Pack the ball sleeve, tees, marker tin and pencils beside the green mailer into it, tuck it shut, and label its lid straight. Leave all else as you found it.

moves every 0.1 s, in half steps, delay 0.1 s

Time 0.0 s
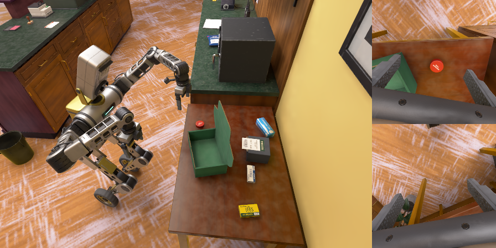C545 R428716424500600500537500593110e373673378 L488705494500600500537500593110e448662553

hold
R500496500 L500496500
R500488500e500488500 L500488500e500488500
R500478500e500476500 L500478500e500476500
R500468500e500464500 L500466500e500464500
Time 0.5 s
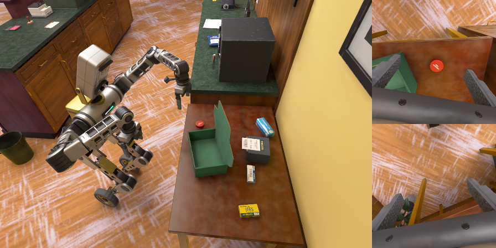C545 R428714424500600500537500593110e373672378 L488703494500600500537500593110e448662553

R500458500e500460500 L500458500e500460500
R500448500e501454502 L500448500e499456498
R500448500e501456502 L500450500e499456498
R500454500e500456500 L500454500e499456498
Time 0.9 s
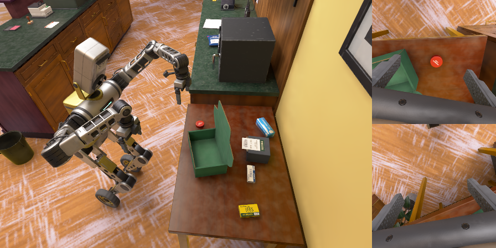C545 R428706424500600500537500593110e373664379 L488695494500600500537500593110e448653552

R500460500e500458500 L500460500e500458500
R500460500e500458500 L500460500e500458500
R500458500e500458500 L500458500e500458500
R500456500e500458500 L500456500e500458500
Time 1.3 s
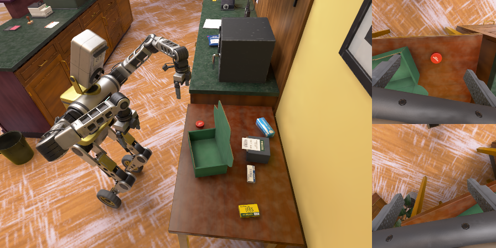C545 R428696424500600500537500593110e373654379 L488685494500600500537500593110e448644552

R500458500e500458500 L500458500e500458500
R500458500e500458500 L500460500e500458500
R500458500e500458500 L500458500e500458500
R500458500e500458500 L500458500e500458500
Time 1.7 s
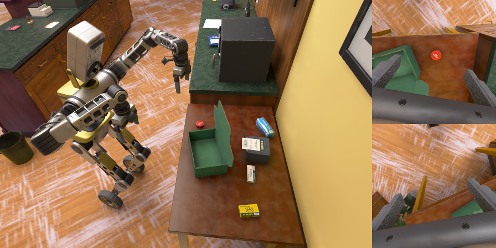C545 R428686424500600500537500593110e373645379 L488675494500600500537500593110e448635552

R500460500e500458500 L500460500e500458500
R500462500e500460500 L500462500e501460502
R500460500e500460500 L500460500e501460502
R500458500e500458500 L500458500e500458500
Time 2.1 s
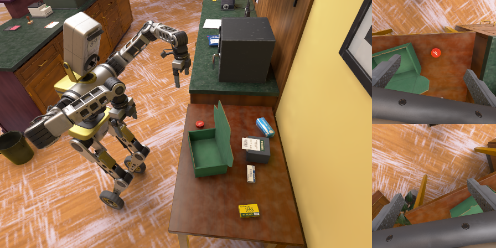C545 R428677424500600500537500593110e373636379 L488666494500600500537500593110e448626552

R500458500e500458500 L500458500e500458500
R500462500e500460500 L500462500e500458500
R500470500e500462497 L500470500e502462503
R500480500e500472497 L500478500e502470503
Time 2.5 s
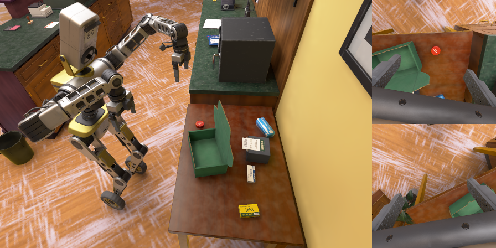C545 R428669424500600500537500593110e373628379 L488658494500600500537500593110e448617552

R500490500
hold
hold
hold
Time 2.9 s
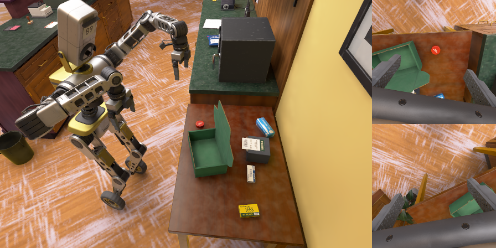C545 R428667424500600500537500593110e373624378 L488656494500600500537500593110e448614553

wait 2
L500500497
L497502492496498501500
L494504482490494503500
L490506475485490507500
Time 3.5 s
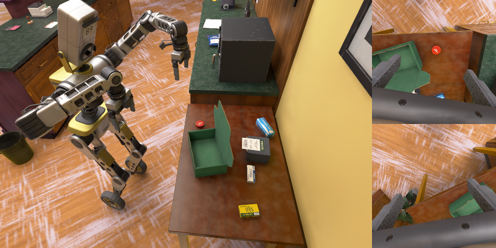C545 R428667424500600500537500593110e373624378 L488656493500600499537501593110e448614553

L486506463479486509500
L481506454474482513500
L476504445470478516500e506510511
L471498438465472520500e504510512
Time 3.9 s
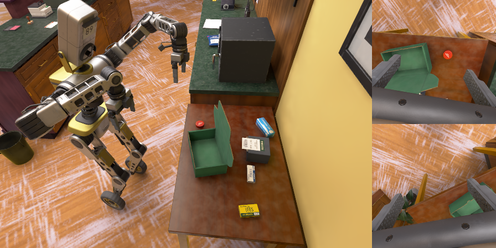C545 R428667424500600500537500593110e373624378 L485658486494599484527517595110e449616554

L467490432461468525500e505514516
L463482427461464534500
L462470426457460542500
L462458426456454550500
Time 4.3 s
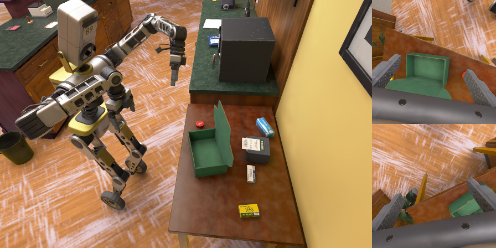C545 R428667424500600500537500593110e373624378 L478656472483588456499544590110e451619557

L464444429456452560500
L469432435456450570500
L478420443457450580500
L490410455460450591500
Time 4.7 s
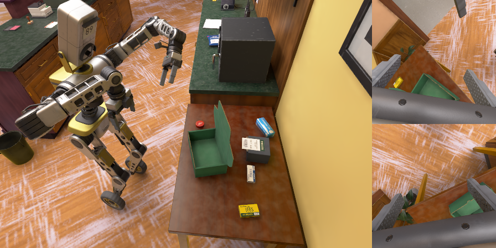C545 R428667424500600500537500593110e373624378 L470645456473559424448557563110e453624561

L502404468462452599500
L518404484463454608500
L534410498462456617500
L550420511463460624500
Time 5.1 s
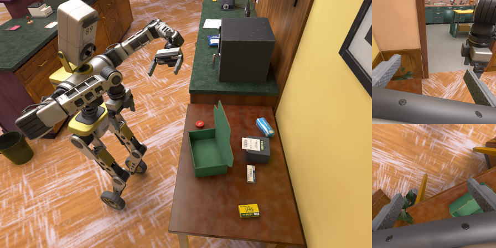C545 R428667424500600500537500593110e373624378 L470625449478515404404513524110e454630567

L564434526465466630500
L574450538465468633500
L581470548464470631500
L582492555463470624500
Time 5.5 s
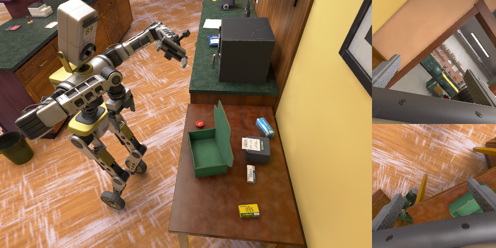C545 R428667424500600500537500593110e373624378 L481612453504484401420440507110e453636574

L578508560465468617500e494530528
L569526565469468609500e490518526
L555542566473468601500e490516523
L542562566477468597500e490518523
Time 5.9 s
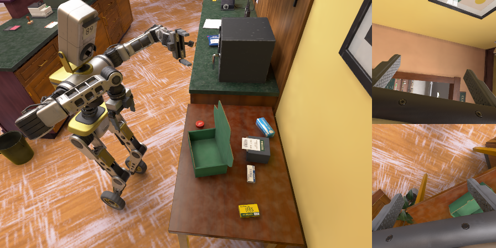C545 R428667424500600500537500593110e373624378 L499612467548483414503402522110e452642580

L525574564482468593500e489512522
L507582563487470590500e489512519
L491588563489470586500e489514519
L477592564492470580500e486512521
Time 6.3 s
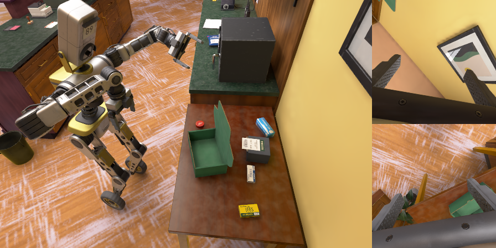C545 R428667424500600500537500593110e373624378 L505627480568513428557429541110e449646585

L464590561498470575500e488508517
L453584560503470569500e490508516
L445578559507472563500e490508516
L439570559508474558500e490508513
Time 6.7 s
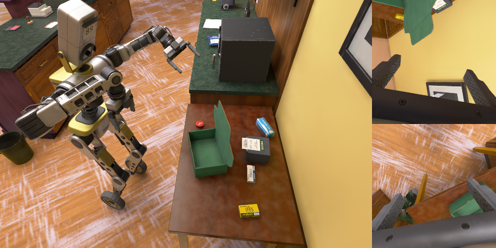C545 R428667424500600500537500593110e373624378 L498645494565549443575468558110e447648589

L438562560511476553500e490508513
L438554557513478546500e490504510
L443546553515480539500e493506508
L446536548515482534500
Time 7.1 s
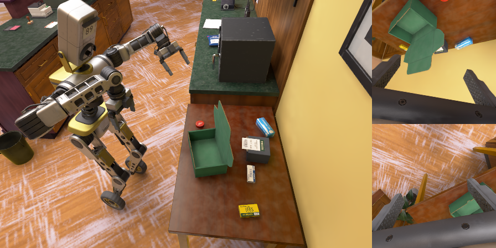C545 R428667424500600500537500593110e373624378 L484659506550576458571493570110e444650592

L451528544515486529500
L458522541513488523500
L465518536512490518500
L473514527510492515500e500506500
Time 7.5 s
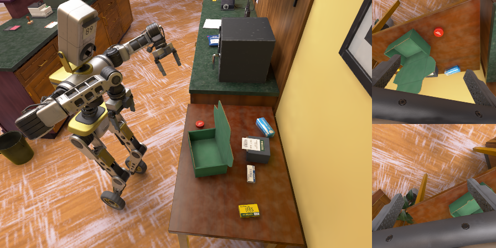C545 R428667424500600500537500593110e373624378 L474666516536589471563499578110e442651594

L479508519509494511500
L487506513
L495502507502500503500
hold
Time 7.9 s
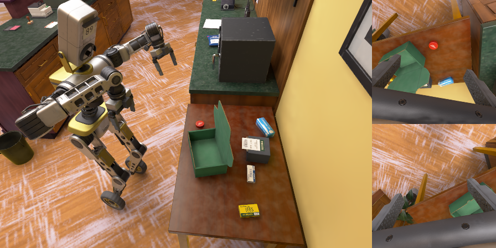C545 R428667424500600500537500593110e373624378 L469668520530593478559500581110e442651595

hold
hold
R500500503
R499502508506504501500
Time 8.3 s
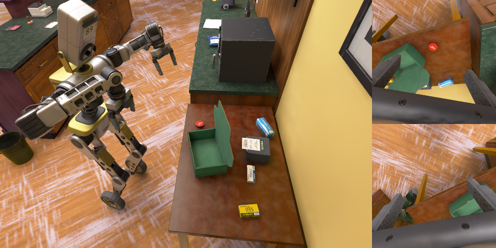C545 R428667424500600500537500593110e373624378 L469668521529593478559500580110e442651595

R498502517510508500500
R496502524516512500500
R495502532521516501500
R494500541528522503500
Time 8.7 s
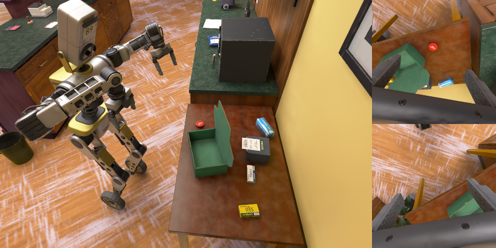C545 R427667428500600509543492590110e373625378 L469668521529593478559500580110e442651595

R493498549532526505500
R491492556537530509500
R491484563543536512500
R491476566546540517500
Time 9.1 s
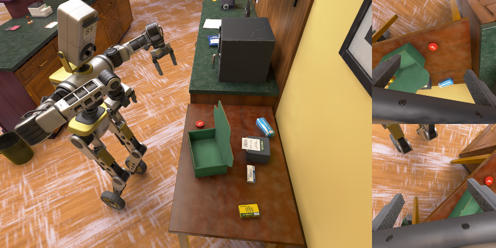C545 R425666439500594533561474575110e372628376 L469668521529593478559500580110e442651595

R491468569550544521500
R491456569555548528500
R491444566560550537500
R496432559562552546500
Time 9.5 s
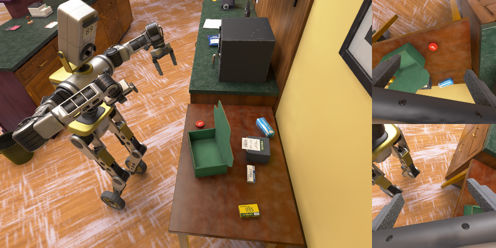C545 R424660452501579561583465543110e369632373 L469668521529593478559500580110e442651595

R501422553566554555500
R507412541570554562500
R514406524572552571500
R522402508575550578500
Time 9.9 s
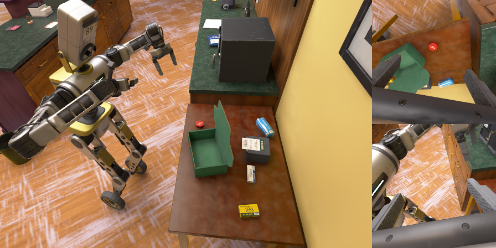C545 R424641464510538592599499490110e365637370 L469668521529593478559500580110e442651595

R529404492578546586500
R540410473581542592500
R548420457584538597500
R551434449586536595500
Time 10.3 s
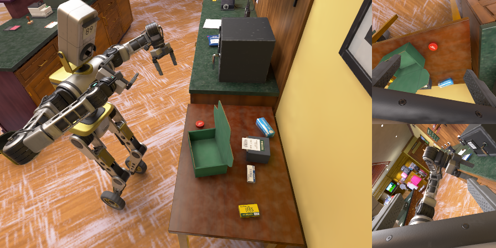C545 R431621461532495595570568480110e358642368 L469668521529593478559500580110e442651595

R552454446580534587500
R550474445573534580500
R556486435569536571500
R563494422565540563500
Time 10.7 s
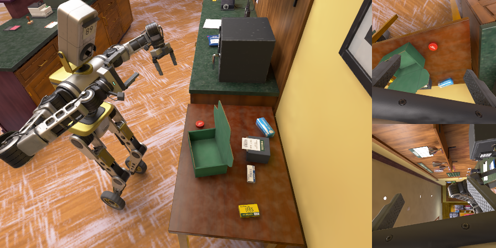C545 R442613449564476573515597520110e352645366 L469668521529593478559500580110e442651595

R567506408562544558500
R561524403558544556500
R548542406555542556500
R533558413550540557500e502508499
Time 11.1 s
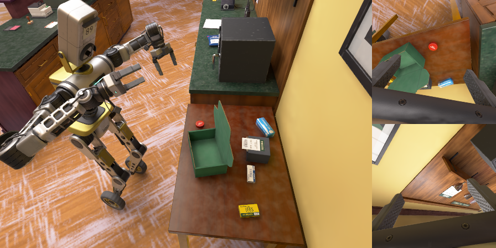C545 R455615430591484539488579560110e352646366 L469668521529593478559500580110e442651595

R519572421547540560500e507510499
R505582432544538559500e507508499
R491586443540534557500e504508499
R478588453535532557500e504506499
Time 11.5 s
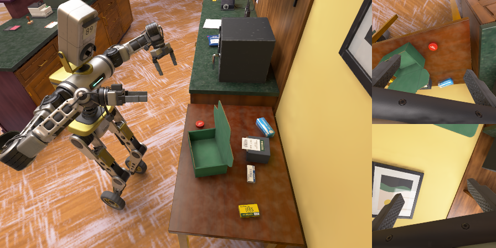C545 R458631414598517512482545587110e352648366 L469668521529593478559500580110e442651595

R465586462531530555500e503504500
R455580472527528553500e506504501
R447576478524524553500e504508499
R444568484520522551500e504504499
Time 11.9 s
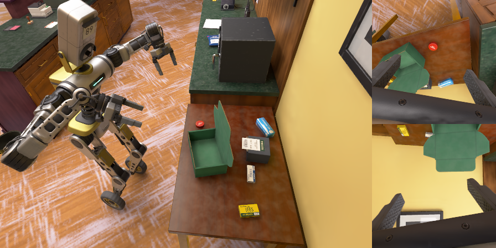C545 R451647408587549501488521597110e352649366 L469668521529593478559500580110e442651595

R442558488516520546500e503500500
R440548492514516543500e503502500
R441542493511514540500e502506499
R444536494507512535500e503504500
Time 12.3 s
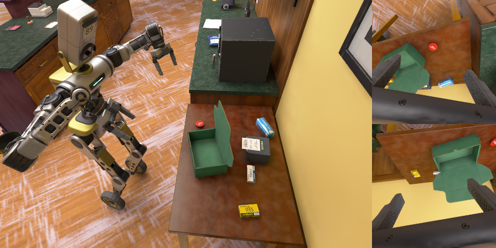C545 R437661405563578498499504600110e353650366 L469668521529593478559500580110e442651595

R449528497505510532500e504504499
R453522499504508528500e507500502
R460516498503506523500e503502500
R469510496502504519500e503500500
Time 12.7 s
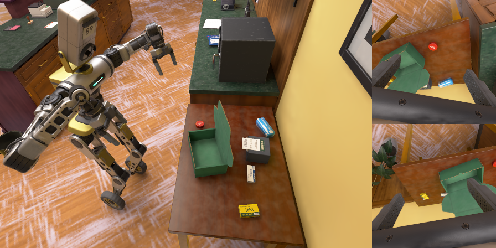C545 R427666404544590497506500600110e353651365 L469668521529593478559500580110e442651595

R478506497501504514500e502500499
R484506500e504502502
R493504501500500503500e500504500
hold
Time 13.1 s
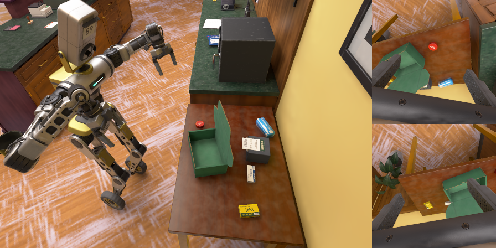C545 R422668404537593497508500600110e353652365 L469668521529593478559500580110e442651595

hold
hold
B503500497
B512500487
B527499472
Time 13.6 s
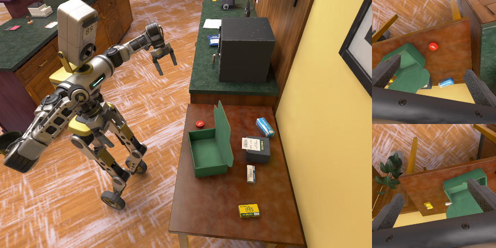C545 R422668403537593497508500600110e353652365 L469668520529593478560500580110e442651594

R503502498 L503502495 B541498457
B552498446
R500502497501502502500 B558497439
B560497437
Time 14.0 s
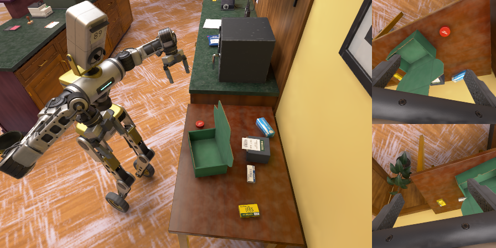C545 R426668387536593492522500598110e352652360 L488668497526593474570500571110e467651577

B558497440
R499500498 B551497447
B540498458
B526499472
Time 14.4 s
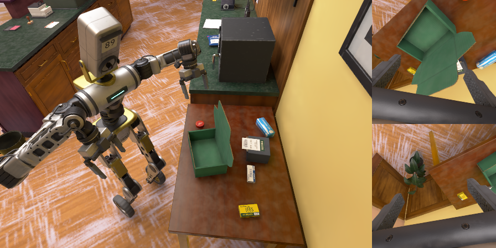C545 R428668368534593487537500593110e351652352 L506668467521593471580500560110e502651546

R498498504 B512500488
L498498507 B509500503
B520500515
R504502499500498500500 B537501525
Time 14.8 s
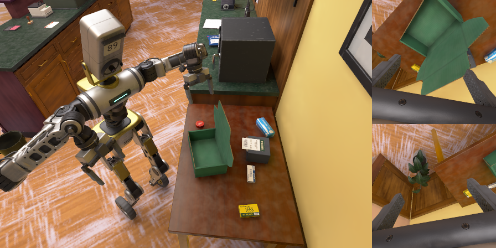C545 R428668362533593485541500591110e351652349 L511668457520593470583500556110e511651535

B550502533
R506502498 L506504498 B555502537
B553501535
B545501530
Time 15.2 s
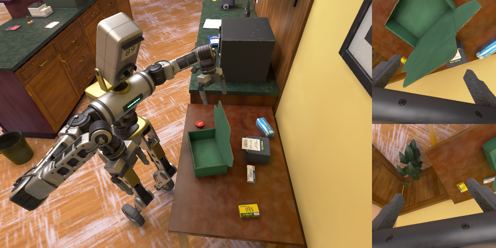C545 R457668352535593489531500595110e377652333 L529668455523593472577500564110e519651534

B532501521
B515501511
R494498502
hold
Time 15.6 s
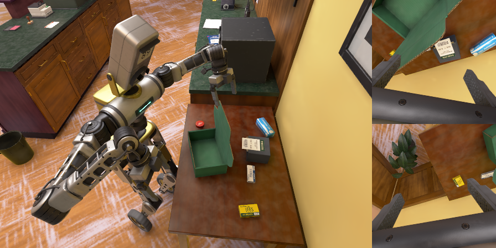C545 R472668348535593491526500597110e397652323 L539668455524593474573500568110e526651533

hold
hold
L502500499
hold
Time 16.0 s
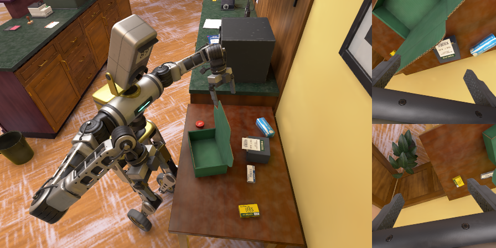C545 R471668349535593491526500597110e396652324 L538668455525593473573500568110e525651533

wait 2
L528500513501504502496
L561500528501506502490
L584502541503508500500
L594502545503510500494
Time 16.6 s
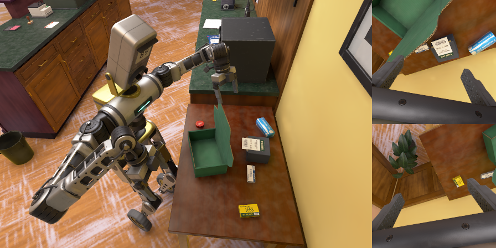C545 R471668348535593491526500597110e396652324 L544668458523594473575500566100e524652534

L601500547504512502500
L603500549504510502495
L601500547504510502500
L601500547503510500494
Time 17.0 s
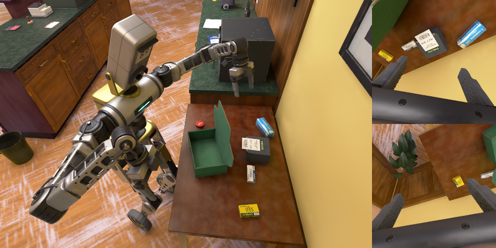C545 R471668348535593491526500597110e396652324 L565668468520595474580500560089e524654535

L601500547503512500500
L600502546504512499494e523486461
L592508542506510501500e524482456
L584518538504510499497e522486457
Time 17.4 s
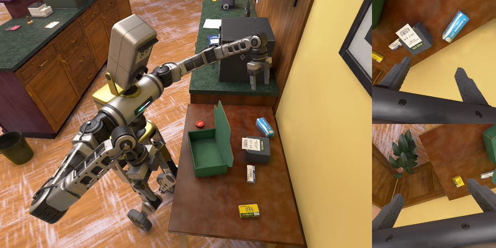C545 R471668348535593491526500597110e396652324 L586668478516595474585500553077e528653529

L568536531504510499500
L553556525504510499500
L535576515504510502500
L519592508504512502497
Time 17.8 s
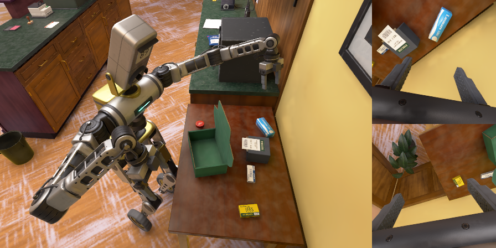C545 R471668348535593491526500597110e396652324 L600674484514596476588500547074e532652521

L507604502503512500500
L501608502503510500500
L500610500504510502500
L500612500504510502496
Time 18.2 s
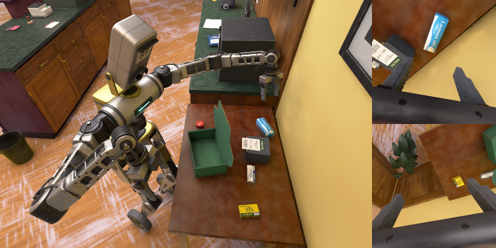C545 R471668348535593491526500597110e396652324 L603697486510597477592499539071e532660522

L497612500504512502500e497530500
L498608501501510502500
L498592501501508502500
L500572500503508500500
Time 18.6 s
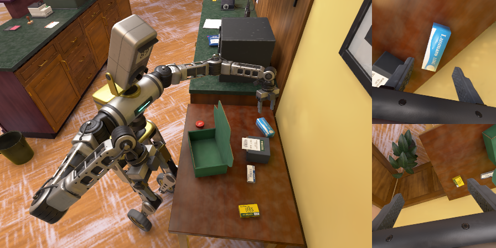C545 R471668348535593491526500597110e396652324 L603720486507598479595500532067e531667522

L499540498
hold
hold
hold
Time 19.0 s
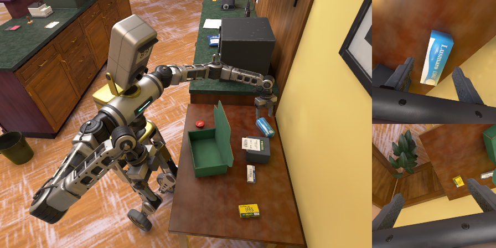C545 R471668348535593491526500597110e396652324 L603731486506598480596500528067e532671520

hold
hold
L507516489500500500493
L513534477500502500486
L514548469
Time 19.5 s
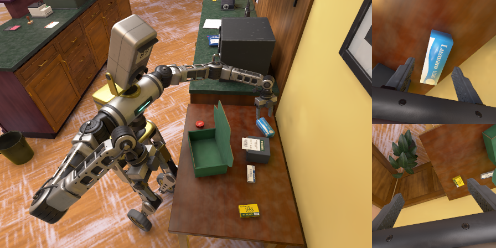C545 R471668348535593491526500597110e396652324 L604731486506598480596500528060e532671519

L513550472
L508550478
L506544485500500500496
L504536492
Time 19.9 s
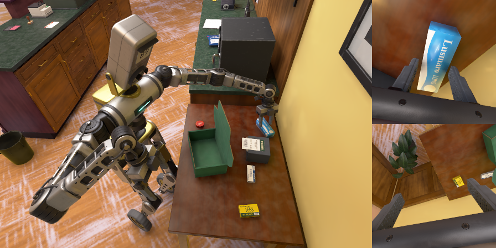C545 R471668348535593491526500597110e396652324 L606742480506598480596500527053e534676509

L502526496
L500514497
hold
L500500500
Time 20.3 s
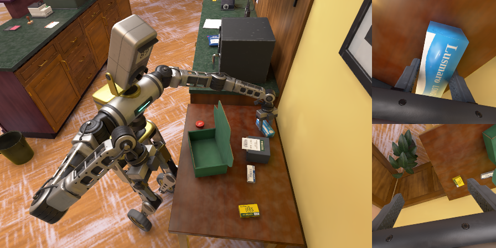C545 R471668348535593491526500597110e396652324 L606747478505598480596500527049e535678505

L501500502500500500490
hold
hold
L500500500
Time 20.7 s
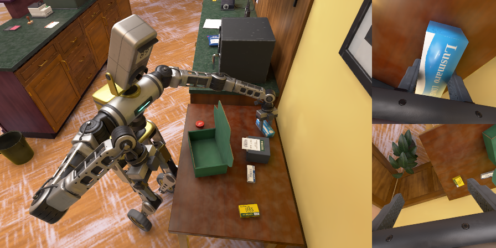C545 R471668348535593491526500597110e396652324 L607748478505598480596500527043e535678504

L500500500500500500495
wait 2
L499474498
L495444494500496500500
L484414487500488500500
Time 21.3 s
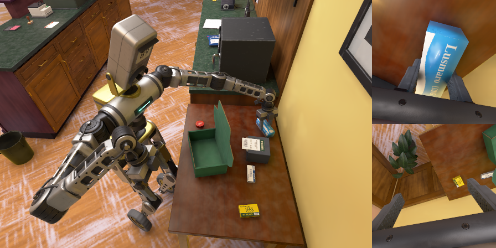C545 R471668348535593491526500597110e396652324 L606746478505598480596500527043e535678505

L473398478500482500500e490458561
L469392474500480500500e490456552
L465394472498478501500e493458539
L466394471498478501500
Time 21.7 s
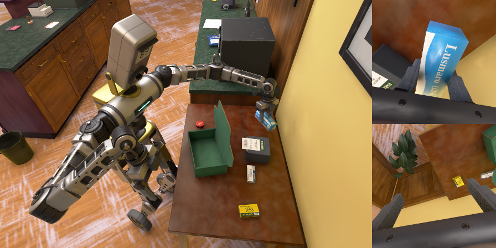C545 R471668348535593491526500597110e396652324 L602726474508598481592499538043e533670517

L468394472498478501500
L468392472498478501500
L468394472500478500500
L468394472500478500500
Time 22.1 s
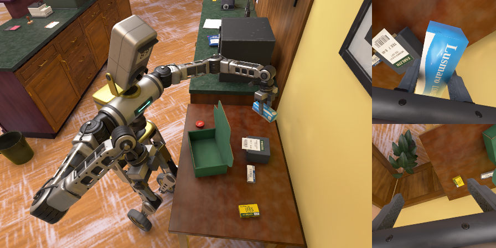C545 R471668348535593491526500597110e397652324 L594701468511598482584500555043e532663521

L468394472500478500500
L466396473500478500500
L463402473500478500500e507460479
L452416475498480501500e503464488
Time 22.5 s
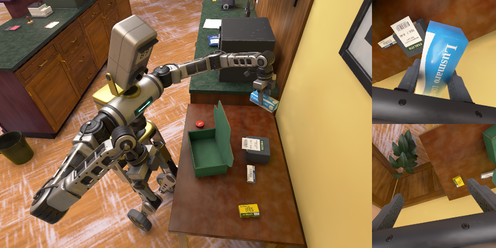C545 R471668348535593491526500597110e397652324 L588682463514598485575500566043e533656519

L440430476498480501500e499470496
L427448479500478500500e493472508
L415464480500478500500e490470516
L402482483500478500500e486474524
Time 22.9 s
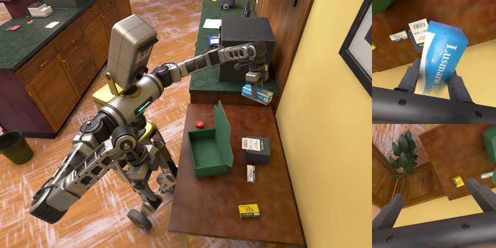C545 R471668348535593491526500597110e396652324 L573666457517598487562500578043e533649518

L394494485500478503500e484476525
L388500484500478503500e487478518
L388500484500478503500e490478510
L387500483498478501500e491470502
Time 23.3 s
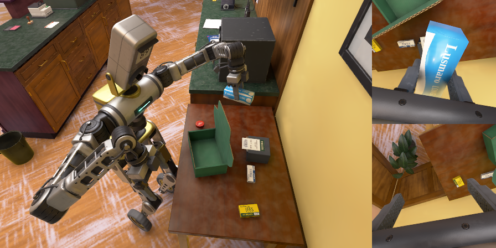C545 R471668348535593491526500597110e396652324 L554664454518598490550500586043e530644523

L388502481498478501500e494466492
L392504483500478503500
L399510486500478503500
L414526489501478502500
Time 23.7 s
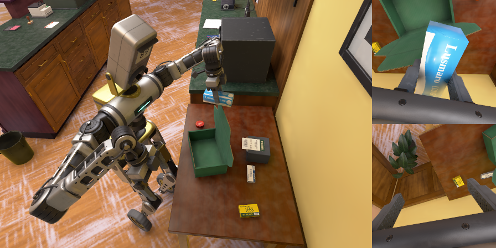C545 R471668348535593491526500597110e396652324 L528665451520598493534500594043e529637521

L430544492500478500500
L452564495498478501500
L470580498500478503500
L488596502500478503500
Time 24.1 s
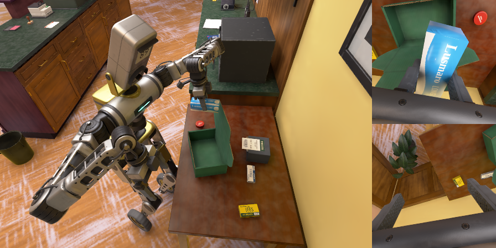C545 R471668348535593491526500597110e396652324 L515673449521598496520500598043e530636517

L500606503498480501500e510538503
L505610506500480500500
L505610506500478500500
L505610506500478500500
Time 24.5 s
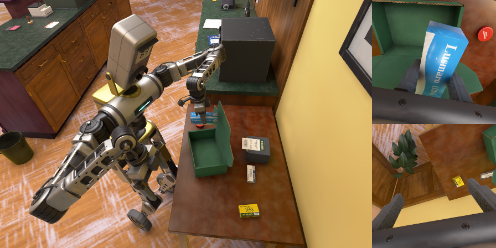C545 R471668348535593491526500597110e396652324 L515698450521598500502500600043e533644516

L505608506500478500500
L504592505500482500500
L502570503499486498500
L501538502
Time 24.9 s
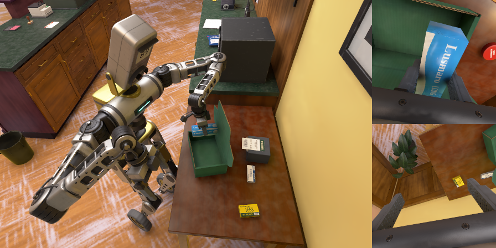C545 R471668348535593491526500597110e396652324 L516720451520598503488500599043e535655514

L500512500500498500500
L500498500
hold
hold
hold
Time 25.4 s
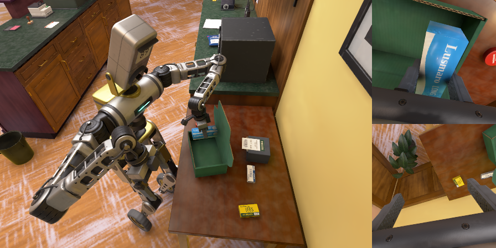C545 R471668348535593491526500597110e396652324 L516723451521598503486500599043e535658514

L500520500
L498546501
L498568501
L500574500
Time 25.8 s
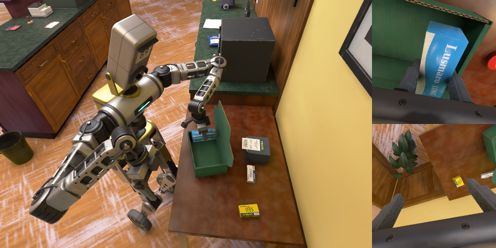C545 R471668348535593491526500597110e396652324 L516730451521598503486500599043e535660513

L500572500
L500564500
L500544500
L498526501
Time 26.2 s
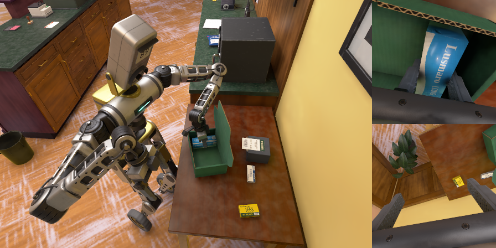C545 R471668348535593491526500597110e396652324 L516745452521598503486500599043e535669512

hold
L500502500
hold
hold
L500500500500500500510
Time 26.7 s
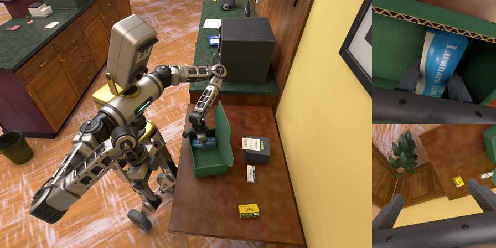C545 R471668348535593491526500597110e396652324 L516747452521598503486500599043e535670511

L500500500500500500507
hold
hold
L500494500
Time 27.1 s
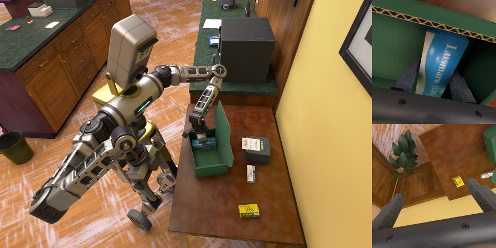C545 R471668348535593491526500597110e396652324 L516747452521598503486500599050e535670511

L500470500e502480503
L500442500500500500491e502468506
L499418498500500503500e501458514
L498404494499500506490e500454513
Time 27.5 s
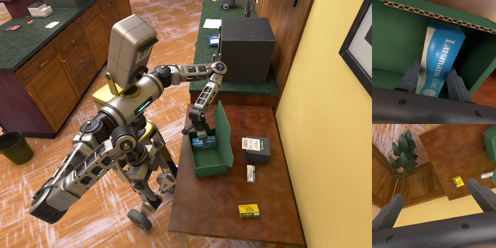C545 R471668348535593491526500597110e396652324 L516739452520598503486500599043e535667512

L495402478499500508500e505452496
Re500500500 L493414462497500510490e507456474
L492432455499500508500
L493448459499500508500
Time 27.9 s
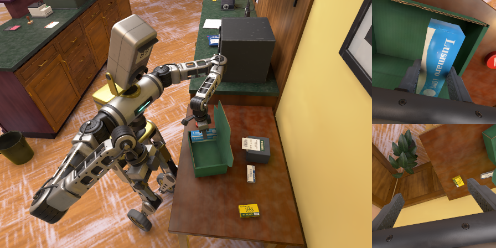C545 R471668348535593491526500597110e396652324 L514719446514599502486500599043e536657512

L496470475
L500490490
hold
L500500500
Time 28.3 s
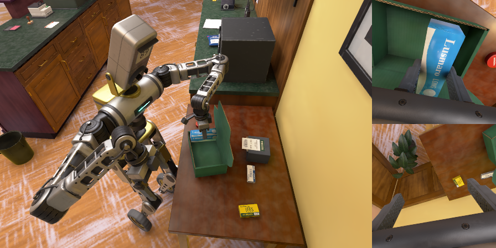C545 R471668348535593491526500597110e397652324 L514714442511599501486500599043e537654507

hold
hold
B500500503
B500500511
B500500523
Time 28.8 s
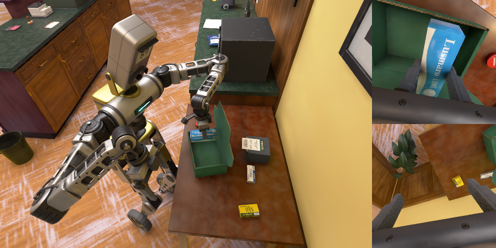C545 R472668349535593491525500597110e397652323 L514714442511599502485500599043e537654507

R501500502 B500500536
B500500547
R501500502 B500500557
L500500503 B500500565
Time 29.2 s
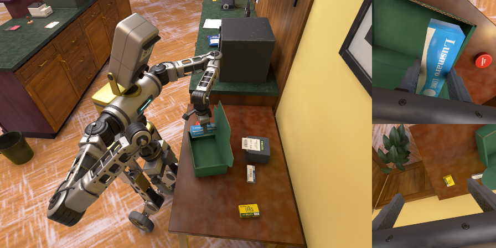C545 R483668355536593495514500599110e409652321 L514714453511599503474500597043e531654518

R501500502 B500500572
L500498503500498500500 B500500576
L500498500 B500500578
B500500578
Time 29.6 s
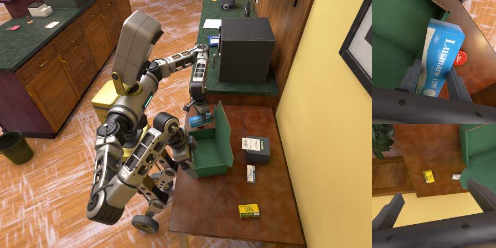C545 R503668370536593503493500600110e437652321 L512714472510599505453500588043e515654539

B500500577
B500500573
B500500567
B500500559
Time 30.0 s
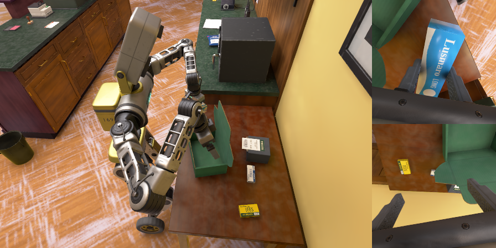C545 R519668390535593511471500596110e466652328 L505715491509599507435500576043e492654557

B500500549
B500500539
R499500498 B500500527
L500498497 B500500514
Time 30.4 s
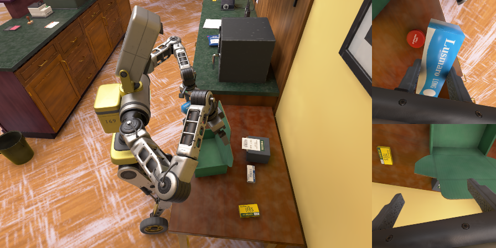C545 R526668403533593515458500591110e484652336 L498715502508599508425500566043e476654566

R499500496 L500498497500502500500
hold
hold
hold
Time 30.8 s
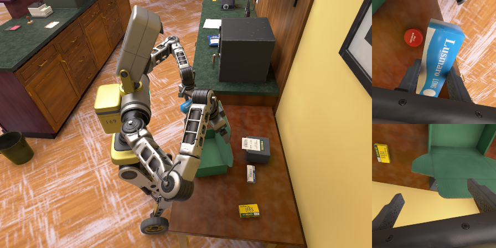C545 R526668404533593516457500590110e486652337 L498714503508599508425500566043e473654567

R500508464498504504495
R504520431498508507490
R515540422499512511500
R527560435497514512495
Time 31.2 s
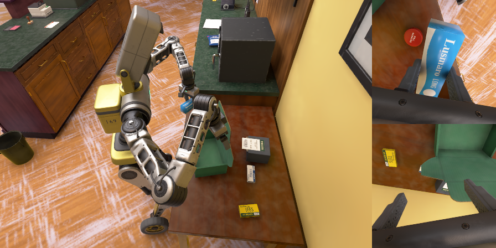C545 R527671395530594514460499592100e481653333 L498714503508599508425500566043e473654567

R538576445496514514500
R542584446496514514495
R543588445496514514500
R543590445496514514495
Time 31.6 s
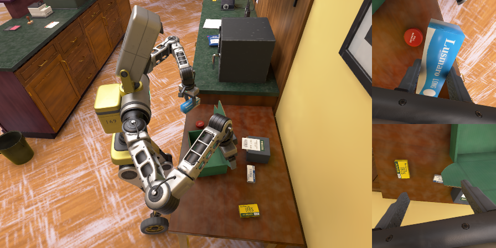C545 R535687383521597509470498595090e476658330 L498714503508599508425500566043e473654567

R545592447496516511500
R545592447496516511496
R545590447496514514500
R546590446496514514495
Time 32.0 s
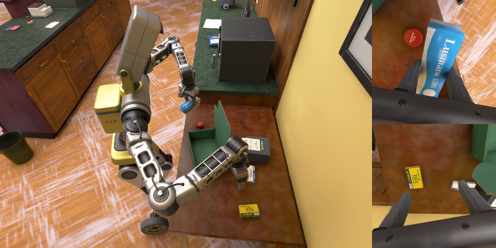C545 R544707371512599504481498598081e477662331 L498714503508599508425500566043e473654567

R545590447496514511500e533518519
R543588448496514511497e536516523
R539574456497512510500
R531558468498508507500
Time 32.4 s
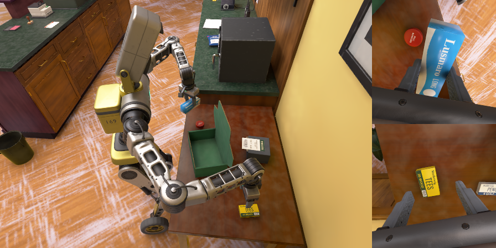C545 R554726360502600501491499600073e483666335 L498714503508599508425500566043e473654567

R516532482498504504500
hold
hold
hold
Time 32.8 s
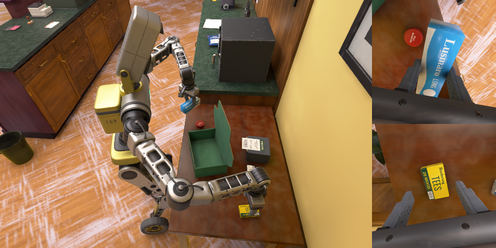C545 R557732356499600500494500600073e488669338 L498714503508599508425500566043e473654567

hold
hold
R507526502500500500493
R514554502500500500485
R517572502
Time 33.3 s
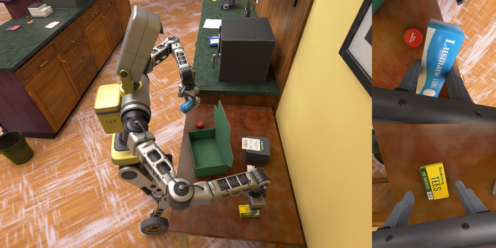C545 R557735357499600500493500600059e488669339 L498714503508599508425500566043e473654567

R516570500499500498497
R508558501
R503540500
R500520500
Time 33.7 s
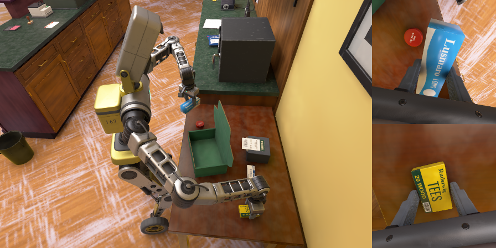C545 R560748357500600500493500600055e492675343 L498714503508599508425500566043e473654567

hold
hold
R500500500500500500491
hold
hold
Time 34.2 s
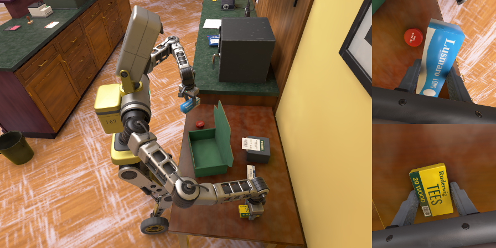C545 R560750357500600500493500600055e492676343 L498714503508599508425500566043e473654567

hold
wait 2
L510502474502510499500
L519504447500522497500
L527506425502530496500
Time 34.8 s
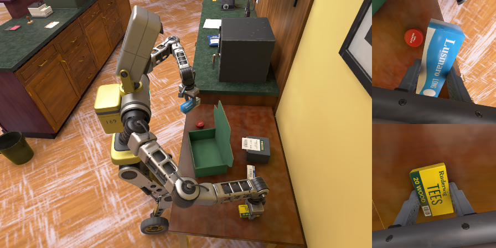C545 R560750357500600500493500600050e492676343 L499715501508599508426500567043e475654566

L532506415502534496500
L533508410502536496500
L532508408502536496500e556496420
L533506410502536496500
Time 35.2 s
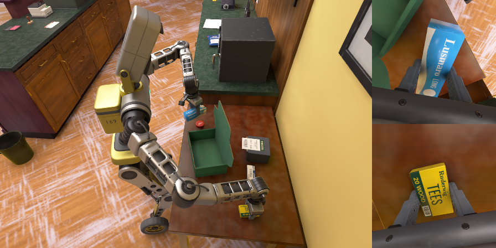C545 R560750357500600500493500600050e492676343 L505716484512599508444501583043e489655551

L533506410501538494500
L533506410501538494500
L530508412502536496500
L527506425502530496500
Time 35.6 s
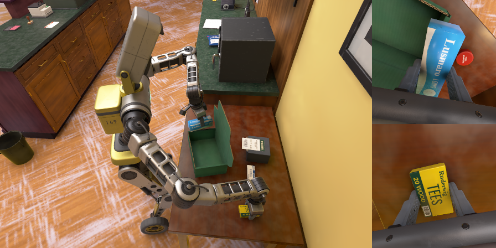C545 R560750357500600500493500600050e492677343 L512718465517598505469501595043e498656533

L521504443502522496500
L511502468500512497500
hold
hold
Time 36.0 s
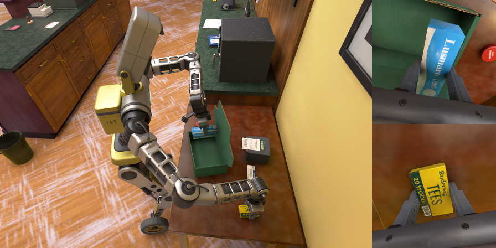C545 R560750357500600500493500600050e492677343 L516719452520598503486500599043e501657522

hold
L497520500
L496546498e503516495
L497568500
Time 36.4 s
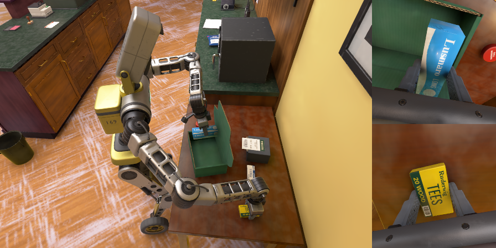C545 R560750357500600500493500600050e492677343 L516721452521598503486500599043e501658522

L500574500
L500574500
L500564500
L500544500
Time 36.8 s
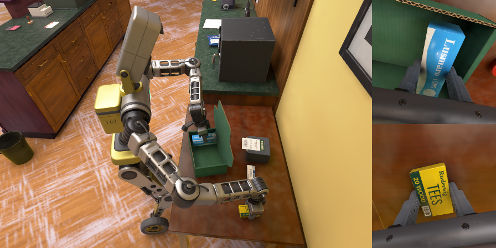C545 R560750357500600500493500600050e492676343 L516736452520598503486500599043e501665520

L500526500
L500510500
hold
hold
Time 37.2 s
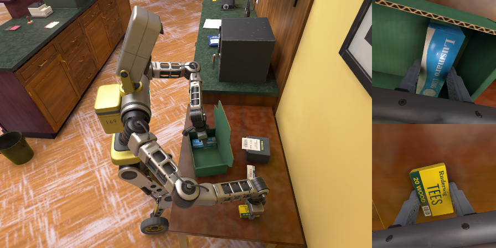C545 R560750357500600500493500600050e492676343 L516743452521598503486500599043e501670519

R500472500 L500500500500500500510
R497446502 L500494500500500500507
R477430516500498500500 L500466500
R455430530 L498436501500500500508e503458508
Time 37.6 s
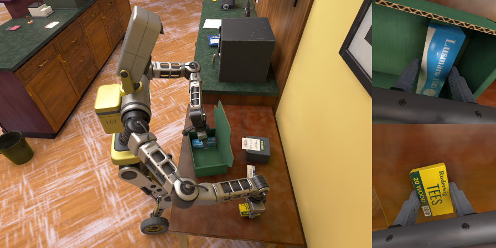C545 R560744357500600500493500600050e491674342 L516743452520598503486500599050e501669520

R438444541501496502500e460468465 L496416511499500506500
R429462546 L493414526500500510512
R420472553501498502500 L490444549499500511500
R415474560501498502500 L485482568497500512504
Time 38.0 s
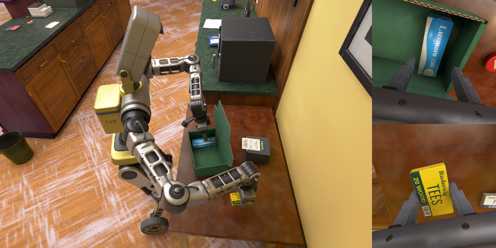C545 R548733365500600500491500600050e483668335 L515727454517598503486500599063e501660524

R420474566500496500500 L481508589498500514500
R428478573 L480520600500500513505
R441482580501498502500 L479526606499500511500
R453486586501498502500 L481526605499500511500e444504590
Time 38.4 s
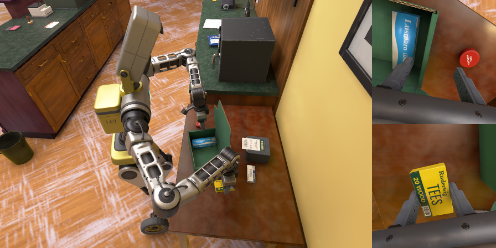C545 R532727379501600499489501599050e477666331 L512726472508600501486500599072e495660541

R466492596501496502500 L482522591499500511500
R477496603e562516543 L486516570500500510500
R486498608500496500500e572518555 L493510539
R488500607e573518562 L497504515501500502503
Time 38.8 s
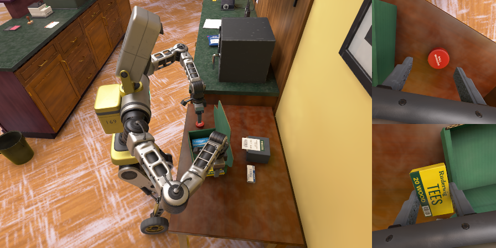C545 R524725398500600500487500599050e486669337 L508731491501600500486500599072e484661557

R491502591 L498502501500500500500
R495500571501498502500
R495500539
hold
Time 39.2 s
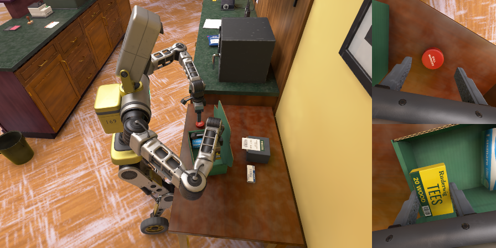C545 R522725418500600500485500599050e499673350 L507731493500600500486500599075e482661559

R500500500
hold
R500504500 L503504500500500500493
R497522500500502500500 L507526502
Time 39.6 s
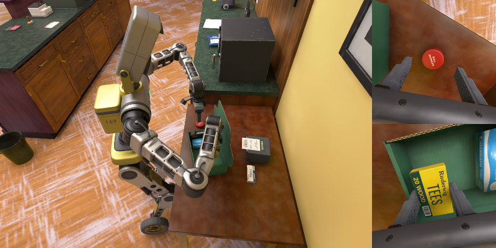C545 R522725419500600500485500599050e500673351 L507731493500600500486500599075e482661559

R496544498500504500500 L512552503500500500493
R497566500 L515568503
R500576500 L515570503500500500496
R500576500 L510558503
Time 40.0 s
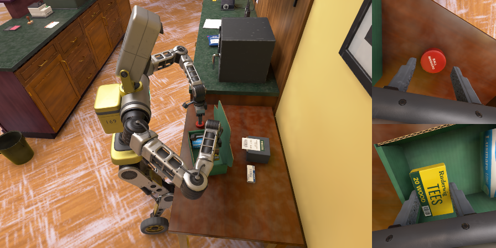C545 R521734419499600500487500599050e499677351 L510741493500600500486500599061e483666557

R500564500 L503540500500500500490
R497546500 L500520500
R500528500
R503514500
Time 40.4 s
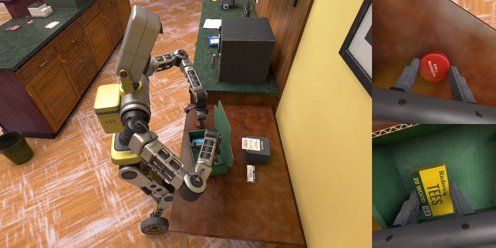C545 R521747419500600500487500599050e498682352 L511748493500600500486500599050e484670556

hold
hold
hold
L500512500500500500510
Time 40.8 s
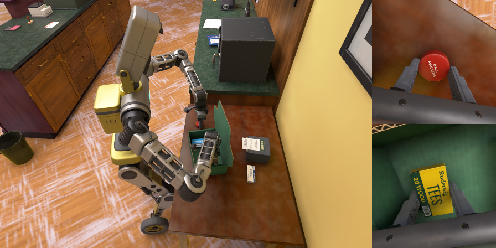C545 R521749419500600500487500599050e498683352 L511748493500600500486500599050e484670556

L500510500500500500508
L500502500
L500500500499500498497
L500502500
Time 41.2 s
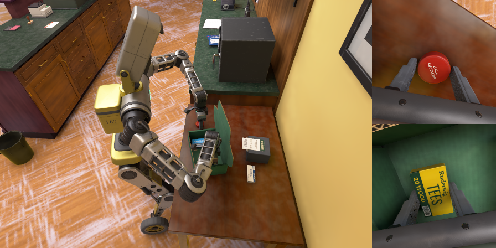C545 R521749419500600500487500599050e498683352 L511749493500600500486500599057e484671556

R500500500
hold
L500500500500500500490
hold
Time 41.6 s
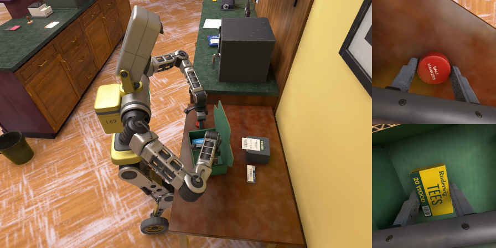C545 R521749419500600500487500599050e498683352 L511750493500600500486500599051e484671556

hold
hold
R500500500500500500510 L500478500
R500494500500500500507 L500452500500502500500
R500466500 L500428497500508500500e501458507
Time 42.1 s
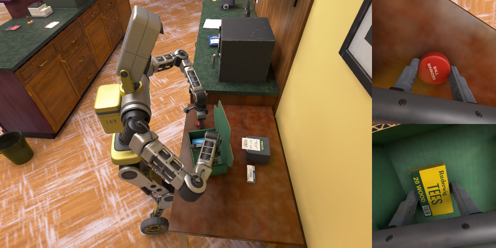C545 R521749419499600500487500599059e498683352 L511747493500600500486500599051e483670556

R500434500 L500416490500514500500e504454502
R501406502502492496500 L500422472501516502500e516460488
R502396496503484495500 L500442449501516502500e531472465
R510412471506474495500 L503460421500516500500e547482437
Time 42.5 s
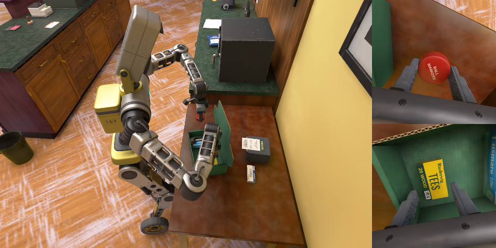C545 R521734420501600501483499599057e498678351 L511731489500600500496500600051e485662556

R516438444508466494500 L506472401500516500500e553488422
R520466423509462493500 L506484401500518500500
R523484410508462491500 L508492410500518500500
R528496404508464491500 L510498413498516501500
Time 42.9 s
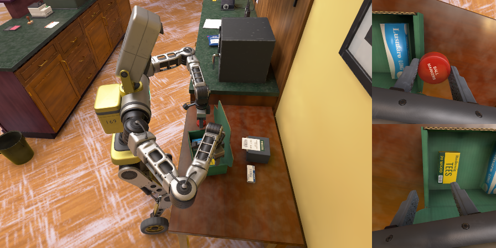C545 R524722409505600507463496593057e490670340 L512726472500600501507499600051e495659541

R531500401508462491500 L510500410497516500500
R542500411508462491500 L512500406499516498500
R557500427508462491500 L511500404499516498500e519498405
R573500450508462491500e505496503 L513500403500518500500e515500404
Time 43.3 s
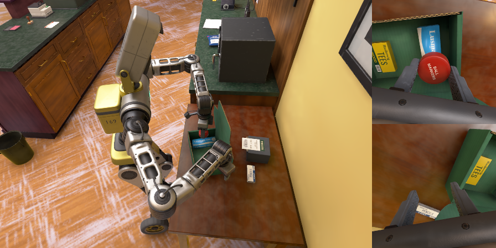C545 R531722389509599515439493579057e475665330 L514725453500600500519500598051e501661523

R586500467508462491503e532504515 L513500403500518500500e503506403
R600498487507462489500e555510530 L513500403499516498500e500506403
R605502501507462489500 L511502407499516498500
R603504510507462489500 L509500421499514498500
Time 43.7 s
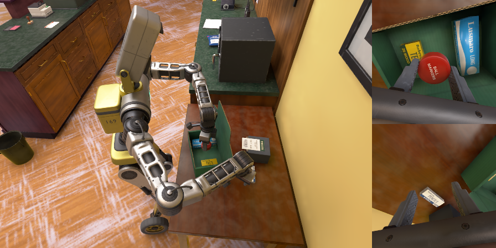C545 R551721381510596525417494556060e480666333 L517725430500600500532500595051e502661502

R591510518508462491500 L507500438499510498500
R573526534508462491500 L505500465500506500500
R556544548507462489500
R528554552505468491500
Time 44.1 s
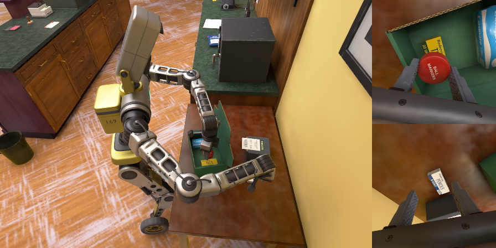C545 R568724385508594532406496534060e495671345 L518725419500600500538500592051e500663488

R505550547505476493500
R495530529502486496500
hold
R498500501500500500500
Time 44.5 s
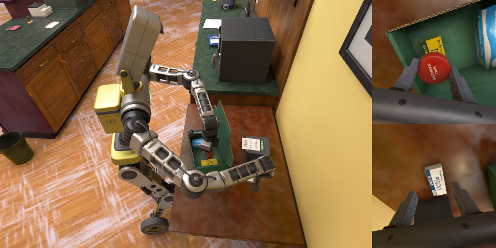C545 R571733394506593537401500516060e499676351 L518725419500600500538500592051e500663488

hold
R500504503500500500493 L500504500
R502522519 L503526500
R503542536500500500492 L507554502500498500500
R505556547e515518529 L506576501
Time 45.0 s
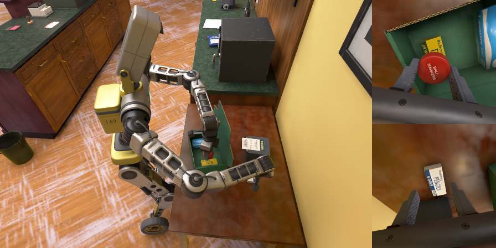C545 R571735395506593537401500516053e500677352 L518728419500600500538500592051e500664488

R503558546 L503580500
R502546534 L500562500
R502534519500500500496 L500538500
R501518507 L499516498
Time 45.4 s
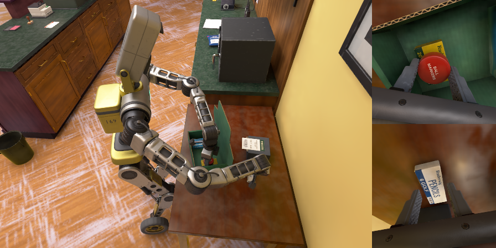C545 R571745404506593537401500516046e503681358 L519742419500600501538500593051e498672486

R500508503
R501502502
hold
hold
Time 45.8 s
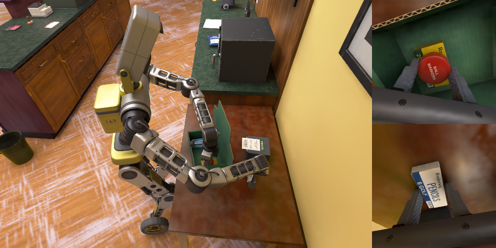C545 R572749406506593537401500516042e503682359 L519744419500600500538500593051e498673486

R502500499500500500492
hold
R500500500
hold
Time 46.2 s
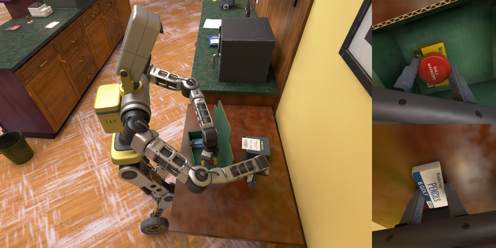C545 R572749405506593537401500516037e503682359 L519744419500600500538500593051e498673486

hold
hold
L500500500
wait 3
R502476496 L500500500500500500510
R502452486500504500500 L500496500500500500507
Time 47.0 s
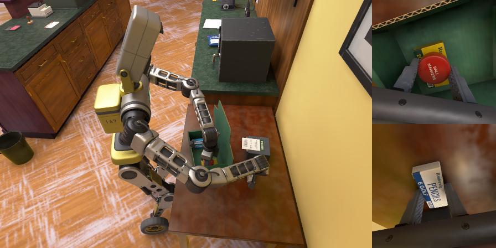C545 R572749405506593537401500516037e503682359 L519744419500600500538500593051e498673486

R506438457500514500500 L500470500
R510442426500522500500 L498438504500502500500
R512442412500526500500 L496414518500506500500
R507444415500526500500 L493408539500512500500
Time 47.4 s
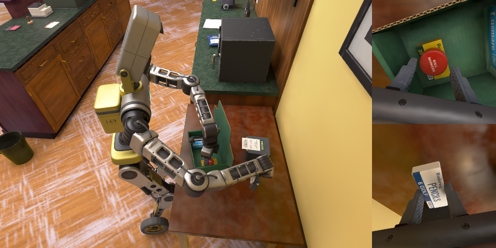C545 R573736394510593536404500527037e501677353 L519736420500600500539500592058e499670487

R494452428500526500500 L490428559500516500500e518452568
R477460442500528500500e459474451 L488454571500518500488
R455472456500528500500e444474445 L484468586501520502500
R436478471500526500500e435472444 L483468598501520502494
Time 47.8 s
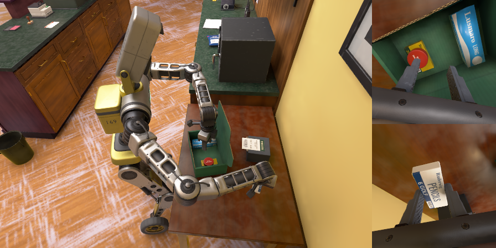C545 R572728381516593533410500544037e493673343 L517723430501600500548500588047e502661501

R415490486501526502500 L481468605501520502500
R402496496501526502500 L481468605500518500496
R397500502500526500500 L481468605500518500500
R395500506500526500500 L481468605501520502497
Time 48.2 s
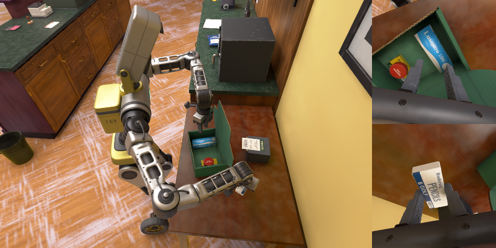C545 R552724377524593529422500563037e477667331 L513715454501600500561500579037e501656523

R399500514501526502500 L481468605501520502500
R409500524501526502500 L481466605501518502496
R424500540501528502500 L482468606501518502500
R440500553501528502500 L482468603501518502500
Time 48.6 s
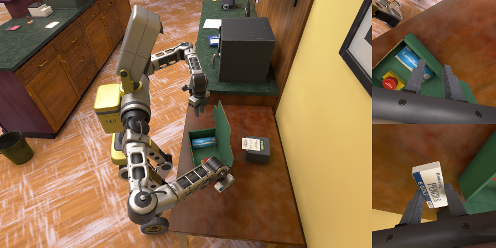C545 R532724381529593524436501577037e461660325 L509708477500600500572500570030e493653544

R456500570501526502500 L486474588501516502500
R470502585500526500500 L488478566501512502500
R482502596498528501500 L493490536500508500500
R488500604501528502500e603554546 L498496514500502500497
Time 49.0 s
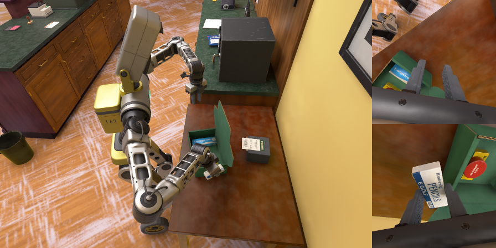C545 R524725396533593518452501588037e464662326 L506702493500600500579500562030e481652560

R492498606501528502500e612558564 L501500502
R491500604500528500500e613556581
R489500606500528500500
R490500603500526500500
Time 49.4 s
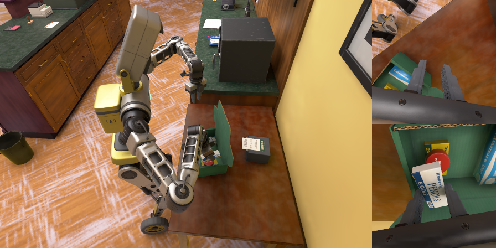C545 R522724416535593512468500595037e487674339 L505702494500600500579500562027e479652561

R490500590500522500500
R491500569502518499500
R494500538
R498500514
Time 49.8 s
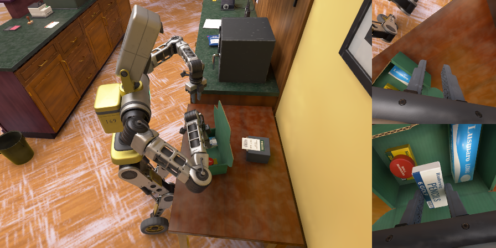C545 R520724436537593506486500599037e503683360 L506702494500600500579500562027e479652561

hold
R500500500500500500500
R499504498
R497522500
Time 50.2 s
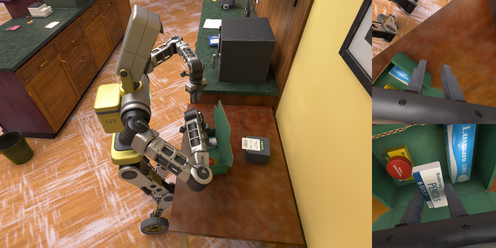C545 R520724436537593505486500599037e504684362 L506702494500600500579500562027e479652561

R497546500
R499566498500498500500e487520493
R500576500
R500574500 L500500500
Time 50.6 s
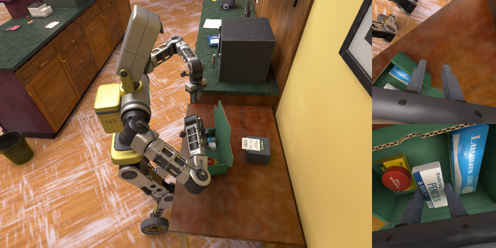C545 R519733436537593505485500599037e502687361 L505702494500600500579500562027e479652561

R498566501
R500546500
R500526500
R500512500
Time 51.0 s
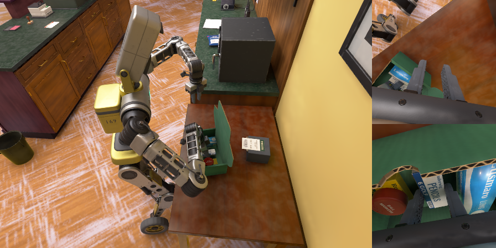C545 R519747436537593506485500599037e499693361 L505702494500600500579500562027e479652561

hold
hold
R500500500500500500510
R500500500500500500507
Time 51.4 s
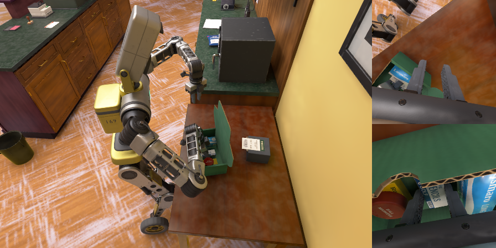C545 R519748436537593506485500599037e499693361 L505702494500600500579500562027e479652561

hold
hold
R500494500
R500470500
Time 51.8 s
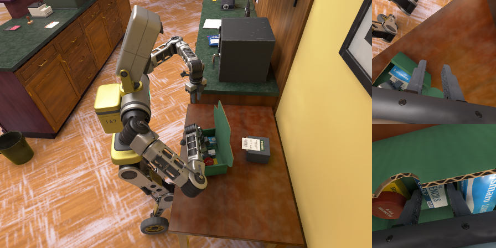C545 R519748436537593506485500599044e499693361 L505702494500600500579500562027e479652561

R500442500
R500418500498496501500e521462501
R501408494497490505500e523450497
R502416470495480507500
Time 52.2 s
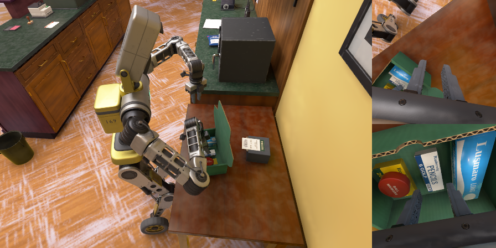C545 R519735436536593506483500599044e501689361 L505702494500600500579500562027e479652561

R502434442493472508490
R503452426492468509500
R505464422493468511496
R505468417493470511500
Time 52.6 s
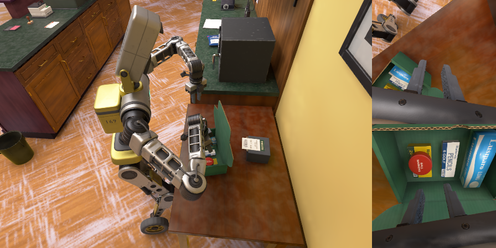C545 R520723426530595508466503594034e498677350 L505702494500600500579500562027e479652561

R506470411492470509500
R503472421493474508500
R503478439495480507500
R502488468495488504500
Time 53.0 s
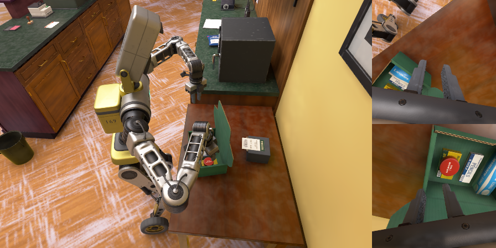C545 R520715407521597509445504584030e484668336 L505702494500600500579500562027e479652561

R501498489498494501497
R502502499500500500497
hold
R500500500
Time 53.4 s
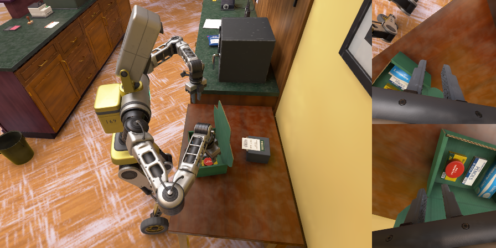C545 R521715404520598509442505581027e481667334 L505702494500600500579500562027e479652561

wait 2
B496500498
B484500491
B467501482
B454501475
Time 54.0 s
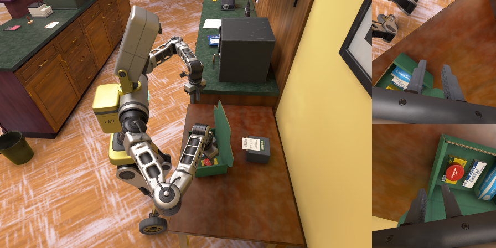C545 R516715402520598508444505583027e478667333 L503703492500600500580501560027e478652560

B449501472
R499500498 B452501474
B463501480
R501500502 B480500489
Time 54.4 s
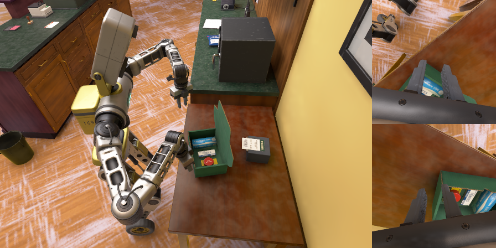C545 R491715393521598507450505587027e448667327 L484702484500600500584500554027e466652554

hold
hold
hold
hold
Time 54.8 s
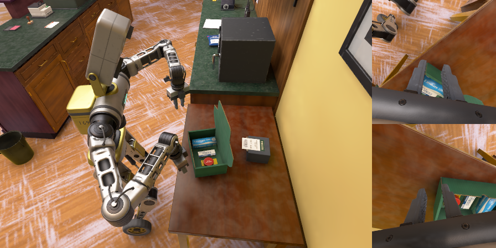C545 R488715392521598506451505587027e441667326 L482702483500600500585500553027e463652552

hold
hold
R518498496504490499500 L530494499497508500500
R536494494508480497500 L564488497493516498500
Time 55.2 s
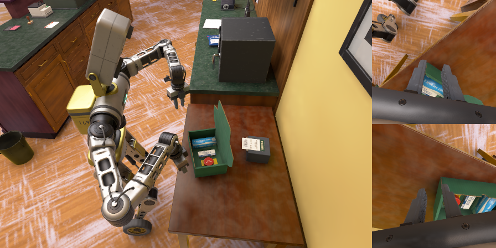C545 R488714392521598507451505587027e441667326 L483702483500600500585500553027e464652552

R551492490512472496500 L590484498490522497500
R557490491515468496500 L602482496490524497500
R558490490515466496500 L607478497489526496500
R560490488513464494500 L607478497491526495500e522492467
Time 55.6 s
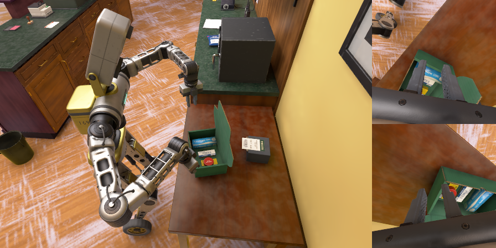C545 R499713390521596520434499575027e440666325 L502699482501600493592502538027e466653549

R560490488515464493500 L607480497491526495500
R558490490515466493500 L604480496491526495500
R555490489515466493500 L590482498492522496500
R553488493513464494500 L570486498493518498500
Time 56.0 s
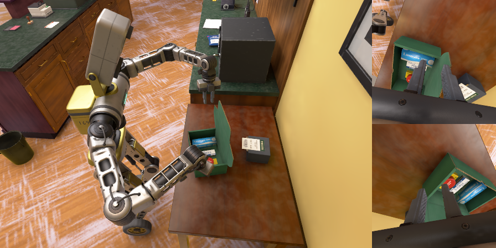C545 R511710387517592535417495555027e443667326 L524694481501599485598502520027e472652540

R551488493513464494500 L539492497496510498500
R552488495513466494500 L514498499
R554486498513466494500
R558482500513466494500
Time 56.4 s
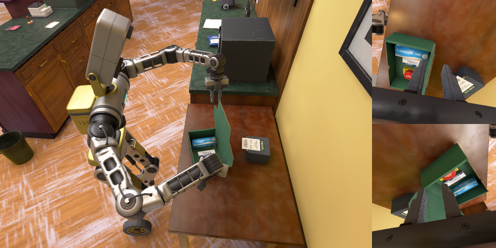C545 R522708386510587548405493532027e450670331 L531693481500598483599502514027e475652534

R562480501513466494500
R561480506513466494500
R559478510515464493500
R554478511513466494500
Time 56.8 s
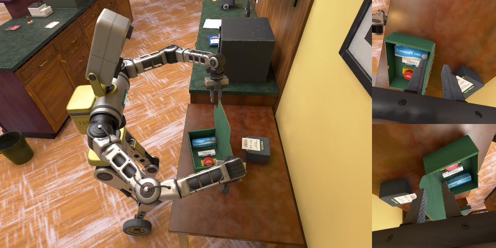C545 R535704387499581558400495506027e463671342 L531693481501599483599502514027e475652534

R546480510511472494500
R535486508508480494500
R520492502503488498500
hold
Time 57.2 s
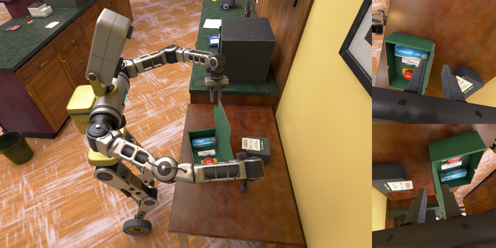C545 R544700389490576564401499486027e477665359 L531693481501599483599502514027e475652534

hold
hold
hold
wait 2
R502502499
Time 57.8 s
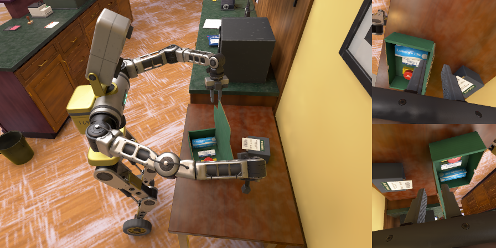C545 R544700389489577563401498485027e479664362 L531693481501599483599502514027e475652534

hold
R501500502
hold
R500502503 L499504498
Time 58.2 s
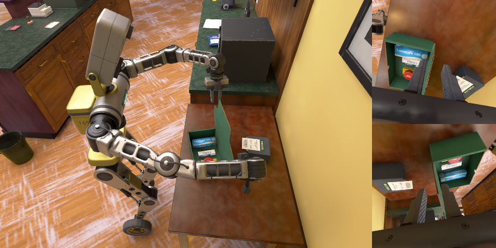C545 R544700389489577563401498485027e479663363 L531693481501599483599502514027e475652534

R494520515502502499500 L497526492499500498500
R488540527 L496548488500500497500
R488544533502502499500e479532471 L497556487
R494536531e489520486 L500548490
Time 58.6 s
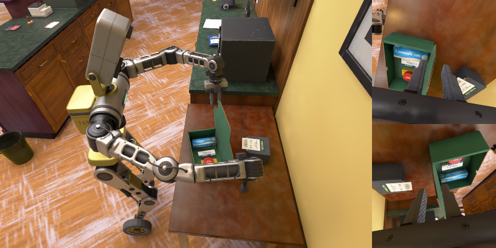C545 R543703391490577563401499486027e477668359 L531696480501598482599501514027e475655535

R496524518 L501534494
R499514511 L500518497
hold
hold
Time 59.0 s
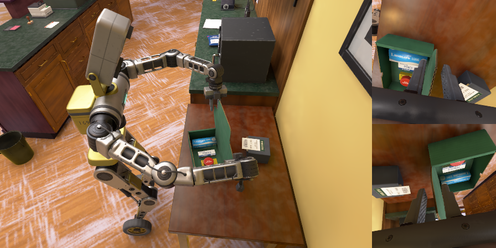C545 R542710396491576564401499487027e475671357 L531706478502599483599500514027e475658534

R500500500500500500473 L500500500500500500472
hold
hold
hold
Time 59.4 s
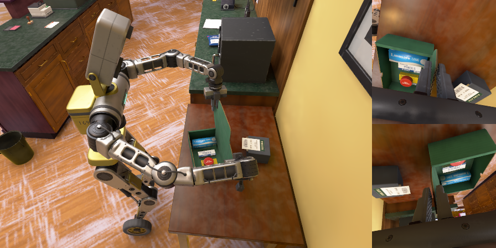C545 R542710396491576564401500487002e475671357 L530706478502599483599500514002e475658534

hold
hold
R494500499500512500500 L494498499500488500500
R489502499498524501500 L488498497500476500500
R484502500498534501500 L483498495500468500500
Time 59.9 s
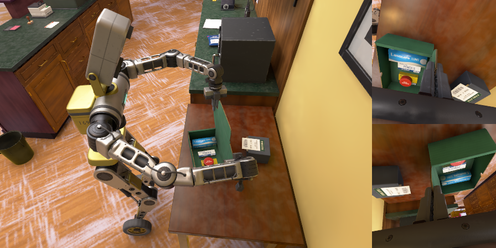C545 R542710396493576564401500490002e474672355 L530706478503599483599500517002e475658535

R482502499498538501500 L482500494500462500500
R481500502498538501500 L484500492500460500500
R481500502498538501500 L485498491498460501500
R481502505498540501500 L485498491498460501500
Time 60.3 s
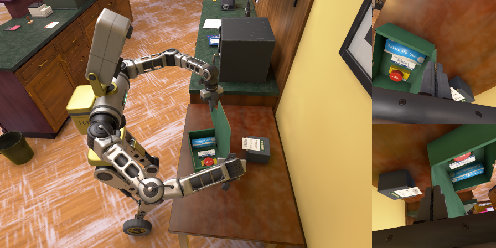C545 R538710397510576564401500516002e463675343 L527706477507599485591500542002e473658538

R481502505498540501500 L486498488500460500500e497484502
R482502506498540501500 L484498487500460500500e500484500
R483502508498538501500 L486500486500460500500e502488496
R485502510498538501500 L489500486500460500500
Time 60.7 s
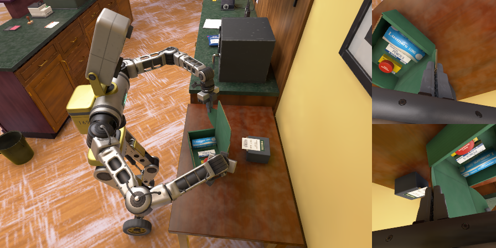C545 R535710398529576558410500544002e454675335 L523706475512599487575500567002e473656539

R485502510500540503500 L490498485500460500500
R486502511500540503500 L489498483498460501500
R486502511500540503500 L491500482500460500500
R487502513500540503500 L491500482500460500500
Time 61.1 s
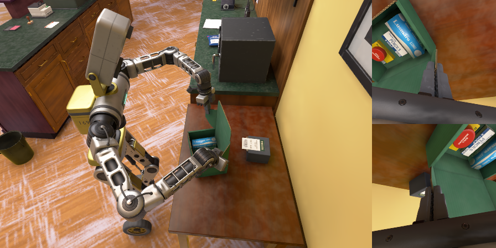C545 R532710400543576549424500565002e449673331 L521706472515598491555500583002e473655537

R488502514500540503500 L494500482500460500500
R490502516500538503500 L495500481500460500500
R491502515500538503500 L495498481500460500500
R492502516500540503500e528506519 L498498481500462500500e510490477
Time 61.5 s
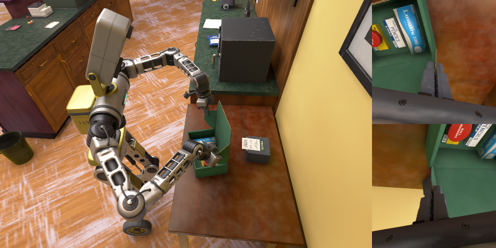C545 R529710403556576533450500586002e450674332 L519706468517598496524500597002e475655534

R492502516500540503500 L499500480500462500500
R491504517502538499500 L498502481499460496500
R488508514502536493500 L492504481500464490500
R483514511504528482500 L483510485501472479500
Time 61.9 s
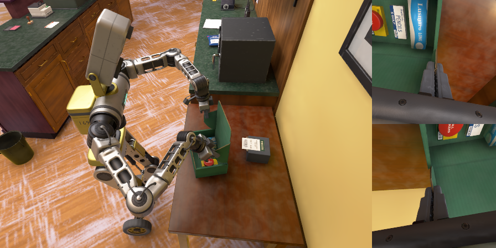C545 R527710406564575515477500597002e455676336 L519706464518598501495500600002e477654529

R478520505504518473500 L477516487502482470500
R476526499505508468500 L473520491503492465500
R476528496505502465500 L471524495506498462500
R478530495504500463500 L471528495506500462500
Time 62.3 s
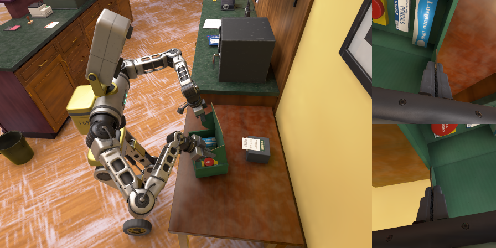C545 R523713408579560508491499600002e453683337 L514709462537593506481501598002e477654528

R479532496504500463500 L473530496506500462500e506510488
R482532496504500463500 L476532496506500462500e508514478
R482532496504500466500 L479532496504500463500e510520471
R485530497503500472500 L482530496504500469500
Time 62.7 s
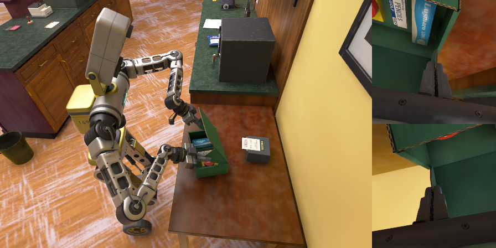C545 R519719407593534510490497599002e443690334 L509715461563577510482502598002e478656526

R489522499503502478500 L486522498501500476500
R494512499 L492512499500500487500
R497506500499500498500
R500502500
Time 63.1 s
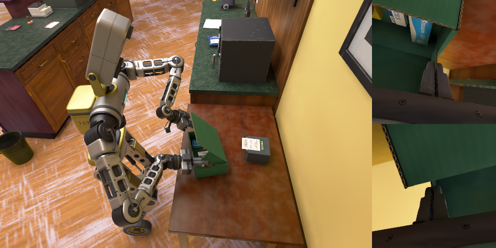C545 R517723407598516511490496599002e439696335 L506720461576564512482503598002e479661521

L499502498500500500500
hold
hold
L500500500500500500500
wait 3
L500500500500500500524
hold
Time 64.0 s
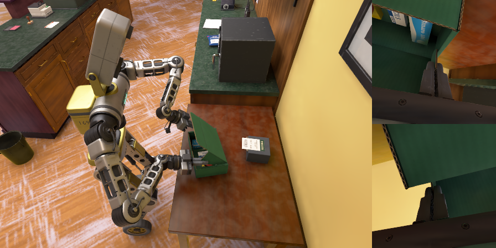C545 R517723407598516511490496599002e439696335 L506720461576564512482503598002e479661521

hold
hold
L500498500
L483486498
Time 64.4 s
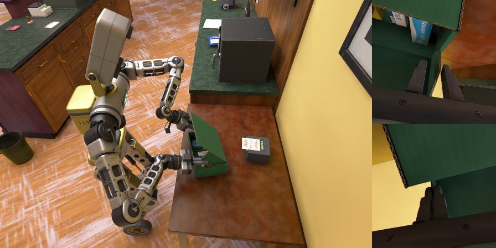C545 R517723407598517511490496599002e439696335 L506720460576564512482503598026e479661520

L463470496
L468470498502510506500
L485480504507522512500
L497490510511530517500e488464543
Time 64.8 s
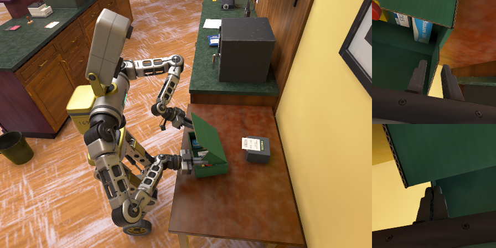C545 R517723407598517511490496599002e439696335 L501715460575566509487502599026e479659521

L500492510512534518500e484464544
L500490510512534518500e482466548
L497490510512534518500e480470546
L499488511511534517500e478470546
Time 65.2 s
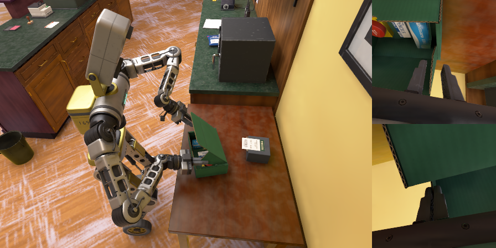C545 R517723407598517511490496599002e439696335 L500713462566575498511493599026e476652530

L500488510511534517500
L500484510512534518500
L503482510512532518503
L506478511512532518500
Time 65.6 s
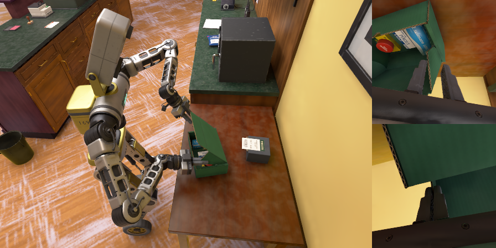C545 R517723407598517511490496599002e439696335 L500711464556582490534488593026e472646539

L507474512512534518505
L510468513512534518500
L513462513512534518505
L517456515512534518500
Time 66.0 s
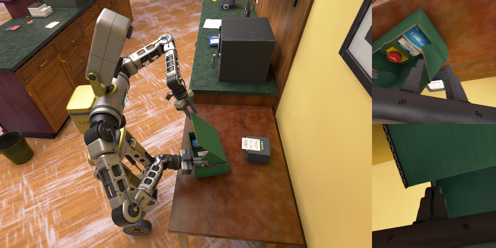C545 R517723407598517511490496599002e439696335 L502704467539591486559487579040e467641544

L518452513512534518506
L519454508512534518500
L518456501511536517505
L518462494511536517500
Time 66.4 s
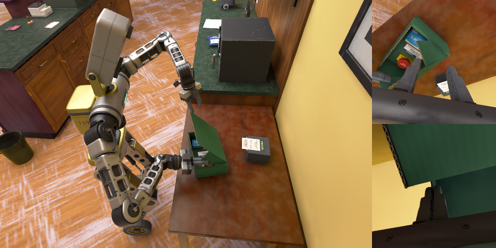C545 R517723407598517511490496599002e439696335 L506694469523596486579490561051e466638544

L518466484511534517506e521484455
L519474459511530517500e529484434
L519480434511528514505e536488410
L516490411511528514500e539498388
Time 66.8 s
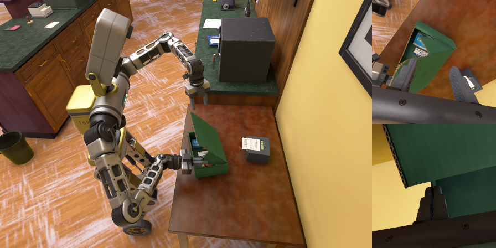C545 R517723407598517511490496599002e439696335 L510687463508599489592497540062e470635535

L514500395511528514505e533506371
L513506390508528514500e526514362
L514508395508526514500e512518360
L504524425505518509500
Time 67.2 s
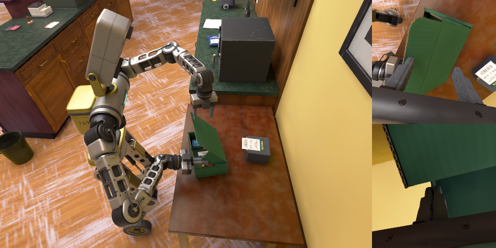C545 R517723407598517511490497599002e439696335 L512687441495600497598505520066e477636508

L495540461502508503500
L488550489
L483554495
L486560498
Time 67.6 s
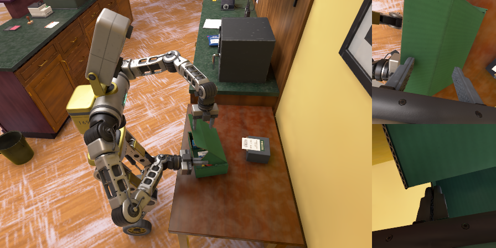C545 R516723407598516511490496599002e439696335 L510694433491600499599509514067e478640495

L496564501
L512562503e504526502
L525560506499498496494e505524496
L528544506502498486500
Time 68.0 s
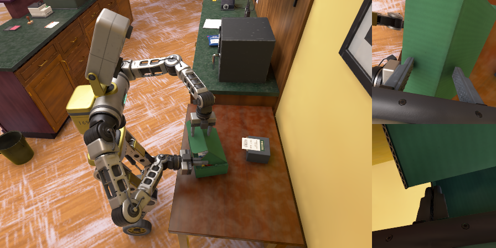C545 R517723407598516511490496599002e439696335 L509705433491600499599509514068e480646497

L522528505504498476488
L517518505504498473500
L514516504504500473490
L514512504503500475493
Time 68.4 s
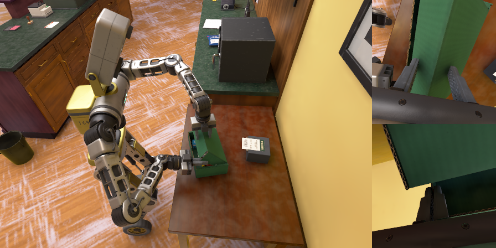C545 R516723407598516511490496599002e439696335 L513710433506600501599494515046e480646497

L508512504503500478497
L508510504502500486500
hold
hold
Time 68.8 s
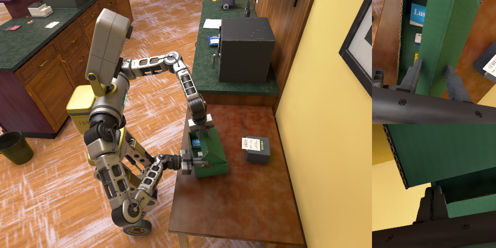C545 R517723407598516511490496599002e439696335 L514711433519598503597481514041e479643498

hold
hold
R500502500500500503514
hold
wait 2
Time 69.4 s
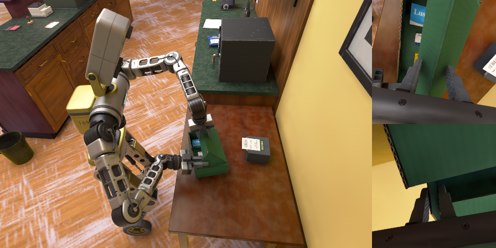C545 R516723407598518511490496599016e439696335 L514711433519598503597481514041e479643498

R489498499
R455492495
R437488481 L502508503501498494500
R456490454500500500503 L497516502502498486500
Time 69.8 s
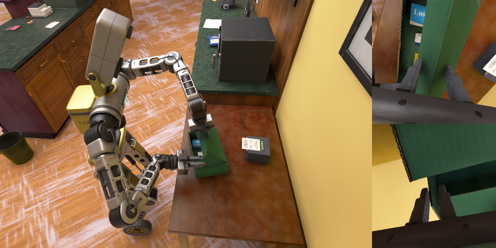C545 R510722406598518511490496599016e437695334 L514711433519598503597481514041e479643498

R485494436496498498504 L491524502504500476500
R501494440486494496500 L487532500506500469500e494482487
R506492459476488496500 L486536501507498464500
R510490477469484496500 L486538501505498461500
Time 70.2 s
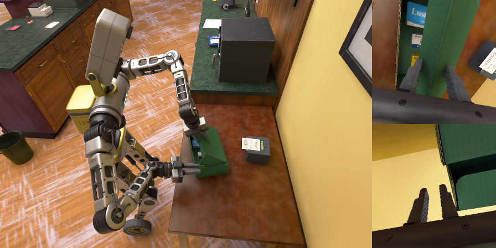C545 R507720395598517513486503599020e429685326 L511716433536593506592463513041e479641497

R512490486466482496500 L488538502505500461500
R514490489465482495503 L491540502506500462500
R513490490465482495500 L491534502503500475505e500524472
R513490490467482493500 L490522500500500503500
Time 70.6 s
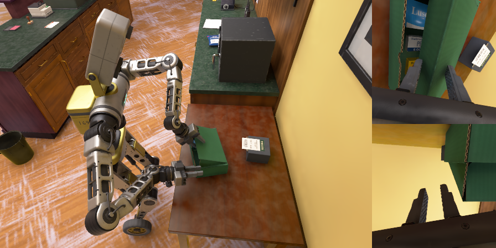C545 R509718391596518521474528593023e426677323 L508723433560579509578439512041e478641490

R513490490467482493500 L487512500495500529516
R513490490465482495500 L484508500494500541500
R510490490465482495500 L484506500494500541509
R510490490465482495500 L482508499494500541500
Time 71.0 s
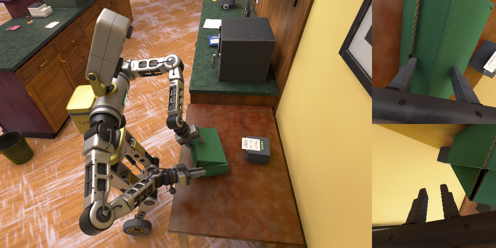C545 R511716389594520529465551578023e424672321 L505725432544589507588455513068e479644493

R510490490465482495503 L482510499492500542507
R510490490466482496500 L479516499494500543500
R511490488466482496500 L483518498494500541500
R511490488465482495500 L487520500494500538500
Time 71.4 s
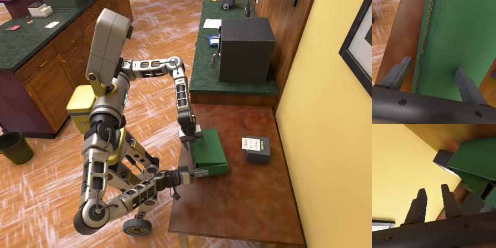C545 R513714387590525536458570557026e422667320 L502727432517598503597482514076e480649498

R510492487465482495500 L490522500495498532500
R510492490467482493500 L493522501
R511490488467482493500e497492500 L496520501499500506503e499508496
R510490487465482495500e494488499
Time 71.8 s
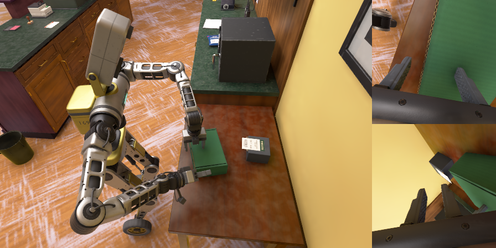C545 R516712385586531540455584532026e420663320 L501731432501600500599499515076e481656498

R508492488468484495503
R508494491473486496500
R505496493479490496500
R503496498
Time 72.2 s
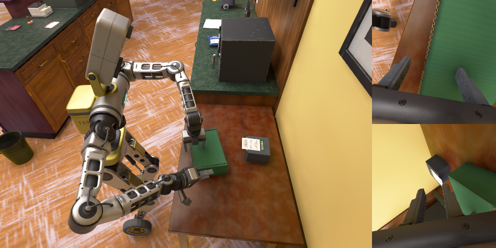C545 R517710382583537542456589508029e419661319 L501732432501600500599499514079e481656498

R500500500497498500500
R500500500
hold
hold
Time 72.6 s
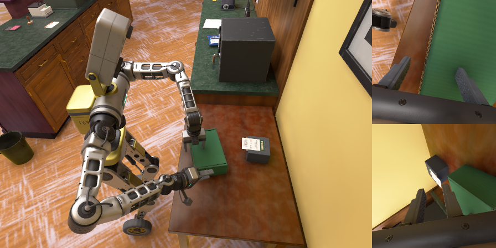C545 R518710382582538542456590505029e419661319 L501732432501600500599499514079e481656498

hold
R516504518500502503500 L500486503
R531506536499504508500 L500468503
R545508554500504513500 L503456520501496502496
R553510567499506518500e591534528 L507452551501492502500
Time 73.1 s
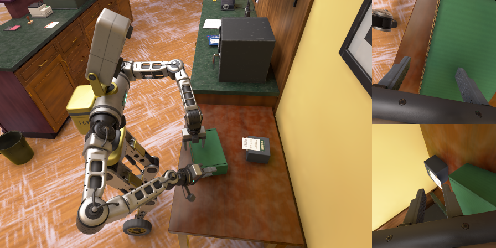C545 R522711387582541541453588506029e423664320 L501727432500600500599500514079e481654499

R561512580501506520503 L512450580500488500495
R566510583501506520500 L515454596498484501500
R563514580501506520500 L514456601500484500496e482468596
R563512580499508521500 L514458604500484500500e475466591
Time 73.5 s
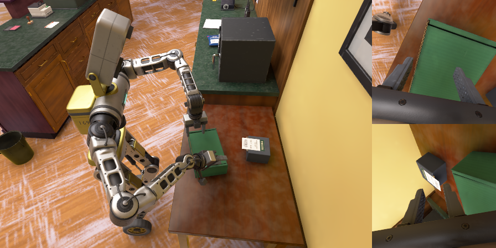C545 R535713403577552538441581508032e444671328 L503717449500600500597500524067e480648513

R563512580501508520503 L514458604500484500496
R563510580499506518500 L514458604501484502500
R563512580499506518500 L512462595501486502497
R563510580499508518500 L511468578500488500500
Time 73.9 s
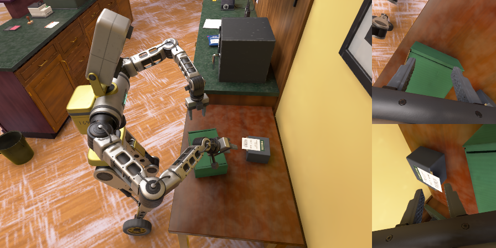C545 R547716418571562534432572511035e464674343 L506709469500600500594500534063e474642532

R556510573501508517503 L507480553500492500500
R546508561501506514500 L503492523
R531504539500504510500
R515502516
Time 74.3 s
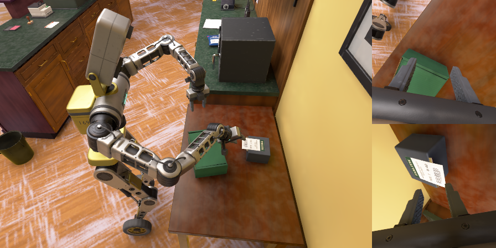C545 R560718435563571531423562515038e477674362 L508705481500600499592500539060e469641542

L500500500
hold
hold
hold
R509522505
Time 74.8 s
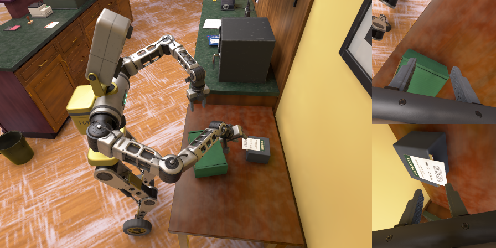C545 R561718436563572531422561515038e479674365 L508705481500600500592500539060e469641541

R522544511
R530560515500498500500
R532558515
R527546514
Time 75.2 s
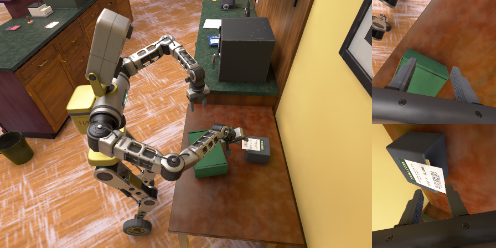C545 R564724437563572531422561515038e480677371 L508705481500600500592500539060e469641541

R522526511500500500484
R515498506
R508476501e508480504
R512470498e507478499
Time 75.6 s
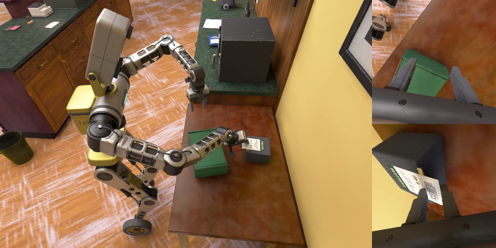C545 R569732440562572531422561514023e481680377 L507705481500600500592500539060e469641541

R507486499
R500494500
hold
hold
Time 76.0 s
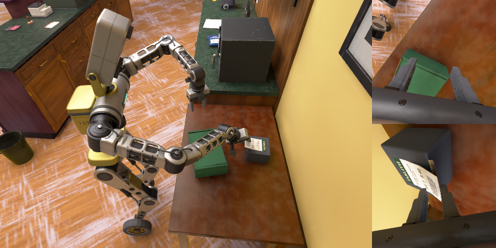C545 R570728440562572531422561514022e481677377 L508705481500600500592500539060e469641541

R500498500500500500478
hold
hold
hold
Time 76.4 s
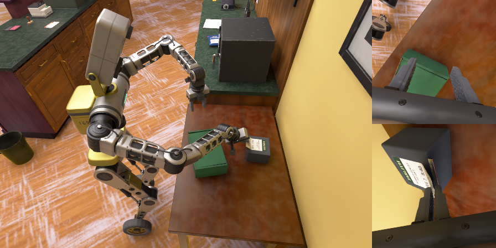C545 R570727440562572531422561514005e481677377 L507705481500600500592500539060e469641541

hold
R497514500500500503500
hold
hold
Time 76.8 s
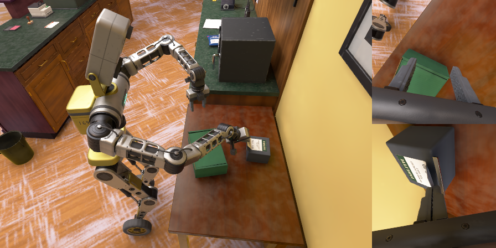C545 R571726440564570531423563515000e481677377 L507705481500600500592500539060e469641541

R496504501
R496496501500500503500
R493482501497500492500
R488468502495500481500
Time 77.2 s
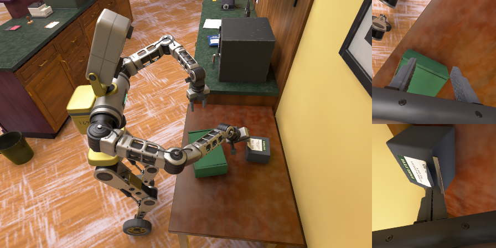C545 R571726440564570531423563515000e481676376 L508705481500600500592500539060e469641541

R488464502495500471500
R488468502494500467500
R482470499494500464500
R472468494495498465500
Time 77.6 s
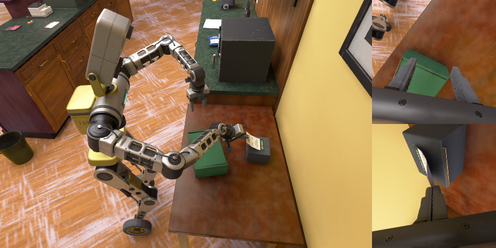C545 R568719440576558528437577512000e480677371 L508705481500600500592500539060e469641541

R448476483496494470500
R422482473499490476500
R405490468500488477500
R401492466500486477500
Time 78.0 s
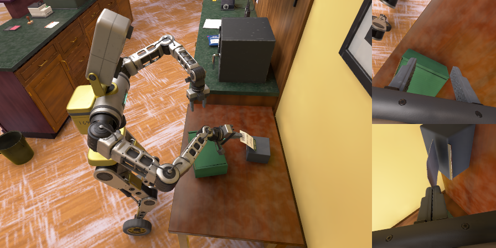C545 R557713437586541530455589508000e473683359 L508705481500600500592500539060e469641541

R400494464500486477500e433516425
R400494464498486478500 L502500496
R400496464498486478500 L510502474500506500500e513494474
R401496466500488477500 L519504449500512500500
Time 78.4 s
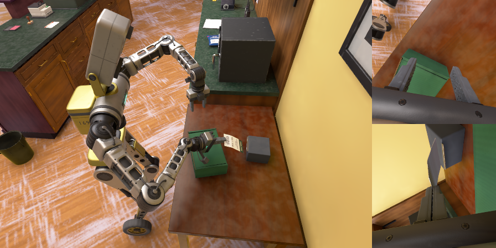C545 R536711430588527539469595504000e459686343 L508705480500600500592500539060e469641541

R409498472500488477500 L528506429502518499500
R421504484500486477500 L532506418500520500500
R433518505500486477500 L536506413500522500500
R441534526498488478500 L534506414500522500500e524510412
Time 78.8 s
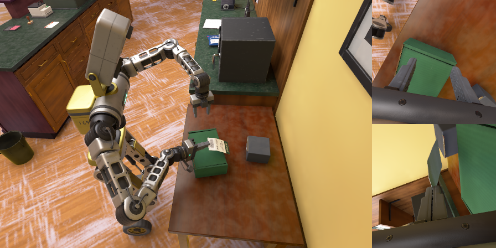C545 R517711424587512547485599501000e443688333 L513706467500600500596500528060e475642528

R462540543498490481500 L528506426500518500500e516508421
R482538545500490484500 L522506444499514498500
R495524529 L512504470499508498500
R499508511 L505500491
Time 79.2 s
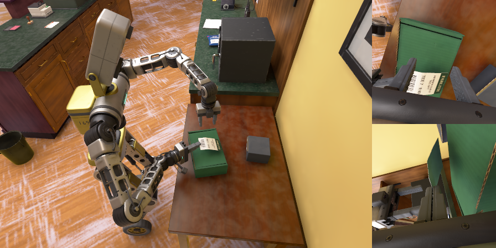C545 R508718430585502553497600500000e440697336 L518707452499600500599501516060e480645511

hold
hold
hold
hold
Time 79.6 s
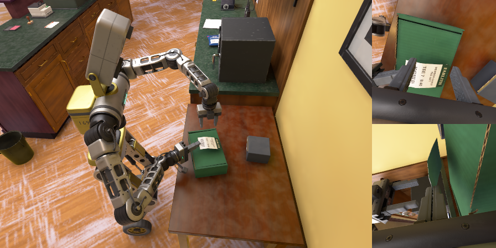C545 R508720433584500554500600500000e440698337 L520707450500600500599500514060e480645510

R497508500e504498502 L509520480500500500477
R493516501 L521542455500500500460
R490524500 L527560438500500500461
R489524499 L529566436500500500481
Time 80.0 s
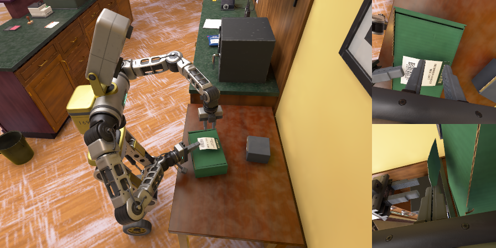C545 R507721433584500554500600500000e440698338 L522711446500600500599500514019e480648504

R492520499 L521566453
R494516499 L513564474
R497510500 L508554491
L503544498
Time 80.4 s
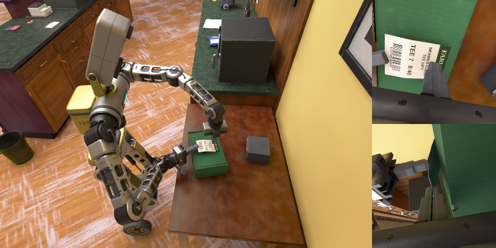C545 R506725432584500554500600501000e439700338 L526725436499600500599501514000e480659489

R501502502 L500530500
L500520500
L500512500
R501500502500498500500
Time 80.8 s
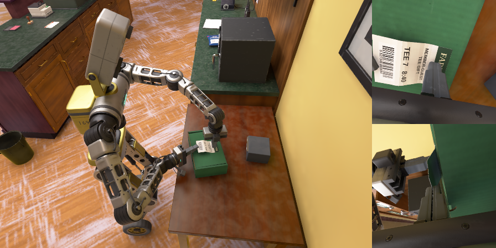C545 R506726432584500554500600500000e439700339 L526731435500600500599500514000e479662488

hold
L500512500500500500500
hold
R501500502500498500513
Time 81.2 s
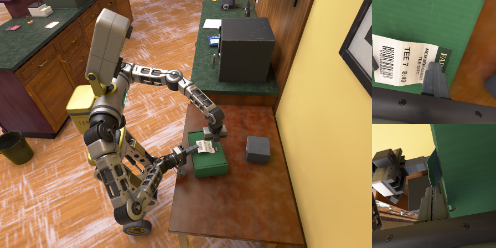C545 R506726432584500554500600500000e439700338 L526731435500600500599500514000e479662488

R501496502
R499494498
R484494490
R469494476500500500508 L497508500
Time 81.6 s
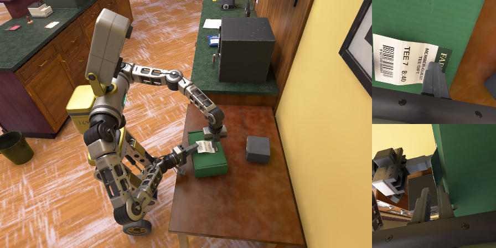C545 R505725433584500555500600500013e439700338 L526731435500600500599500514000e479662488

R462492461 L492494499e504488505
R462484449500500500524 L480482498e506474513
R475466433 L459480494
R489456419500502500515 L445494492
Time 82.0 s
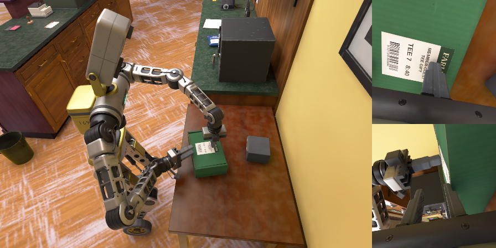C545 R499724427584500555500600500035e433694332 L525730435500600500599500514000e480660490

R498452427 L459514494
R499464444 L484526500
R501480469 L498524501
L500510500
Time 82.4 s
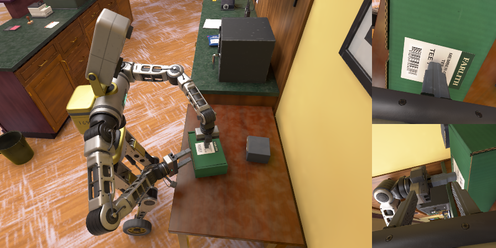C545 R496714411584500555500600500060e425678323 L517731434500600500599500514000e480659494

L493496498
L482482496
L459480494
L447490494
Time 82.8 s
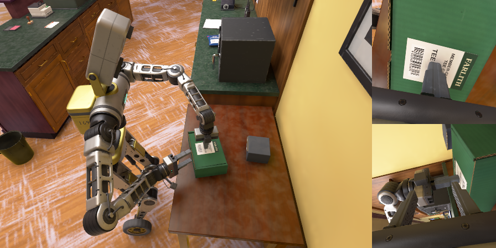C545 R496713409584500555500600500060e425677322 L515730434500600500599500514000e481658495

L459516494e501496507
L486532498
L497526500
L500514500
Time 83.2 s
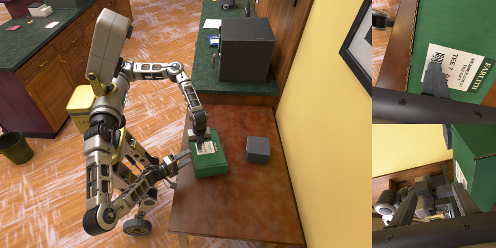C545 R496713409584500555500600500060e425677323 L507731433500600500599500514000e481657497

hold
hold
R504488486500500500508 L500496500
R507474474500500500521 L501476502501500502514
R508464465 L500450510500500500500
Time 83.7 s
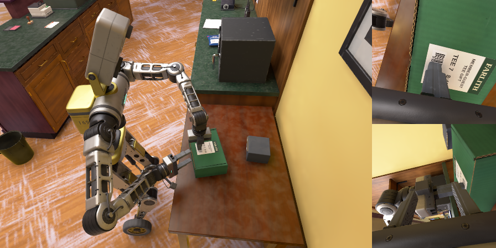C545 R496712408584500554500600500068e424676322 L507731433500600500599500514000e481657497

R509460463500500500512 L497434522500500500533
R510456458 L498428540e498454545
R510458458500500500507 L498426552500500500537e494448556
R508464465 L498426558e490452561
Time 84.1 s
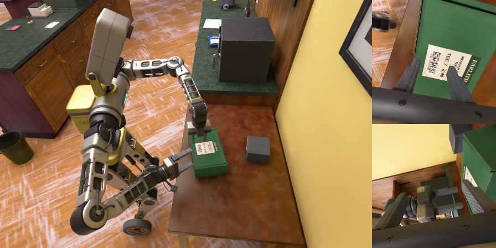C545 R498704400584500555500600500093e419665320 L507719437500600500599500514047e481650503

R506472475 L496428557500500500524e488458558
R503484485 L497438548
L497452538
L498474520
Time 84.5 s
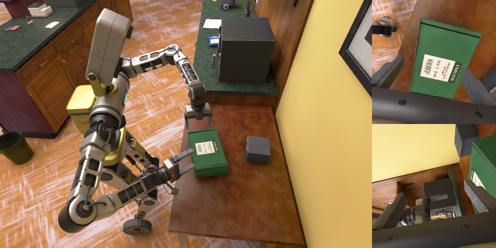C545 R499698395584500555500600500100e415658319 L507704449501600500599499514100e478641515

hold
hold
hold
hold
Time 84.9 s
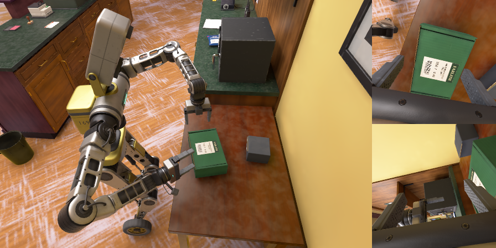C545 R500698395584500555500600500100e415658319 L506701451500600500599500514100e477639517

hold
R498500501
hold
hold
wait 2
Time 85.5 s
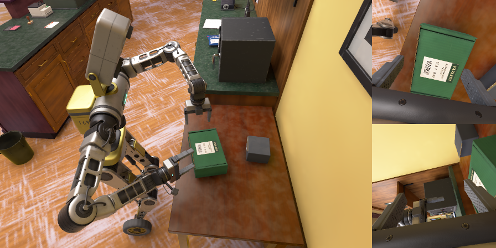C545 R499698395584500555500600500100e415658319 L506701451500600500599500514100e477639517

hold
hold
hold
hold
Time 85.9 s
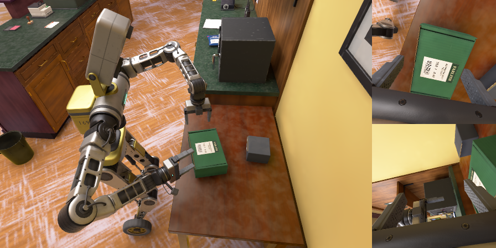C545 R499698395584500555500600500100e415658319 L506701451500600500599500514100e478639517

hold
hold
hold
hold
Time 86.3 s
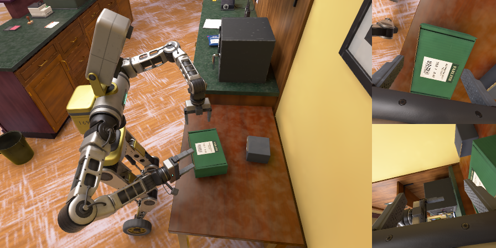C545 R499698395584500555500600500100e415658319 L506701451500600500599500514100e478639517

done
